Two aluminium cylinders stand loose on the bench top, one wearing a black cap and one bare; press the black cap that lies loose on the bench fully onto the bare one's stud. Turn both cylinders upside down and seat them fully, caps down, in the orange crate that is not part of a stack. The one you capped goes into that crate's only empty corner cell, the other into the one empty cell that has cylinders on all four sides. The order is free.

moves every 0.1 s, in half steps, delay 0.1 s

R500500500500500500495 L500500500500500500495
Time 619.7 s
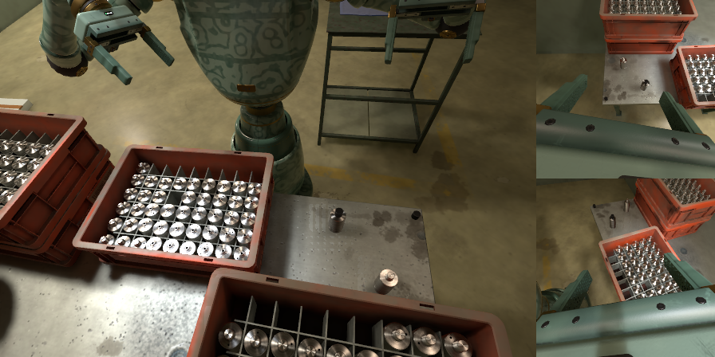C554 R438580377563561451459473413110e361598430 L564574361482563424407515535110e612593434

R504502498503500496500 L500508496502498504500
R509504495505500493491 L500520487505494506493
R518510491511500486500 L499540471513490512500
R527516486515500477495 L495562455518486518494
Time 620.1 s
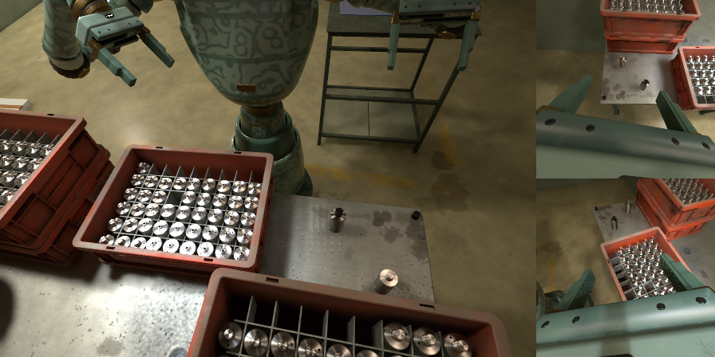C554 R440581376567559454458479412099e363601429 L564579357482566427405509531099e612593434

R531520482518500473500 L490578449521484519500
R535520480519500472495 L484586450522484518495
R535518480519500472500 L474590453521486514500
R533518481519500472495 L465592457520488512495
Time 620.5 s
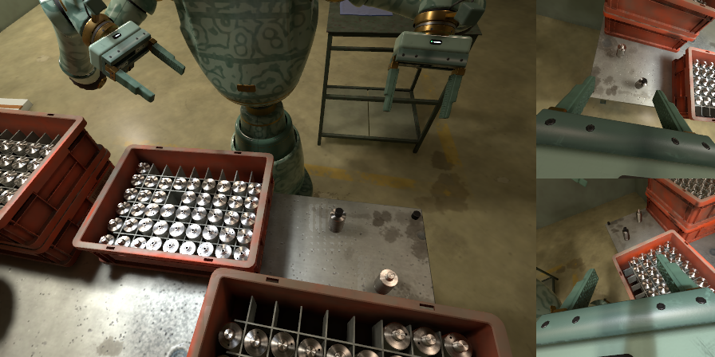C554 R448586371578549462456502410089e371611428 L561598346481575437402492520088e612590431

R529518485518500473500 L463580467518490509500
R523514488514500479500 L471562479513492504500e501450466
R518510491510500484500 L476548483510494502500e486514464
R518508491510500484495 L473546482509496500495e473560460
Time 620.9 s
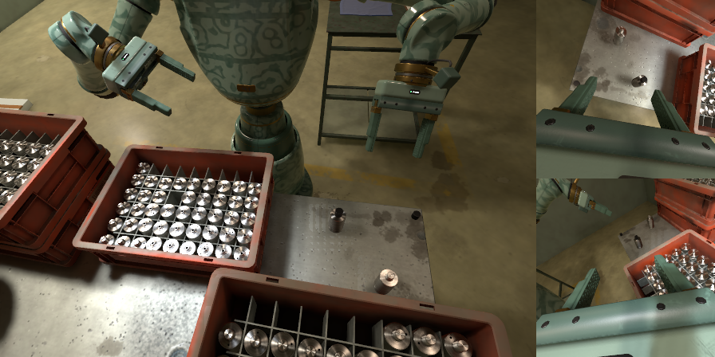C554 R453589368586539467458519411084e378618429 L554613340483581444402487512083e612583423

R521512485513500482500 L463560481511496499500e458578452
R528516481517498476495 L449576479513496495495e443586446
R530518480519498472500 L441580481513496491500e435580443
R530516480519500472494 L440576483511498490497
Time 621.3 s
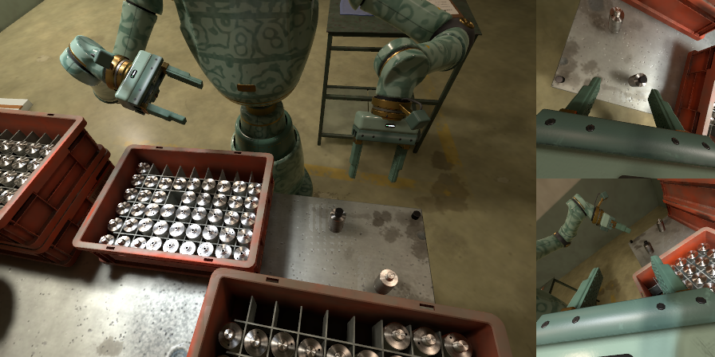C554 R459593364592527473464537415074e387625429 L544629335487587452401489507073e600601412

R531516482521500471500 L443572489508500489500
R533516481519500470497e559532510 L447564493506500486500
R530518480519500472500e559528510 L460548496504500489500
R528516479519500472500 L472532498503500492500
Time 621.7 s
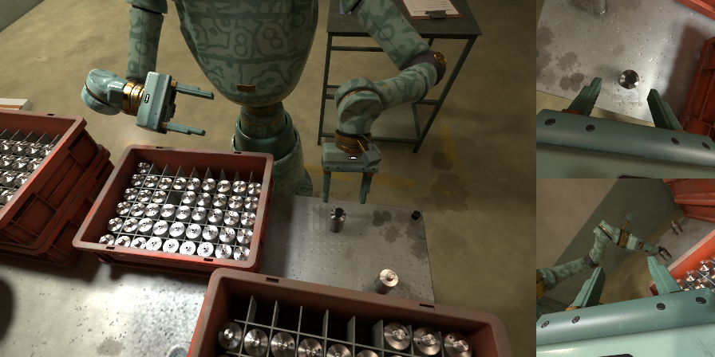C554 R466597359597510476475557422065e399631431 L532644333495590457400498507070e587611404

R523512484514500479500 L487516500
R515508490509500487500
R509504495505502493500
L501500502
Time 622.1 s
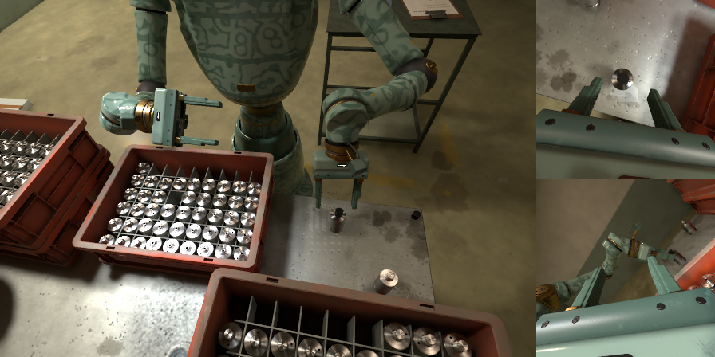C554 R469599356597500476482566427065e406634432 L531646333497591458400500507070e585612403

hold
R498498501
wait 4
R499498503
hold
hold
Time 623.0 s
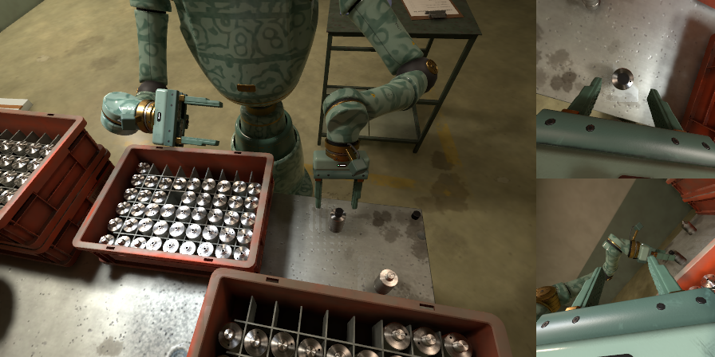C554 R469599356597500476482566427065e405634432 L531646333497591458400500507070e585613403

L504512495500500500489
L509526491
L506538486
L502544481500500500488
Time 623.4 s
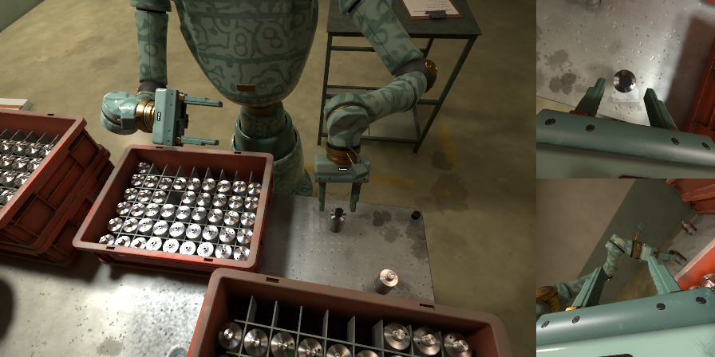C554 R469599356597500476482566427065e405634432 L532650331497591458400500507059e584614404

L498538483
L498528487
L500514496
hold
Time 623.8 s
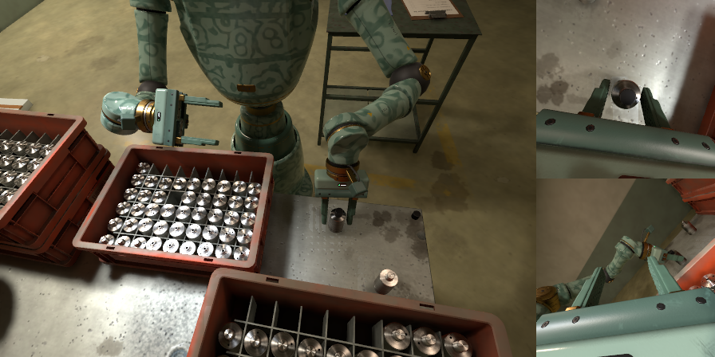C554 R469599356597500476482566427065e405634432 L532658328497591458400500507047e582616404

L500498500
hold
hold
L499498503500500500460
L499498503500500500460
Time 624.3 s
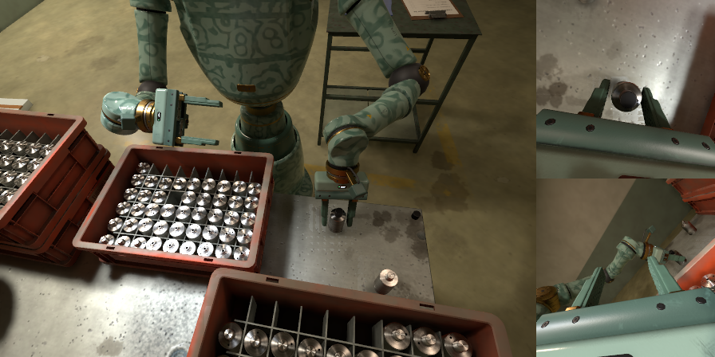C554 R469599356597500476482566427065e405634432 L532658328497591458400500507045e582616404

L500500500500500500460
L500500500500500500490
L500500500500500500490
L500500500500500500490
L500498500
L500484500499500503500
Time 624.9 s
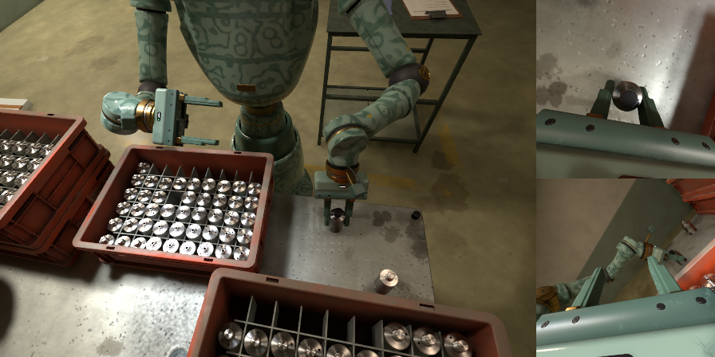C554 R469599356597500476482566427065e405634432 L532658328497591458400500507035e582616404

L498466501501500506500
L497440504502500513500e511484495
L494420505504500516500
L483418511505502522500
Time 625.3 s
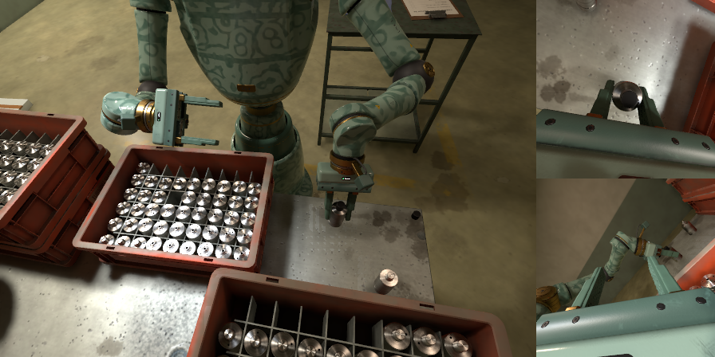C554 R469599356597500476482566427065e405634432 L531646329489591460401491507035e585612403

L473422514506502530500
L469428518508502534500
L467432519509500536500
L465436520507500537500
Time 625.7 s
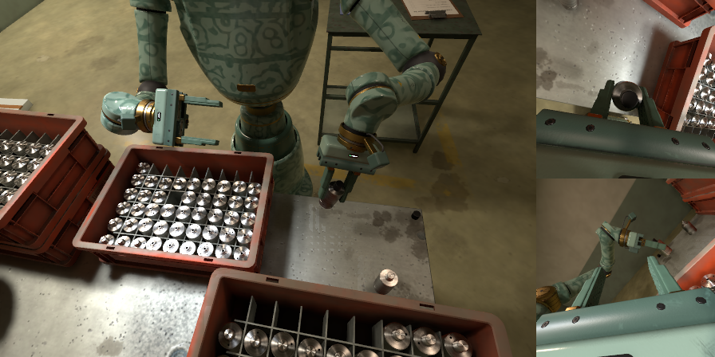C554 R469599356597500476482566427065e405634432 L524630332467587465406467506035e588607402

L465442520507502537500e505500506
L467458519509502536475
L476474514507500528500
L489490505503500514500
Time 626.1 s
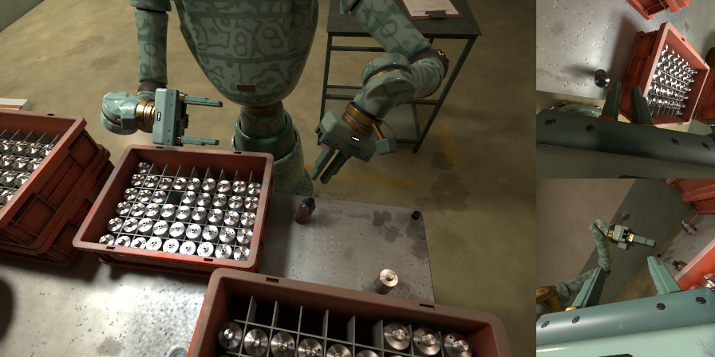C554 R469599356597500476482566427065e405634432 L518621336446578469417444504000e589608404

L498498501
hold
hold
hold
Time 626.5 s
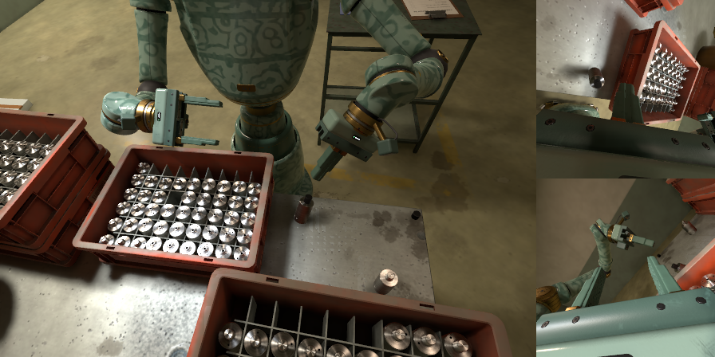C554 R469599356597500476482566427065e405634432 L517620336444577470419442504000e589608404

hold
hold
L499508507497502495525
L501520515493506490540
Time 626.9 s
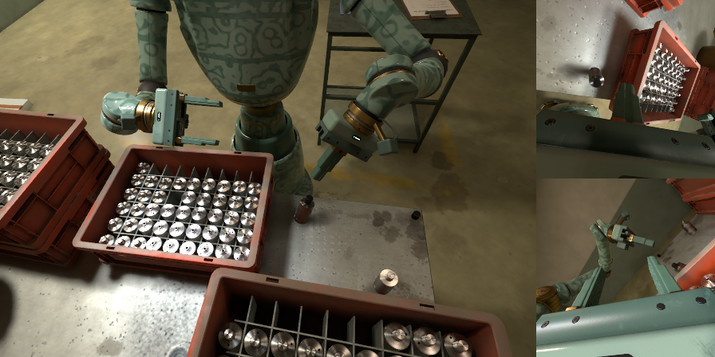C554 R469599356597500476482566427065e405634432 L517621336445578470418444505015e590608404

L505534522486510482535
L506544529483512475530
L506550530484512472500
L506554529484514472500
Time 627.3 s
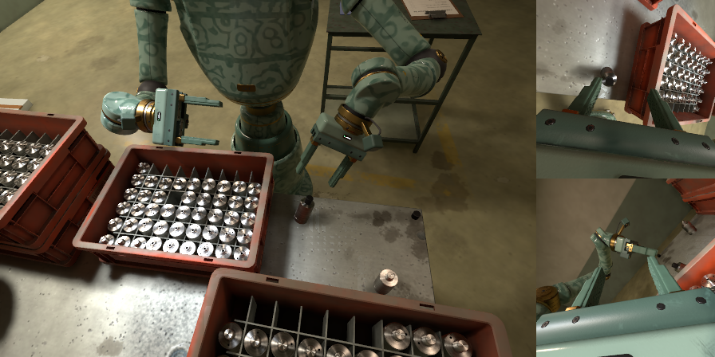C554 R469599356597500476482566427065e405634432 L518631342456583465410460518070e591611409

L500554518484512477500
L495554507486510480500e483532515
L494544496490506485500e479528508
L494530492495504491500e483518502
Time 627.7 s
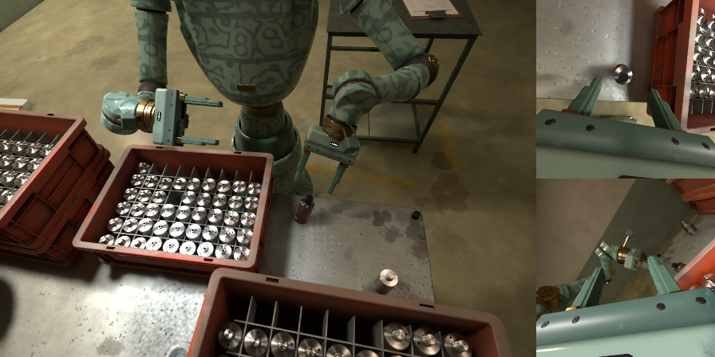C554 R469599356597500476482566427065e405634432 L518643344466585459407477529070e589617412

L497514495
hold
hold
L498498501
L498500501500500500477
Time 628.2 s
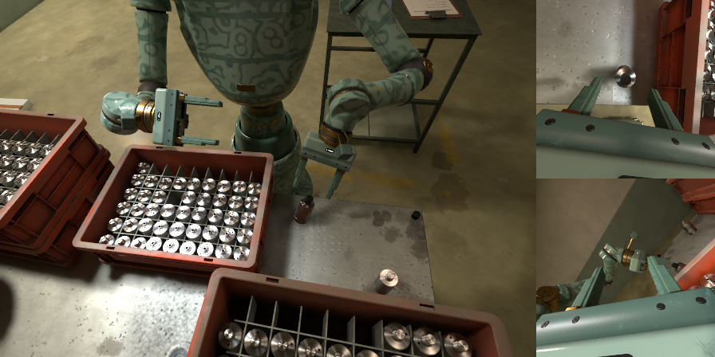C554 R469599356597500476482566427065e405634432 L518645343467585459407478530070e587618412

L495510496
L493522490
L488530486
L487534484
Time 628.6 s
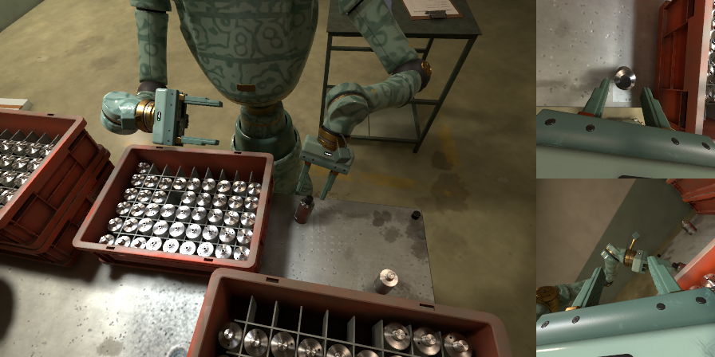C554 R469599356597500476482566427065e405634432 L516648341467585459407478530047e585620412

L487534484
L486534485
L489526488
L493518490
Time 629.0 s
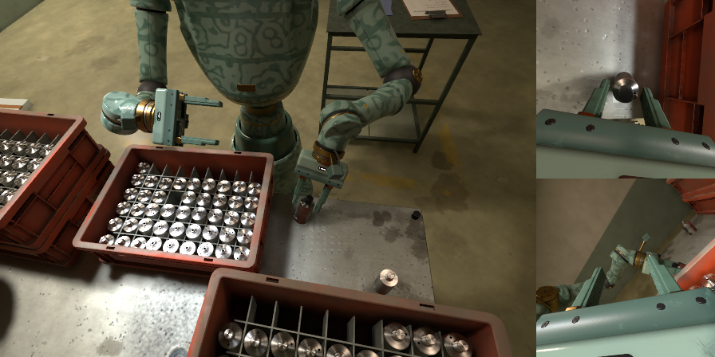C554 R469599356597500476482566427065e405634432 L513656338467585459407478530047e580623411

L495510496
hold
hold
L501498502500500500460
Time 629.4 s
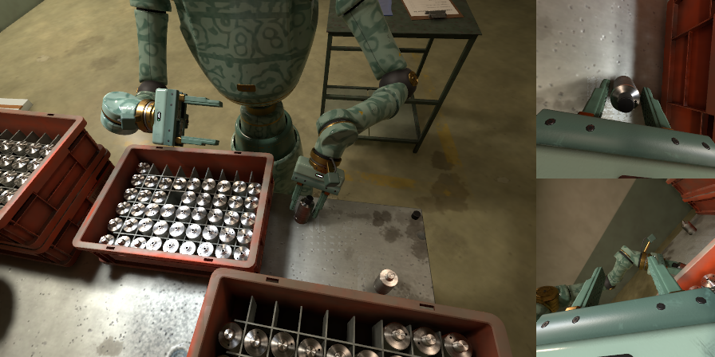C554 R469599356597500476482566427065e405634432 L512658337467585459407478530047e579624411

L501498502500500500460
L500498500500500500465
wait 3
L501496502
L501484502500500504500
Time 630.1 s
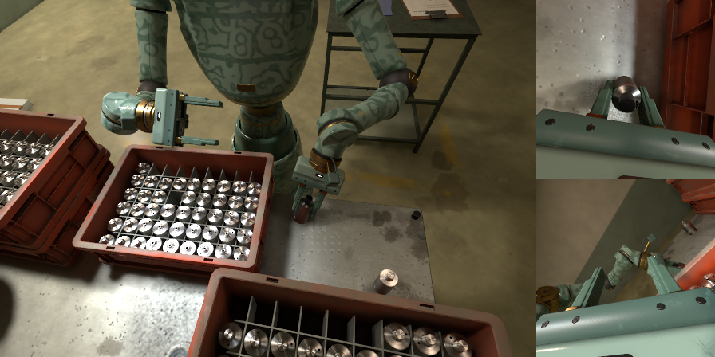C554 R469599356597500476482566427065e405634432 L513658337467585459407479530035e580623411

L498466501501500506500e504494495
L496442502505502509500e506484486
L496422505506504512500e514474479
L492416506507504519500
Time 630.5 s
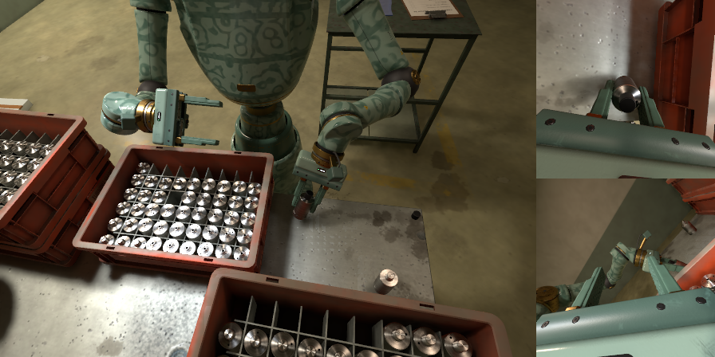C554 R469599356597500476482566427065e405633432 L512648337462584461409472530035e582620409

L488418511508504525500
L484420513511506530500
L482424514513508534500
L482432514513508534500
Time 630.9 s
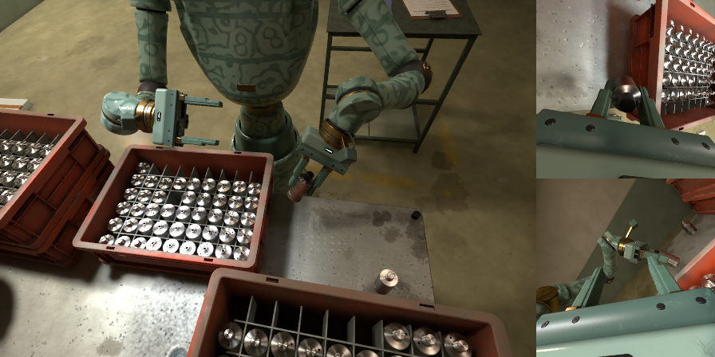C554 R469599356597500476482566427065e405634432 L509630339444577469417453531035e586614406

L482442514513506534500e502498499
L484454513512506532500e496508505
L484462513512506532500
L484466513513506534500
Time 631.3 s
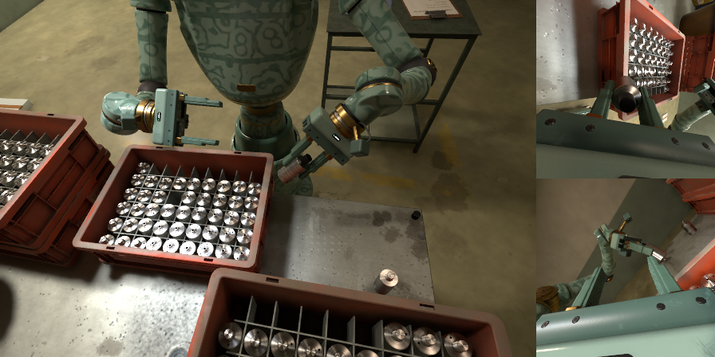C554 R469599356597500476482566427065e405634432 L505619342425563479434431529035e586615407

L486468512513508534500
L488466511512508532500
L488466511514506531500
L488464511515506533500
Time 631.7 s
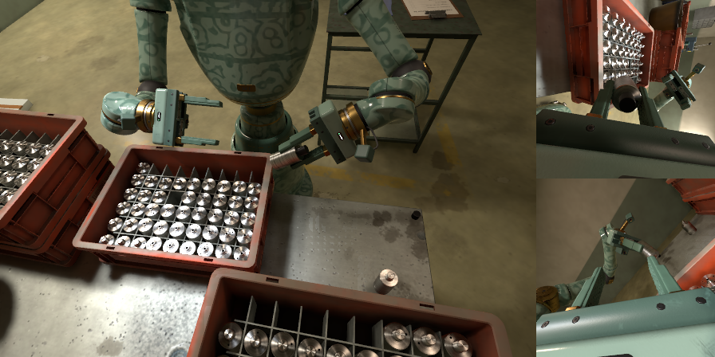C554 R469599356597500476482566427065e405634432 L502612344411543489455414524035e584618408

L488464511512506532500
L488466511512506532500
L488464513512506532500
R509498500 L490464512512506532500
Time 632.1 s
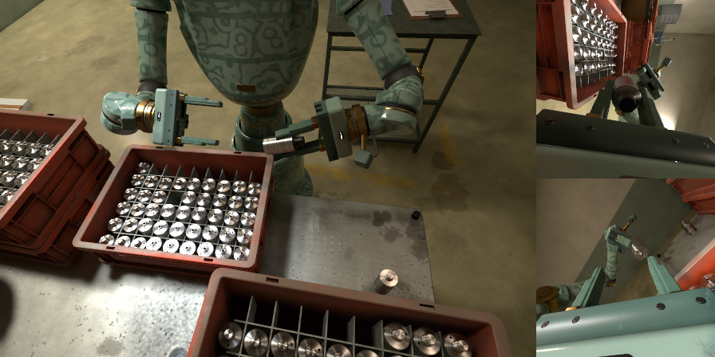C554 R469599356597500476482566427065e405634432 L499604346402520497480403516035e580622410

R521498498 L492468511511506530500
R537496493 L493476508510504524500
R548496489 L494482505506504517500
R555494490 L497490504502502508500
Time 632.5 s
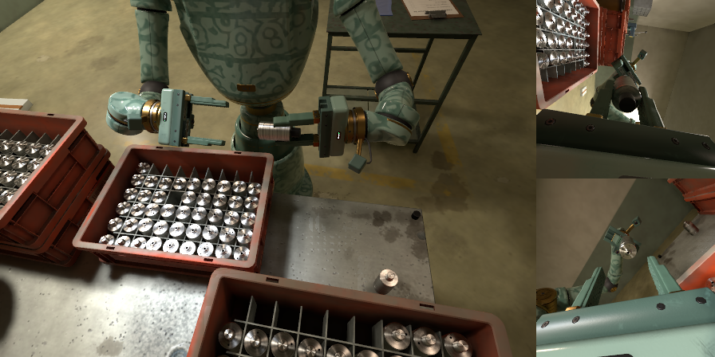C554 R475598355597500476482566427065e410633429 L497598348400500501500400509035e576626411

R555494490
R555494490 L501498502
R551494490e540494486
R539496493
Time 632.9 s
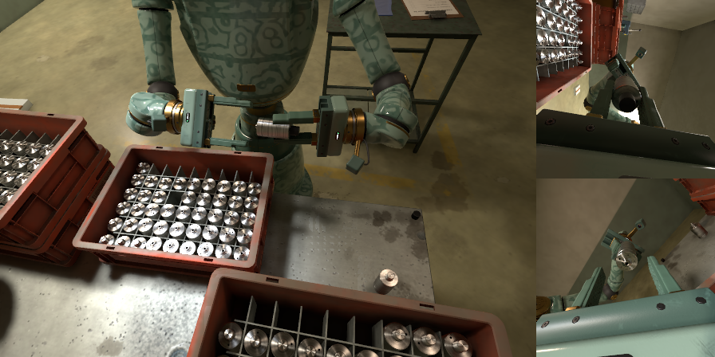C554 R488597352597500476482566427065e418631426 L497597348400498502502400508035e575626411

R527498495
R513498498
hold
hold
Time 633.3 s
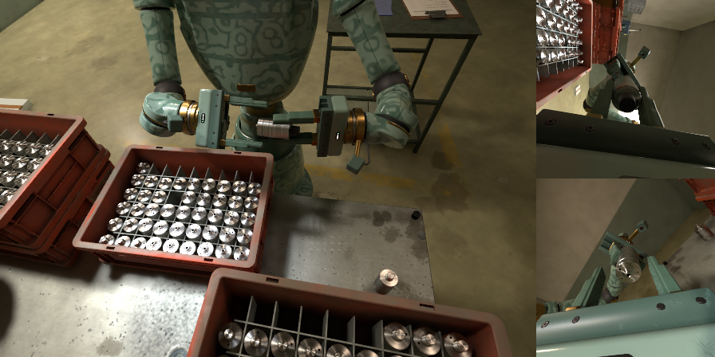C554 R493597351597500476482566427065e420631425 L497597348400498502502400508035e576626411

hold
hold
L499498503
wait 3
R498502501500500500486
R496504502
R495504503
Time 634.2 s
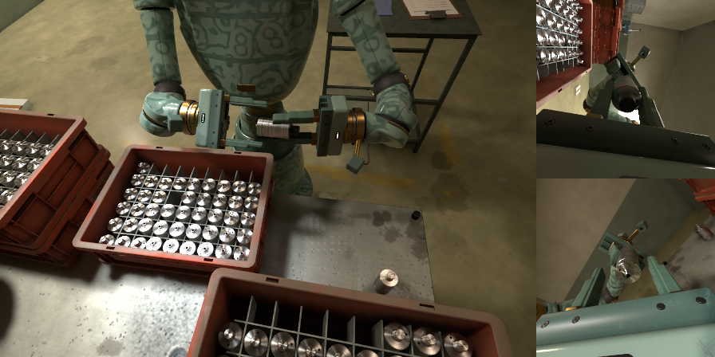C554 R492598351597500476482566427051e420631425 L497597349400498502502400508035e576626411

R497504504500502500500
R499502503
hold
hold
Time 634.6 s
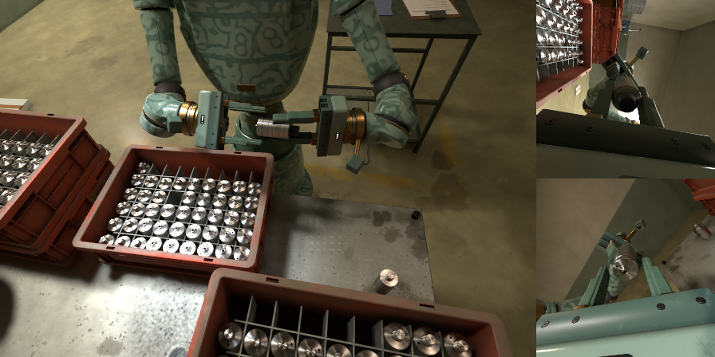C554 R492598351597500475481566428051e420632426 L497597349400498502502400508035e576626411

R500498500500500500497
R500498500500500500460
R501498502500500500460
R499498503500500500490
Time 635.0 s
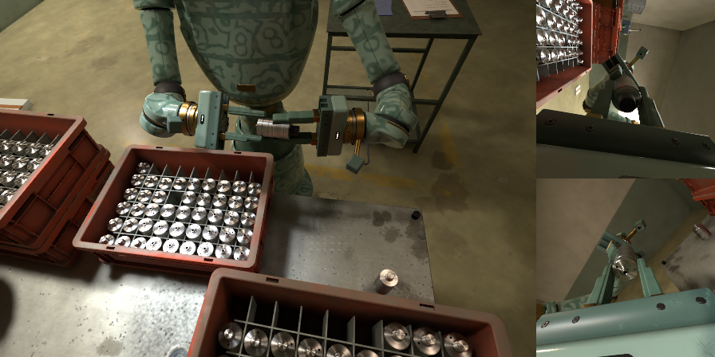C554 R492598351597500475481566428035e420632426 L497597349400498502502400508035e576626411

R499500503500500500490
R501500502500500500490 L498498501500500500522
hold
hold
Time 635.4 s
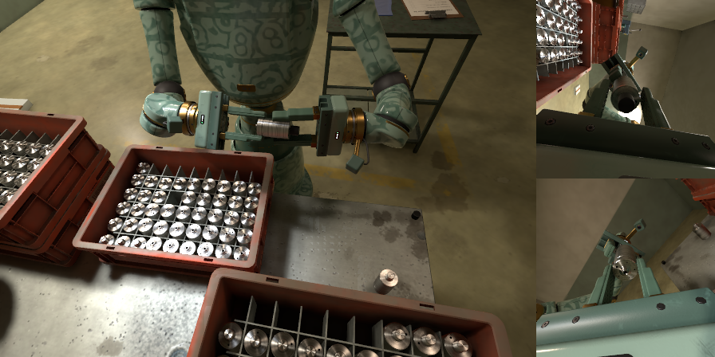C554 R492599351597501475481567428034e420632426 L497597349400498502502400508057e575626411

hold
R496498502 L504500503
R481502503500500504500 L519500502500498496500
R466506504502498513500 L536504500500496491500
R449512506505498522500 L555512497500492482500
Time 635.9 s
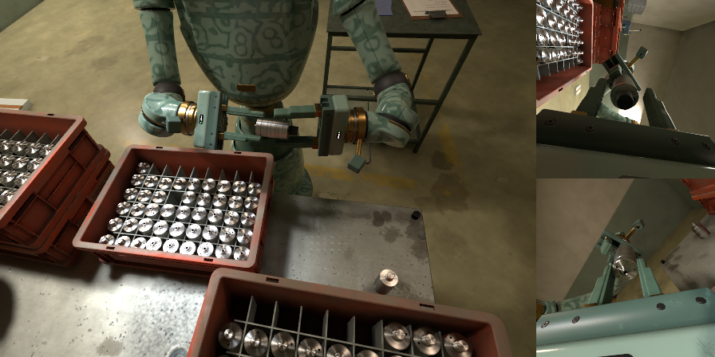C554 R489599352597504475479566428034e416631425 L500597349400500501500400508057e579624412

R441516503506500529500 L567520495501490475497
R446516500506498533500 L569528494501488470500
R458514497506498535500 L564536494502486468500
R462514495509500536500e458460470 L562538493501486466500
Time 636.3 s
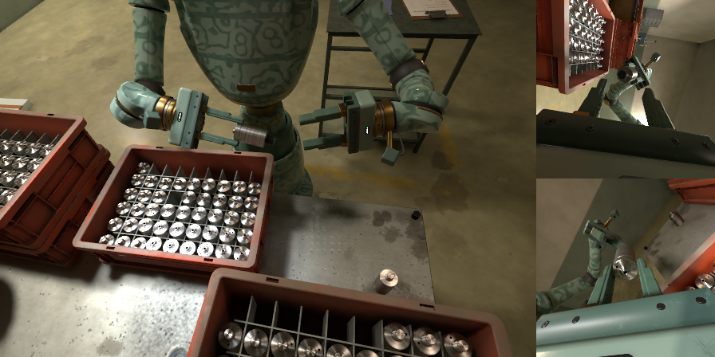C554 R478603352594527477465563431034e401624421 L514603347402520492480402507054e591617417

R464514496508500534500 L559536492501486466500
R462514497506498535500 L562536493501486466500
R462512495506498535500 L562538493501486466497
R462512495508500534500 L562538493501484466500
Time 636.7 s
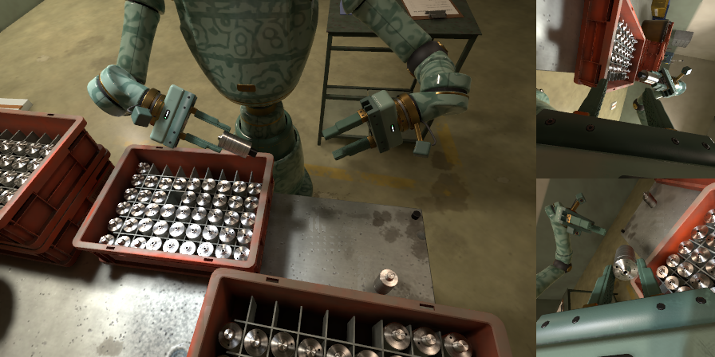C554 R469606351583552480449555434034e393614414 L528611346412544482455411503052e600609421

R460512496508500534500 L563536492501484466500
R461510498506498535500 L563534495502486468500
R460510496506498535500 L564534494502486465500
R460510496506500535500 L564536494502486465500
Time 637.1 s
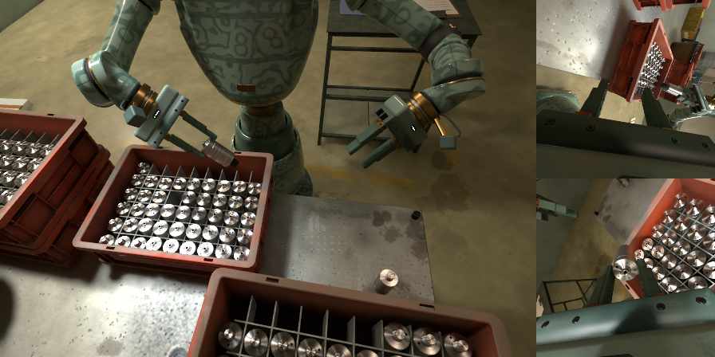C554 R461609350566573485436544437034e387602409 L543619344429565473434425495051e606601425

R460510496508500534500 L564536494501486466497
R460508496508498534500 L565534496501486466500
R458508497506498535500 L567532495501484466500
R458508497506500535500 L567532495501484466500
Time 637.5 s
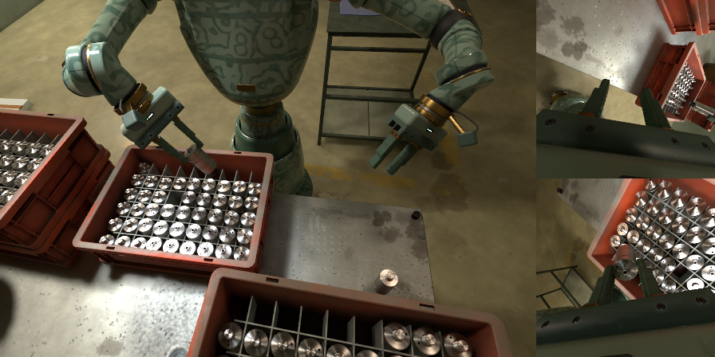C554 R452612349544589490427530438034e385589405 L557627342451581467418445486048e609595428

R458508497506500535500 L567532495501486466500
R458514497507498532500e507462487 L567532495501486466500
R455524496506498530500 L563532497501484466500
R453536497506500530500 L559540497501484466497
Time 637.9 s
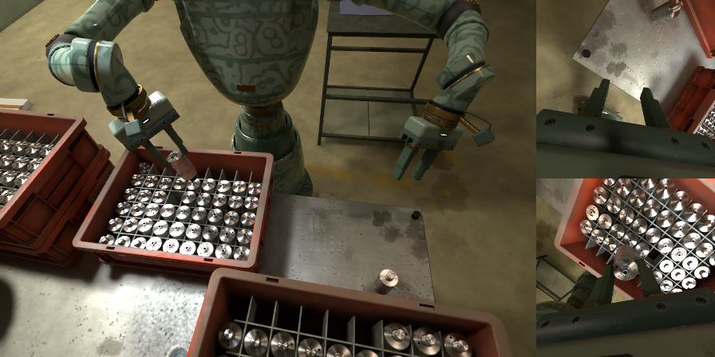C554 R442615348520598496422514439034e385581402 L572635341477590464409468476048e611591428

R454546499506500529500 L552552496501486466500
R468538498504500521500e499486498 L535568494500486469500e483540488
R479524497502500513500 L520580495501488470500e471562488
R488510499 L509566495500490478500
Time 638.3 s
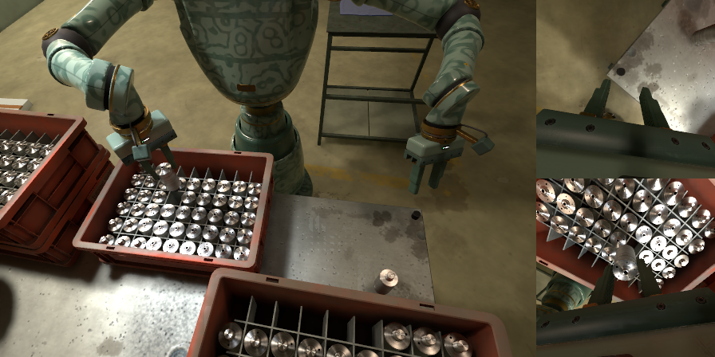C554 R434624347501600500421501439034e386578401 L582648340505593463407491465045e608598426

L504544498499494485500
R499498503500500500500 L500522500
L498506501
hold
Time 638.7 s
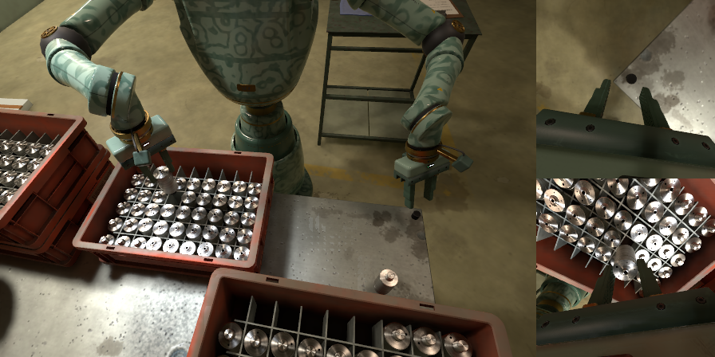C554 R433625347500600500421500439034e386578401 L583657339515592464407500462045e605603425

hold
R495512503498500492500
R490526503498500483500
R488534504497500481500
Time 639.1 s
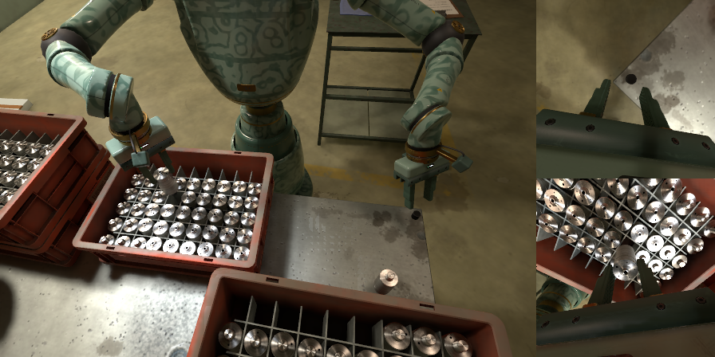C554 R432628347506600499421505439034e383582404 L583657339515592464407500462045e605603425

R490536503496500484500 L500500500500498500497
R495530503 L498506496
R498522501 L495510491
R500514500500498500500 L494516488
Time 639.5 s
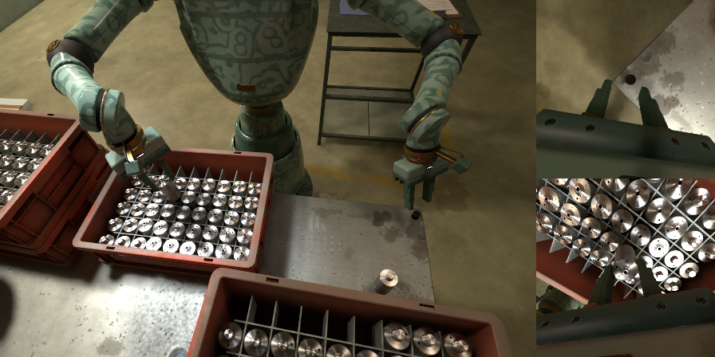C554 R430635348513599498421509439034e380588407 L583658338515592464408500461042e604605424

R498510501 L494520488
R496506502 L497520490
R496504502500502504500 L501520493
R503506501501502511500 L502520495
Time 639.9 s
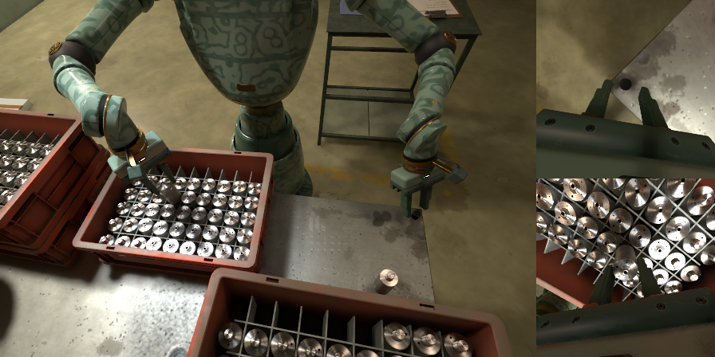C554 R430637348512599498422508439034e380589407 L582663336515592464408500462042e601608423

R509508500503500514500 L503520496
R511512499504500516500 L503516496
R508518498503500514500 L503514496
R505528497
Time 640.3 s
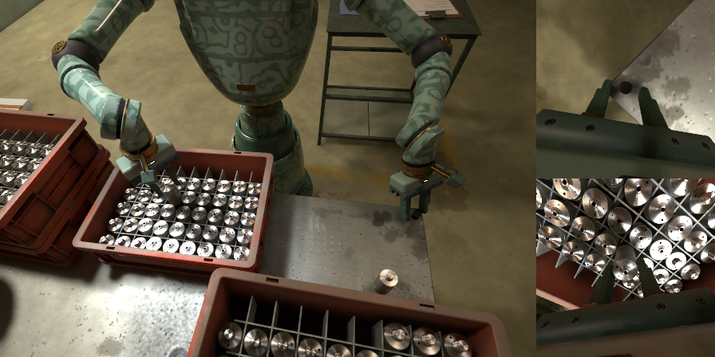C554 R431640348501600500421501439034e386587403 L582665335515592464408500461042e600609422

R504532498499500503500e502506499
R502528499
R501520497
R501516497
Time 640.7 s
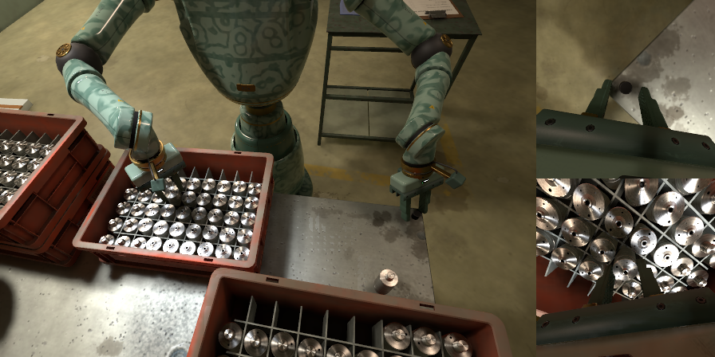C554 R431647348500600500421500439034e386589404 L582665335515592464408500461042e600610422

R502512499
R502506499
hold
hold
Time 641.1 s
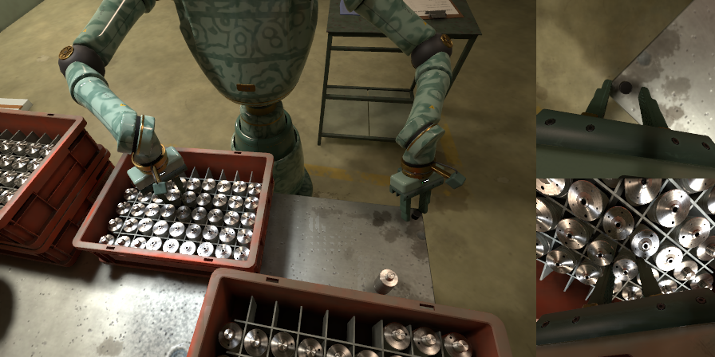C554 R431649348500600500421500439034e386590404 L582665335515592464408500461042e600610422

hold
hold
R504500494
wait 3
R502500499500500500510 L503508496500500500490
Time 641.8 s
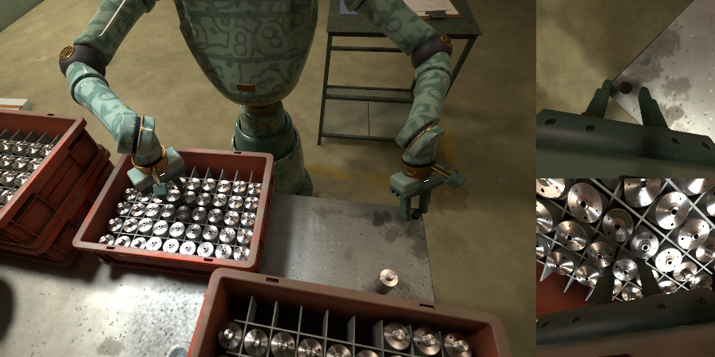C554 R432649347500600500421500439034e387590403 L582665335515592464408500461042e600610422

R502500499500500500505 L504504495
L505498497
R502498499 L505492497
R500492500
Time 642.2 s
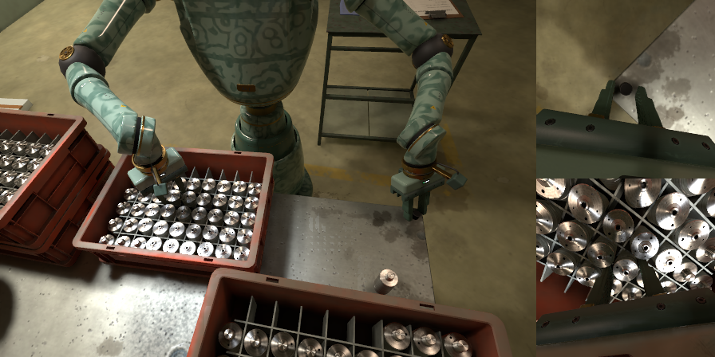C554 R432649347500600500421500439039e387590403 L583665335515592464408500461032e600609422

R498482501 L498496501500500500468
R498462501
R501442502
R504426503501502497503 L501498502
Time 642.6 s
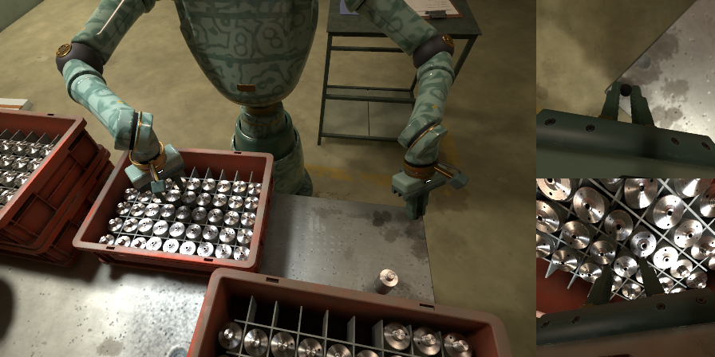C554 R432642347500600500421500439039e386585403 L583664334515592464408500461017e600609422

R509418504504504495506
R523428511510510488500
R537448515513516482504
R542458517517520480500 L498490501
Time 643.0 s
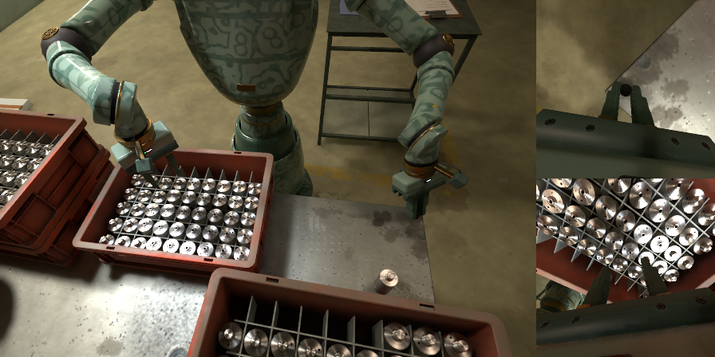C554 R436627348507600504418508444050e386578401 L583664335515592464408500461017e600609422

R545462518518522478504 L496476497498502501500
R548464518517522476500 L485460483498506505500
R548464518517522476503 L470448468496510511500e490498476
R547464517518522478500e514522497 L455442451497512515500e479504463
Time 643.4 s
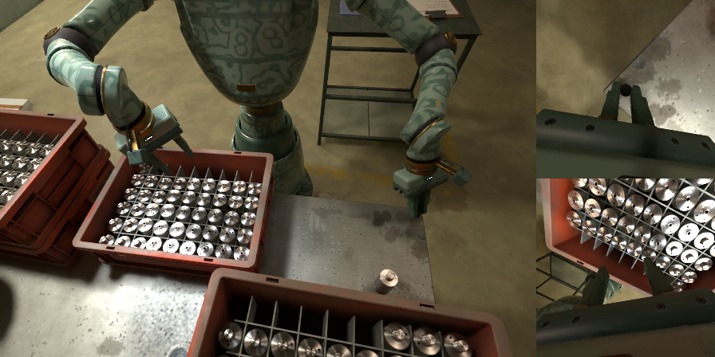C554 R446618352526596514413529460056e388579400 L580657332511592463407497464017e600607419

R547464517518522478504 L447440440497516520500e471506452
R548462516517522476500 L442442435495518521500
R547460517517522476504 L443448437493516522500
R547460517517522476500 L444462439493516522500
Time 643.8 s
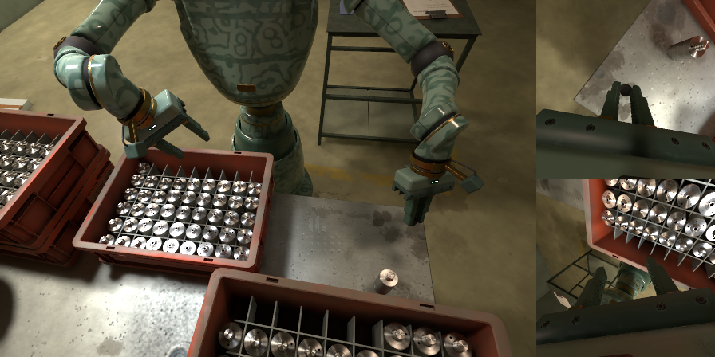C554 R456609355545587520415549480065e392585400 L568645319493591460405482476017e592608407

R546462515517522476500 L446478442494516519500
R543466514519522475500 L449490443495514516500
R538470512519522475500 L453496448495512516500
R524480508518522478500 L465500462496510513500
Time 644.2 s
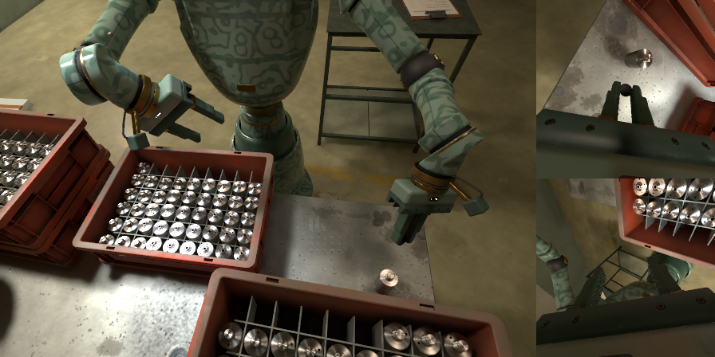C554 R466602358564574522424565503064e395592401 L557641306476588459406468488017e582608397

R515488503516520478500 L477500476497506508500
R507496501509512487500 L490500489497502504500
L497500499
hold
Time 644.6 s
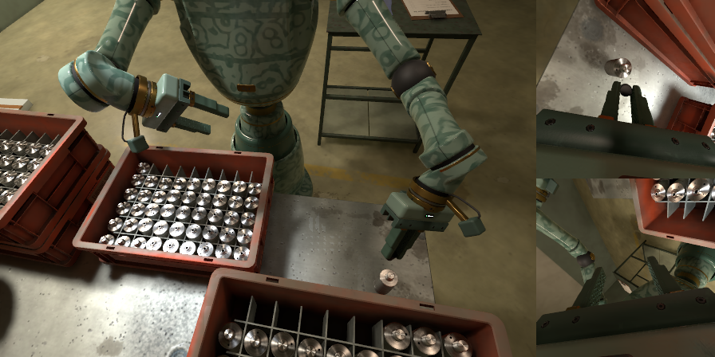C554 R469599359575563520434573518064e395598403 L552641301469585458408463493017e579609395

hold
hold
hold
R499498503
R498500505
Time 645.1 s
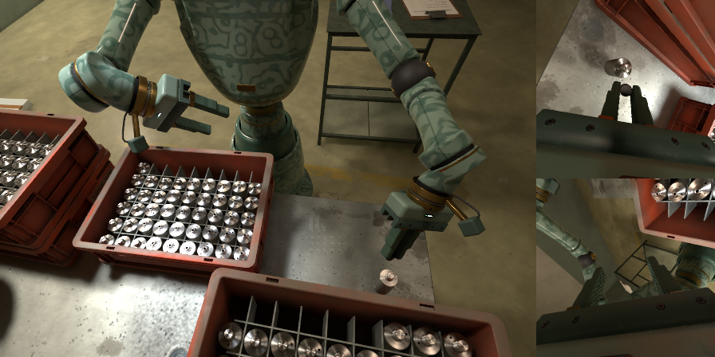C554 R469599359575563520434573517064e395598403 L552641301469585458408463492017e579609395

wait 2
R500498500
hold
R501498502504506494500 L502500495
R503498501511516486500 L505502484
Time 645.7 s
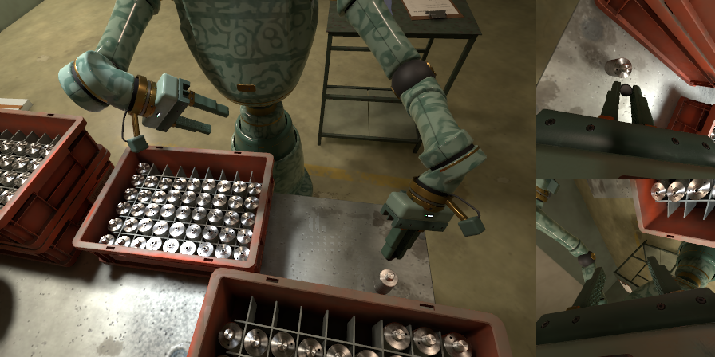C554 R469599359576562520435574518064e395599404 L553641301469585458408463492017e579608394

R504498500516520478500 L507504474
R505498497517522476500 L510508463
R505496497517522476500 L511512468
R504496498517522476500e520554530 L507512483
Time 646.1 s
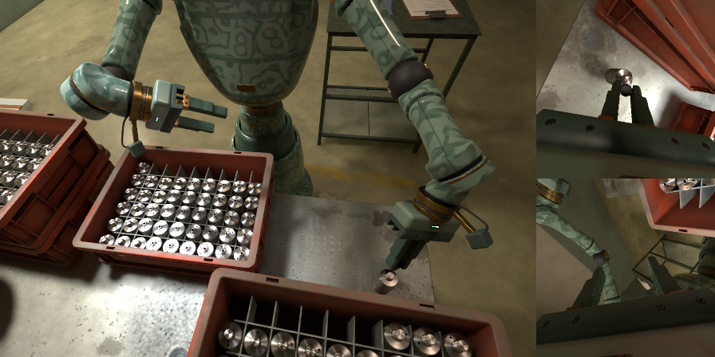C554 R470599359587547513452580536064e397610409 L554643294469585459408462493017e574605389

R504496500517522476500 L502510495
R504498498518522478500 L500506500
R501498497513518482500 L500504500
hold
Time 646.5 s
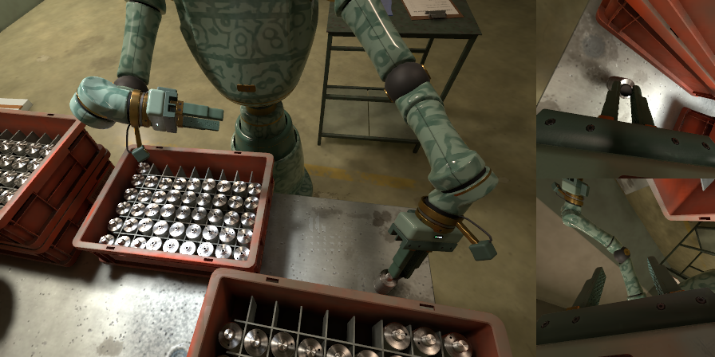C554 R470599358595530503473580553064e401620416 L555645293469585458408462493017e573606388

hold
R502500499500500500500
hold
R500498500504504495500 L501502502
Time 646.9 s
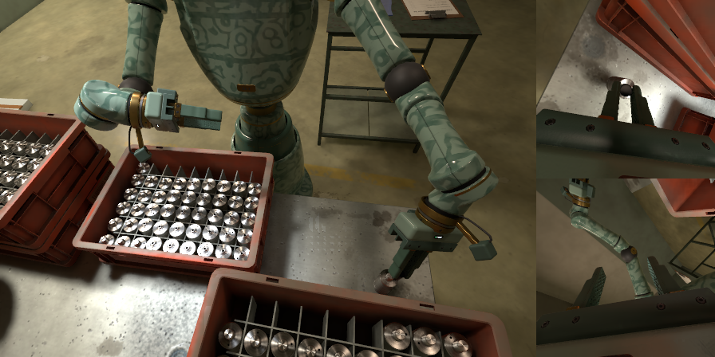C554 R470599358596528501476580555064e402621417 L555645293469585458408462493017e573605388

R501496497511514486500 L501498502
R503496496516520478500 L496494502
R503496496517522476500 L492492502
R501498497517522476500 L489494501
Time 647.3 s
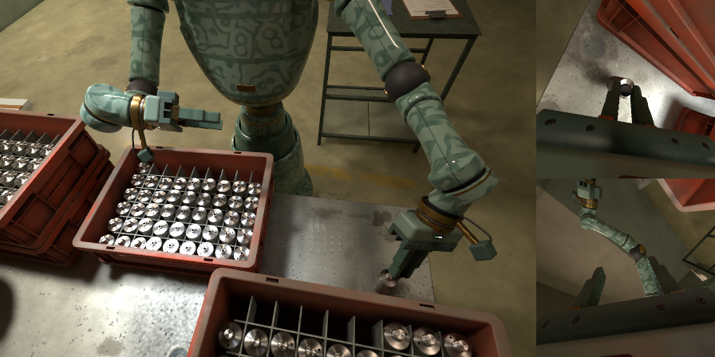C554 R470598357598516492492577564064e407628423 L554644293469585458408463492017e573605388

R501498497517522476500 L489498501
R500498496514518479500 L491500500501500493500
R499498498509514487500e532518524 L494502501503500483500
R499498498505508493500 L496502500502500477500
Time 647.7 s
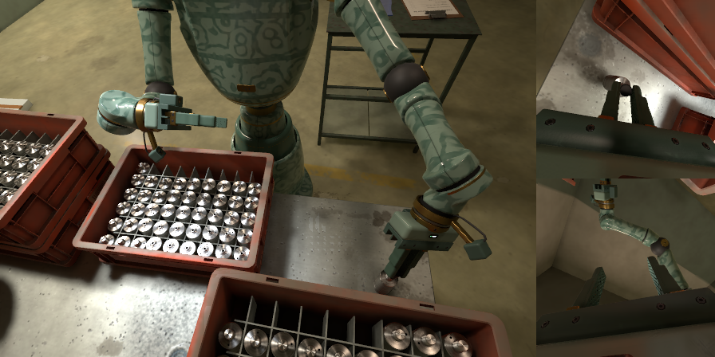C554 R470598356598502478515568571064e415634430 L552644293473587459406467492017e572605387

R500498500503502496500 L498502501502500472500
L500502500502500470500
L500502500502500470500
L501504502501500475500
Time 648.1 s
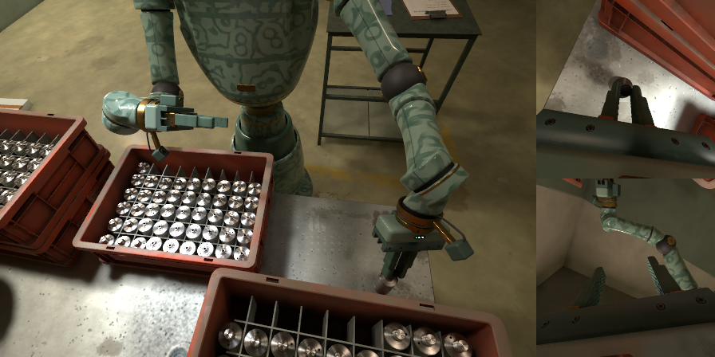C554 R470598356597500476518567572064e416635431 L552645293492591460401488492017e569604385

L501504502502500481500
L500504500501500488500
hold
hold
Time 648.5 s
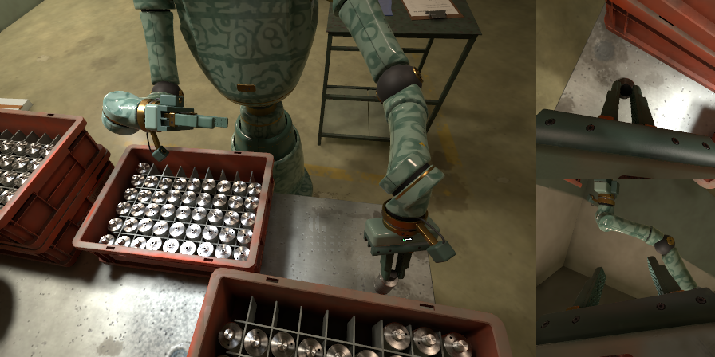C554 R470598356597500476518567572064e416635431 L552646293503592461400500492017e567604384

L499498503
hold
hold
hold
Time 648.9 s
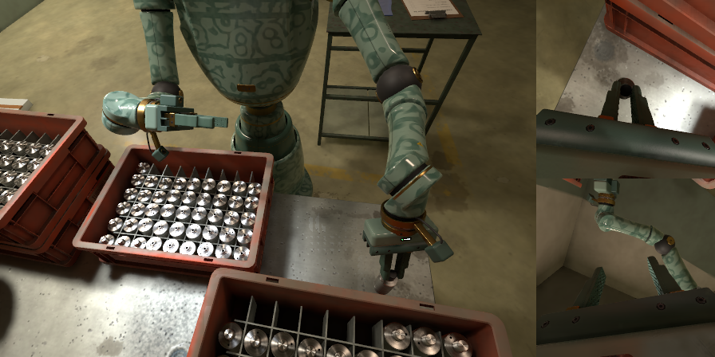C554 R470598356597500476518567572064e416635431 L552646293503592461400500492017e567604384

L501504502
L500508500
L500510500
L500510500
L501514502
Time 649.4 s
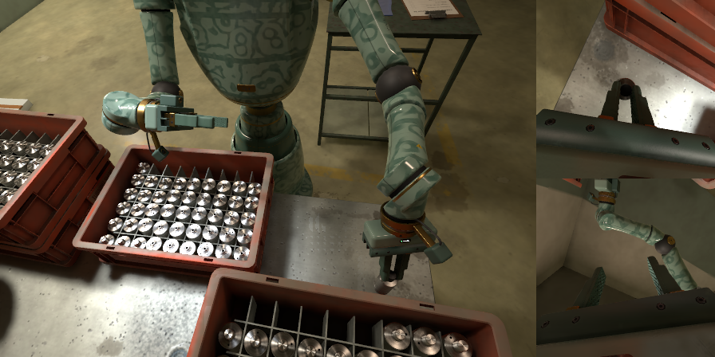C554 R470598356597500476518567572064e416635431 L552647293503592461400500492017e567605385

L501518502
L501522502
L500524500
hold
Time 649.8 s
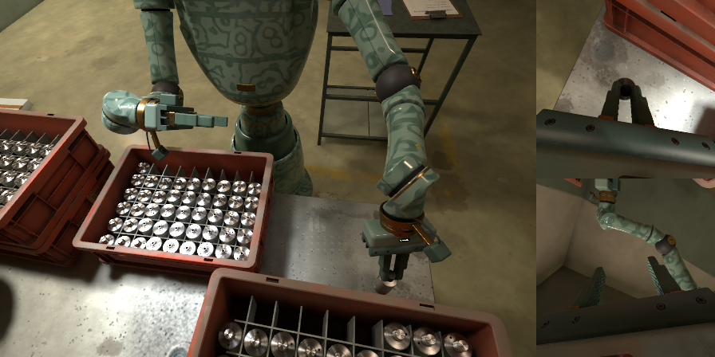C554 R470598356597500476518567572064e416635431 L552647293503591459400500492017e567605385

hold
L503516501
L503506501
L500494500
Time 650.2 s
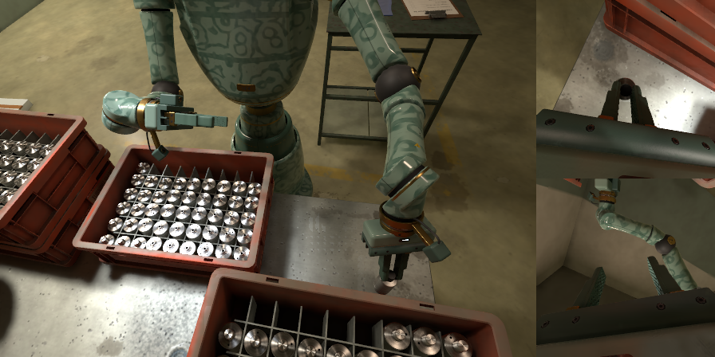C554 R470598356597500476518567572064e416635431 L552647293503592460400500492017e567605385

L500482500
L500474500
L501476502
hold
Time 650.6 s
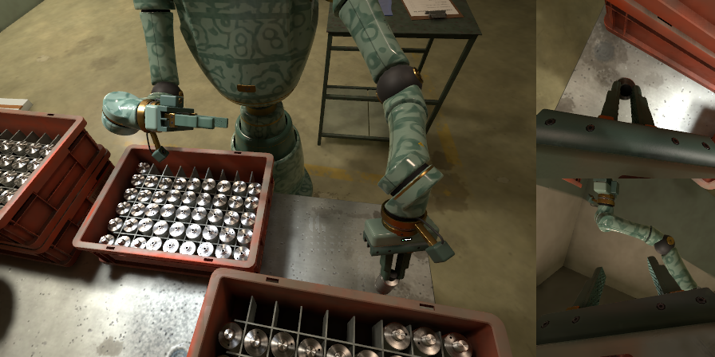C554 R470598356597500476518567572064e416635431 L552644293503592461400500492017e567603384

L501494502
hold
hold
hold
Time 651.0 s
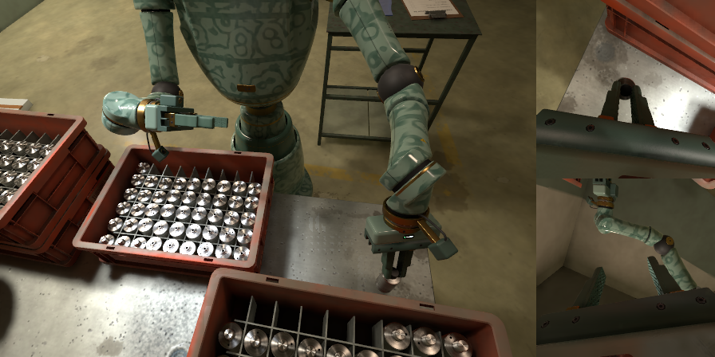C554 R470598356597500476518567572064e416635431 L552643293503592461400500492017e567603384

hold
L498484501501500502500
L496464502501500506500
L493446508502502513500
L485438519505502520500
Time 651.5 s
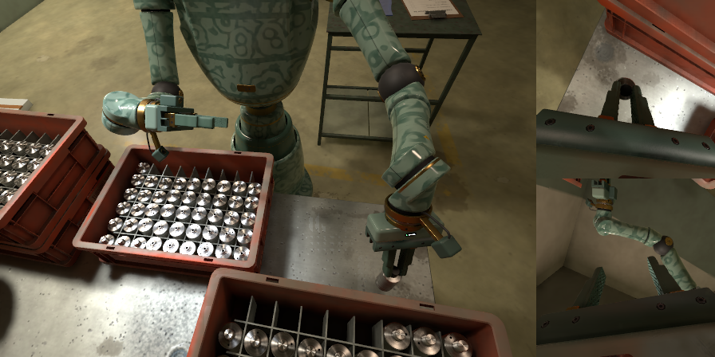C554 R470598356597500476518567572064e416635431 L551638293500592462400496492017e569601384

L473444531506500526500
L464454543507500532500
L457462551509502536500e518514518
L456464554509502536500
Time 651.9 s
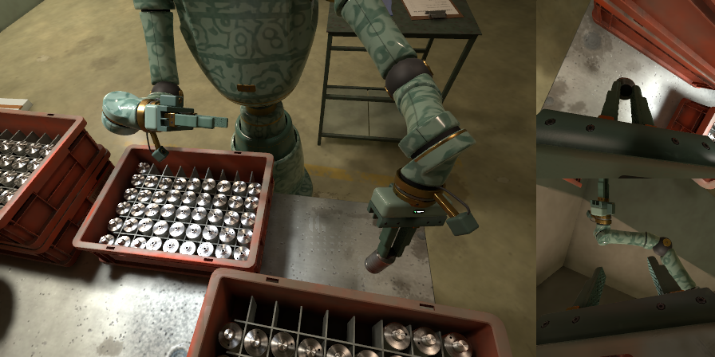C554 R470598356597500476518567572064e416635431 L545627301480592466403476492017e573602386

L457468553509502536500
L457468551510502537500
L457472549510500537500
L459474548509500536500
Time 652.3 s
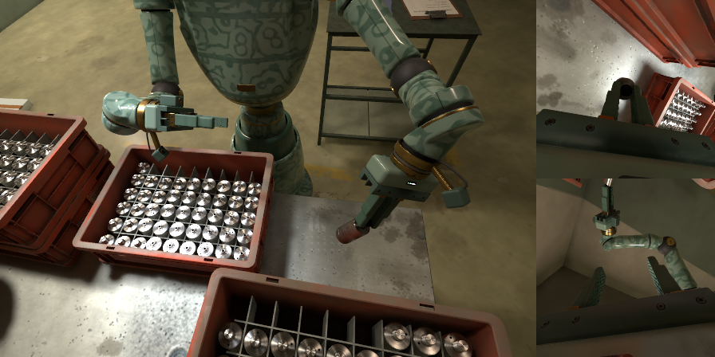C554 R470598356597500476518567572064e416635431 L535620311455585472413451491017e578605391

L461472547508502538500
L461472547508502538500
L463474546509502536500
L461472547510502537500
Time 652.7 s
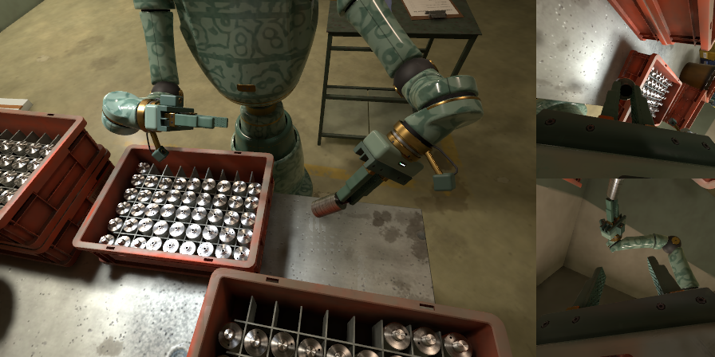C554 R470598356597500476518567572064e416635431 L527614321433571477430430488017e581609397

L461470547508500538500
L463470546507500537500e493536530
L465472545509502536500
L466472544509502536500
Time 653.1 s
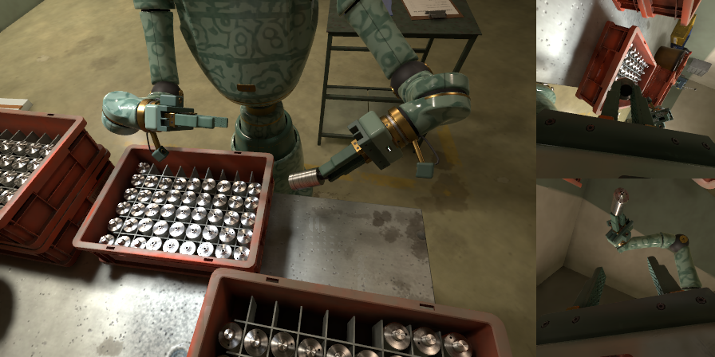C554 R470598356597500476518567572064e416634431 L518608331416551481452414483017e581617404

L466470544507502537500
R501500502 L466468544507502537500
R511500499 L466470544507502537500
R527500495 L469472540508502534500
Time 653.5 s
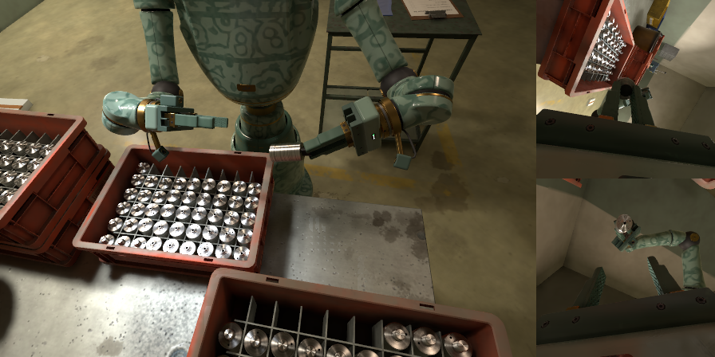C554 R471598356597500476518567572064e416634431 L511602341405527484476405478017e577625411

R547500492 L478476531506500526500
R561500487 L486484521504500516500
R566502484 L492492511500500509500
R564502485 L497498504500502504500
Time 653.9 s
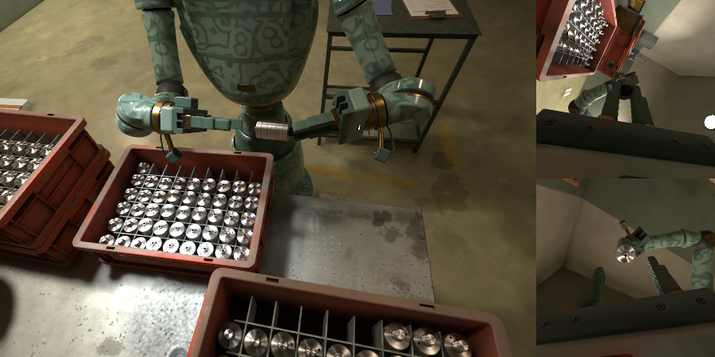C554 R482598353597500476518567572064e423633429 L506598347402512485492404474017e574629416

R549502491
R533500494e528496497
R514500497
hold
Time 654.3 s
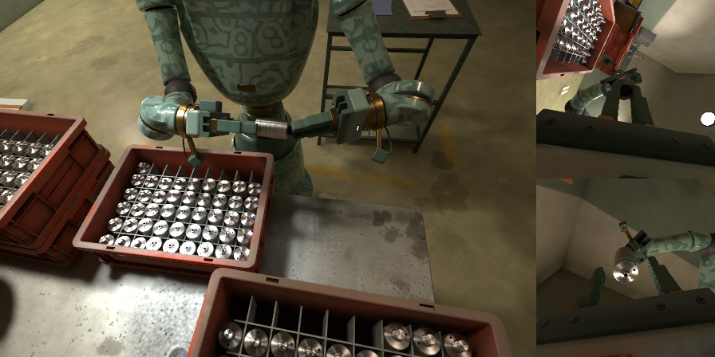C554 R492599351597500476518567572064e429632427 L506598347402511486493404474017e574629415

hold
hold
R496498502500502500482
R495498503499502498500
R495498503
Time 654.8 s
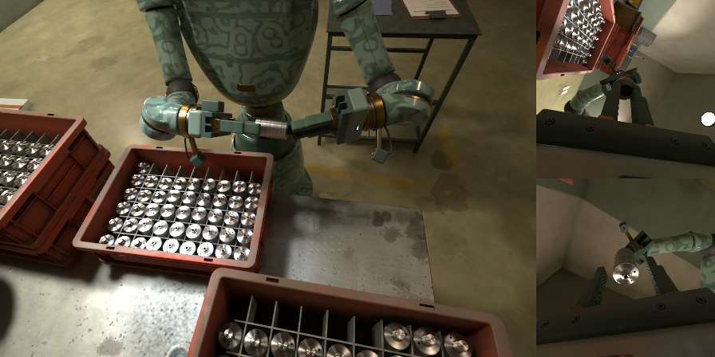C554 R491599351597500475519567572046e429632428 L506598347402511486493404474017e574629415

R495496503499502498500
hold
hold
hold
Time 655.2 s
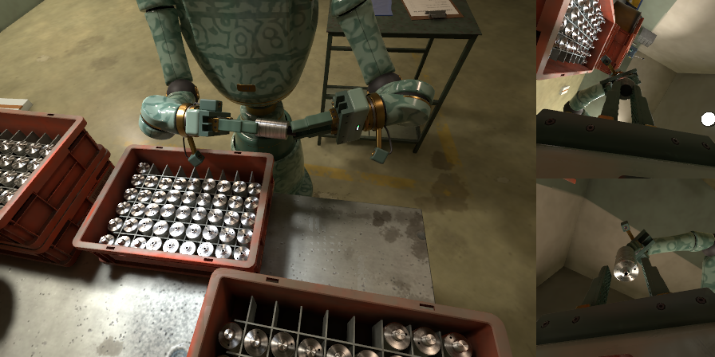C554 R490599351597498474520567572046e429633429 L506598347402511486493404474017e574629415

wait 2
R498500501500500500460
R498500501500500500460
R501498502500500500460
R501498502500500500490
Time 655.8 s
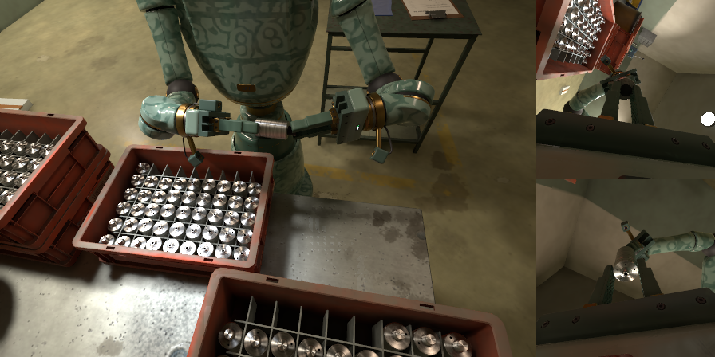C554 R490599351597498474520567572034e429633429 L506598347402511486493404474017e574630415

R501498502500500500490 L501498502500500500522
R501500502500500500490
hold
R498498501
R493500504501500502500 L508498503500500500509
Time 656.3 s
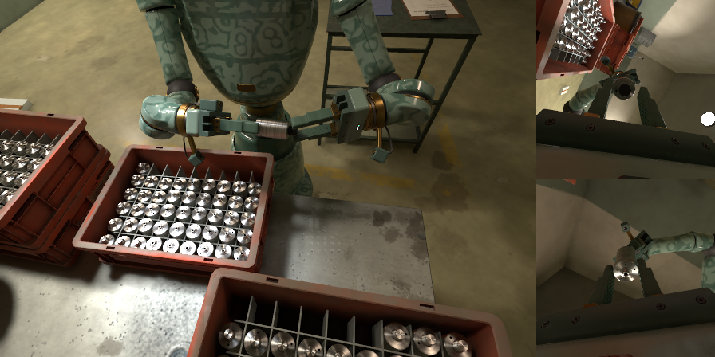C554 R490599351597499474520567572034e429633429 L506597347402511486493404474039e574629415

R483504506502500508500 L522496504
R478510509505498518500 L542496508499500498500
R474514511506498529500 L563496509497500495500
R479514511506498535500 L569496508495502487500
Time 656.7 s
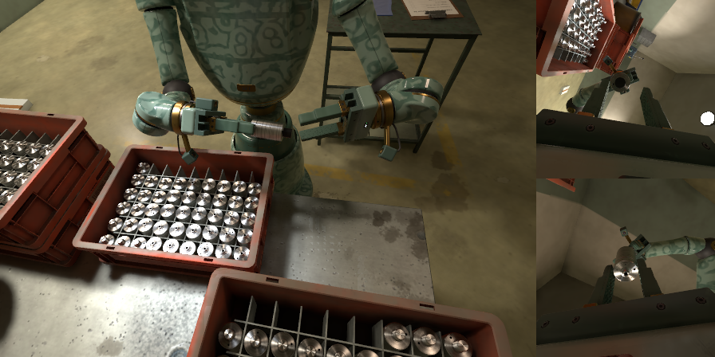C554 R486601352596510475512566574034e421632427 L513597348402512486492404474048e580627418

R491512509506498535500 L564500506491502478500
R500512504507500537500 L557504502489502474503e541464497
R503512505507500537500 L553506502489504470500
R500512504507498537500 L552504501488504468500
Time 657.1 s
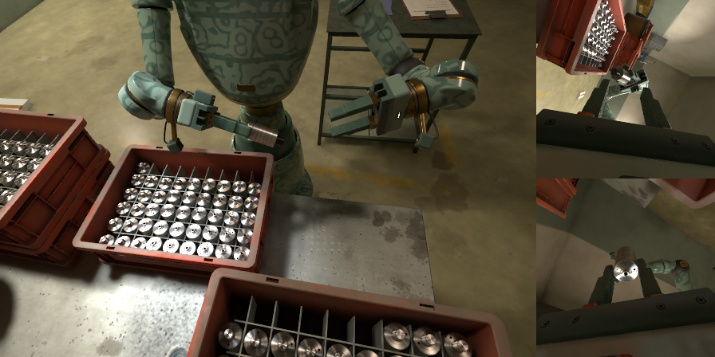C554 R485604354590538477493563578034e413625419 L528597349405527486476405481051e590618418

R499510507509498536500e464448456 L552504501489504470500
R499510507510500537500e460440453 L554504500489504470500
R496510506507500537500e467434454 L554504500486504469500
R496510505507498537500e475430455 L554504500488502468500
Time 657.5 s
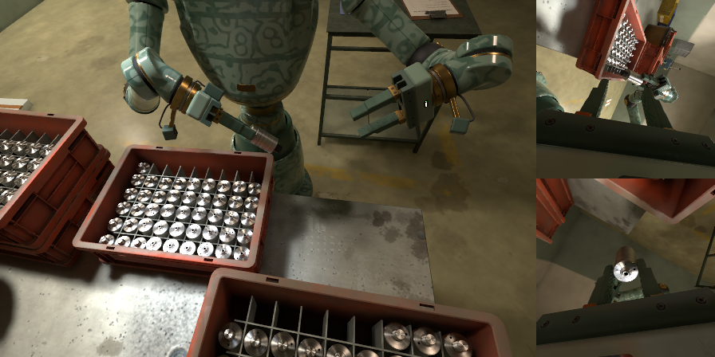C554 R485607355575563481476553582034e405613409 L539598349413548485453412491051e598609418

R496508506507498537500e485424456 L552504501489502470500
R496508506507500537500e496426462 L545504500489502474500
R496506506507498537500e504422464 L534502501493502481500
R496506506509498536500 L519500502496502488500
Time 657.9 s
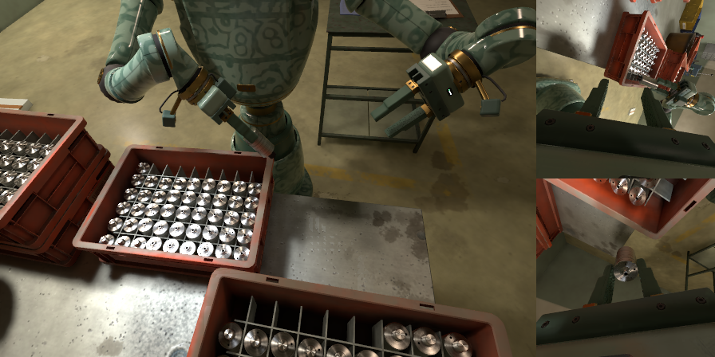C554 R485609356554583487462538584034e404596400 L550599348425563481436423498051e603602419

R496506505509500536500
R496508506507500537500
R495510507507498537500
R493522508507498537500
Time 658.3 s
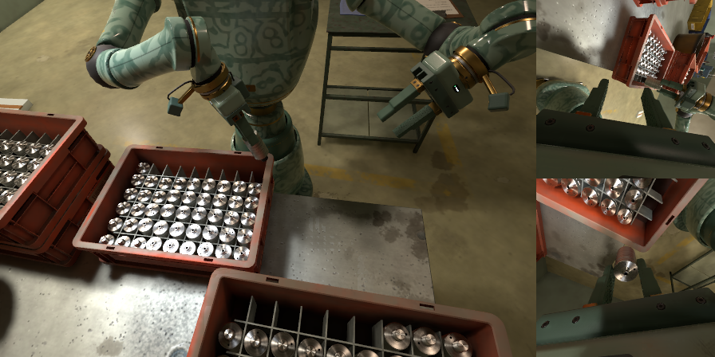C554 R484611357529596494453520586034e410582394 L552599348427566481433426499051e603601419

R493542508507498537500e537458490
R492546506506500530500e532468493
R494536505504500521500
R496522505502500513500
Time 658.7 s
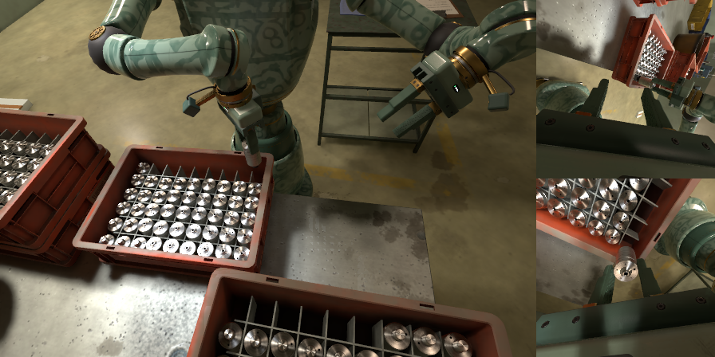C554 R482620359504600499449503586034e418575393 L552599348427566481433426499051e603602419

R497508504
hold
hold
hold
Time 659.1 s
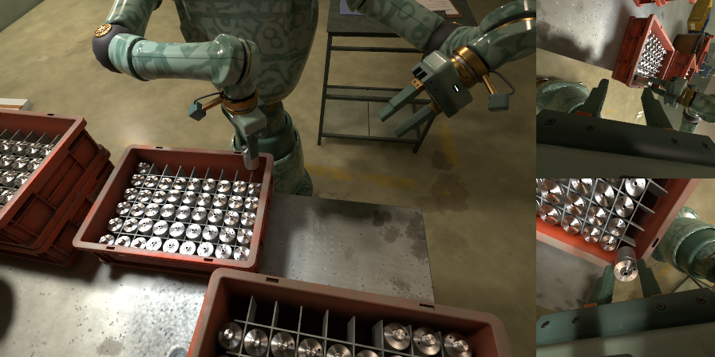C554 R482622359500600500449500586034e418575393 L552599348427566481433426499051e603601419

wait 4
R504514500504500494500
R507532501507500487500
R508546503508500485500
R505548502508500485500
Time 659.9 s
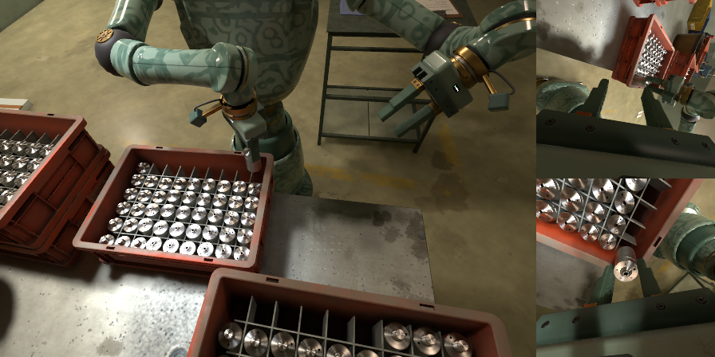C554 R483627359506600503449500586034e417582394 L552599348427566481433426499051e603601419

R503540501504500489500
R501532502
R500528500
R498526501
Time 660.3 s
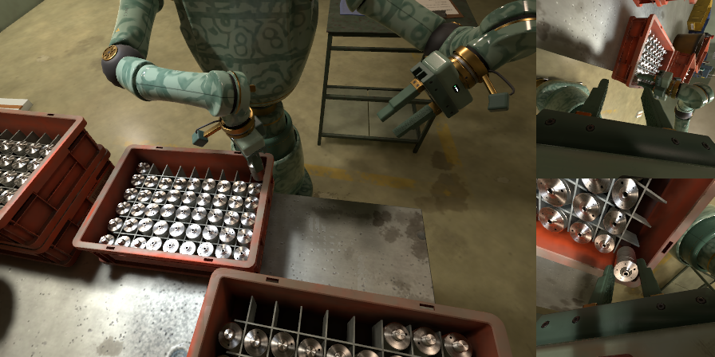C554 R484637359512599506449501586034e416588395 L552599348427566481433426499051e603601419

R498528501
R497530499
R500528500
R503522501499500503500
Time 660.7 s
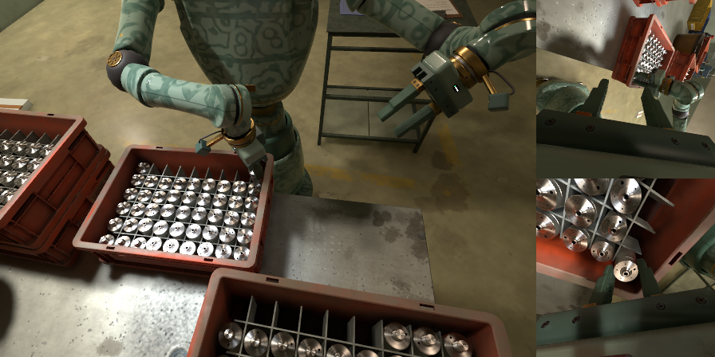C554 R483643359512599506449501586034e417592396 L552599348427566481433426499051e603601419

R504514503498500505500
R504512503496500506500
L502500499
hold
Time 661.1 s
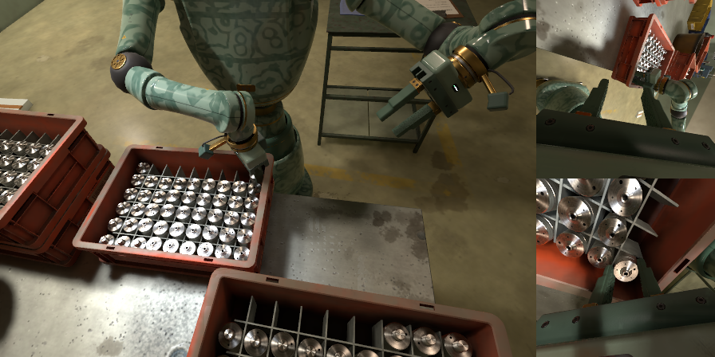C554 R483646359510599504450502586034e418592397 L551599348427566481433426499051e603601419

R504500503501498502500
hold
R504500503501498502510
R504500503501500502505
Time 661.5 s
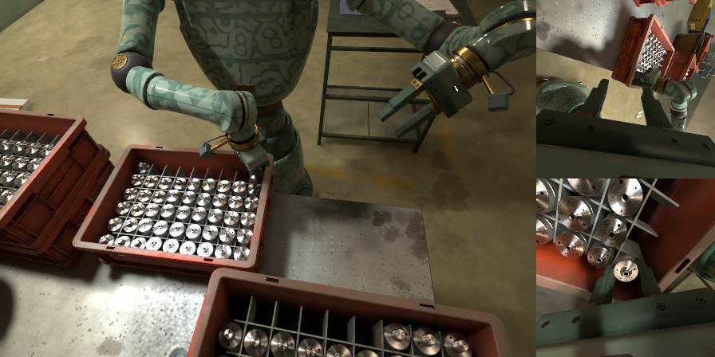C554 R483646359509600504450501586034e418592396 L552599348427566481433426499051e603601419

hold
R505502502500498500500 L503500501
hold
hold
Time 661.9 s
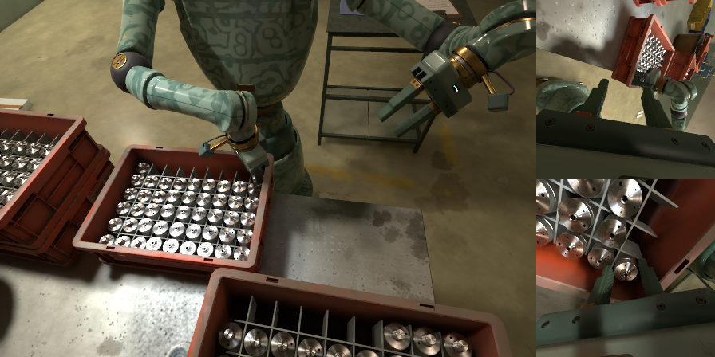C554 R483646359509600504449501586038e418592396 L552599348427566481433426499051e603601419

R506500504
R505494502
R505486502
R503466501
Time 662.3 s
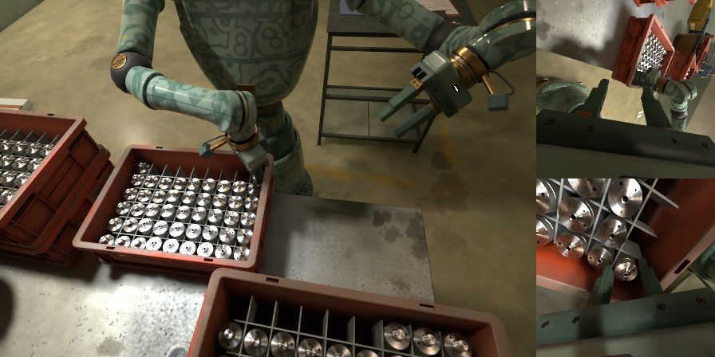C554 R483646359508600504449501586038e418592396 L552599348427566481433426499051e603601419

R500442500500498500506
R495426498500500500500
R487416497497500499509
R478412505492500497500
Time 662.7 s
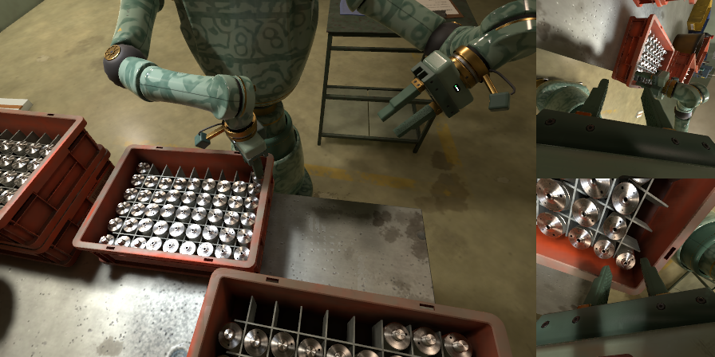C554 R482633359508600504449501586053e415583394 L552599348427566481433426499051e604601419

R471412510485500497507
R467414515480500497500e447466502 L501498502
R467422519480500497500e449472506
R472440516483500497500
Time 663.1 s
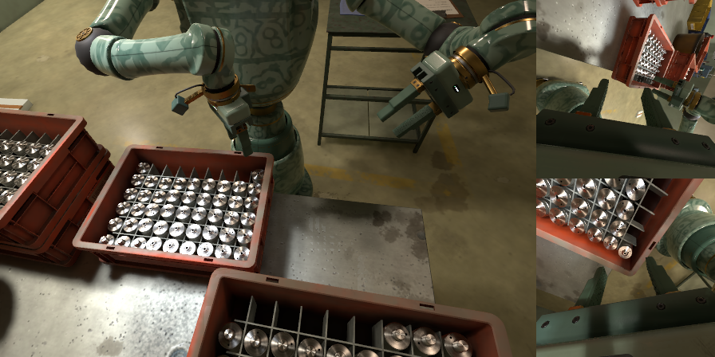C554 R476614361511599491450514585060e404575394 L552599348427566481433425499051e603601419

R480460510488500499500
R491480505 L498500501
hold
hold
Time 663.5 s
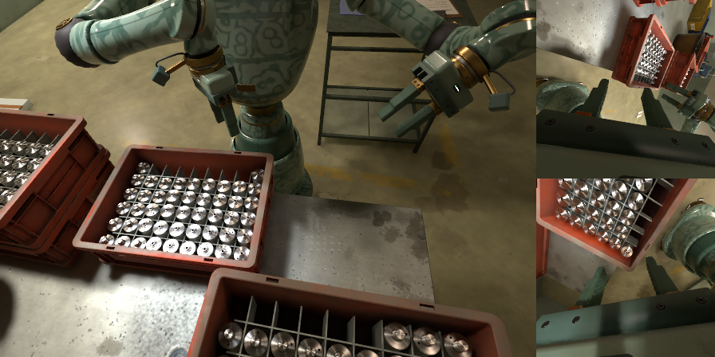C554 R472607362512598484450520584060e401572395 L552599348427566481433426499051e603601419

hold
hold
hold
hold
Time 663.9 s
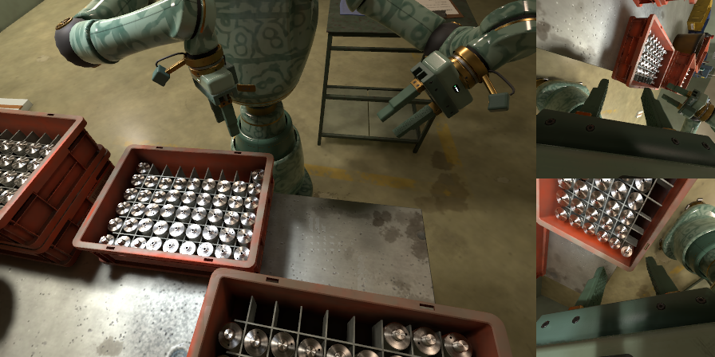C554 R472607362512598484450520584060e401572395 L552599348427566481433426499051e603601419

hold
hold
hold
hold
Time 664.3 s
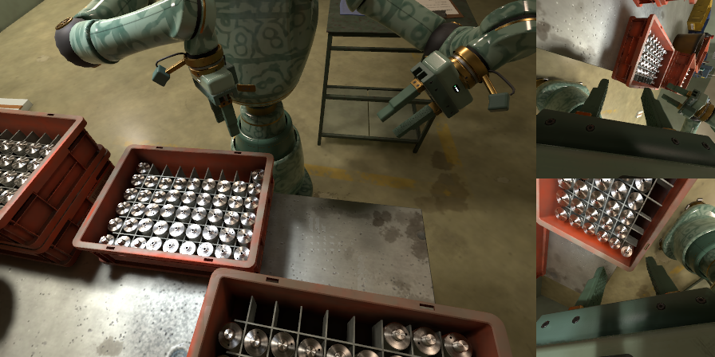C554 R473607362512598484450520584060e401572395 L552599348427566481433426499051e603601419

done
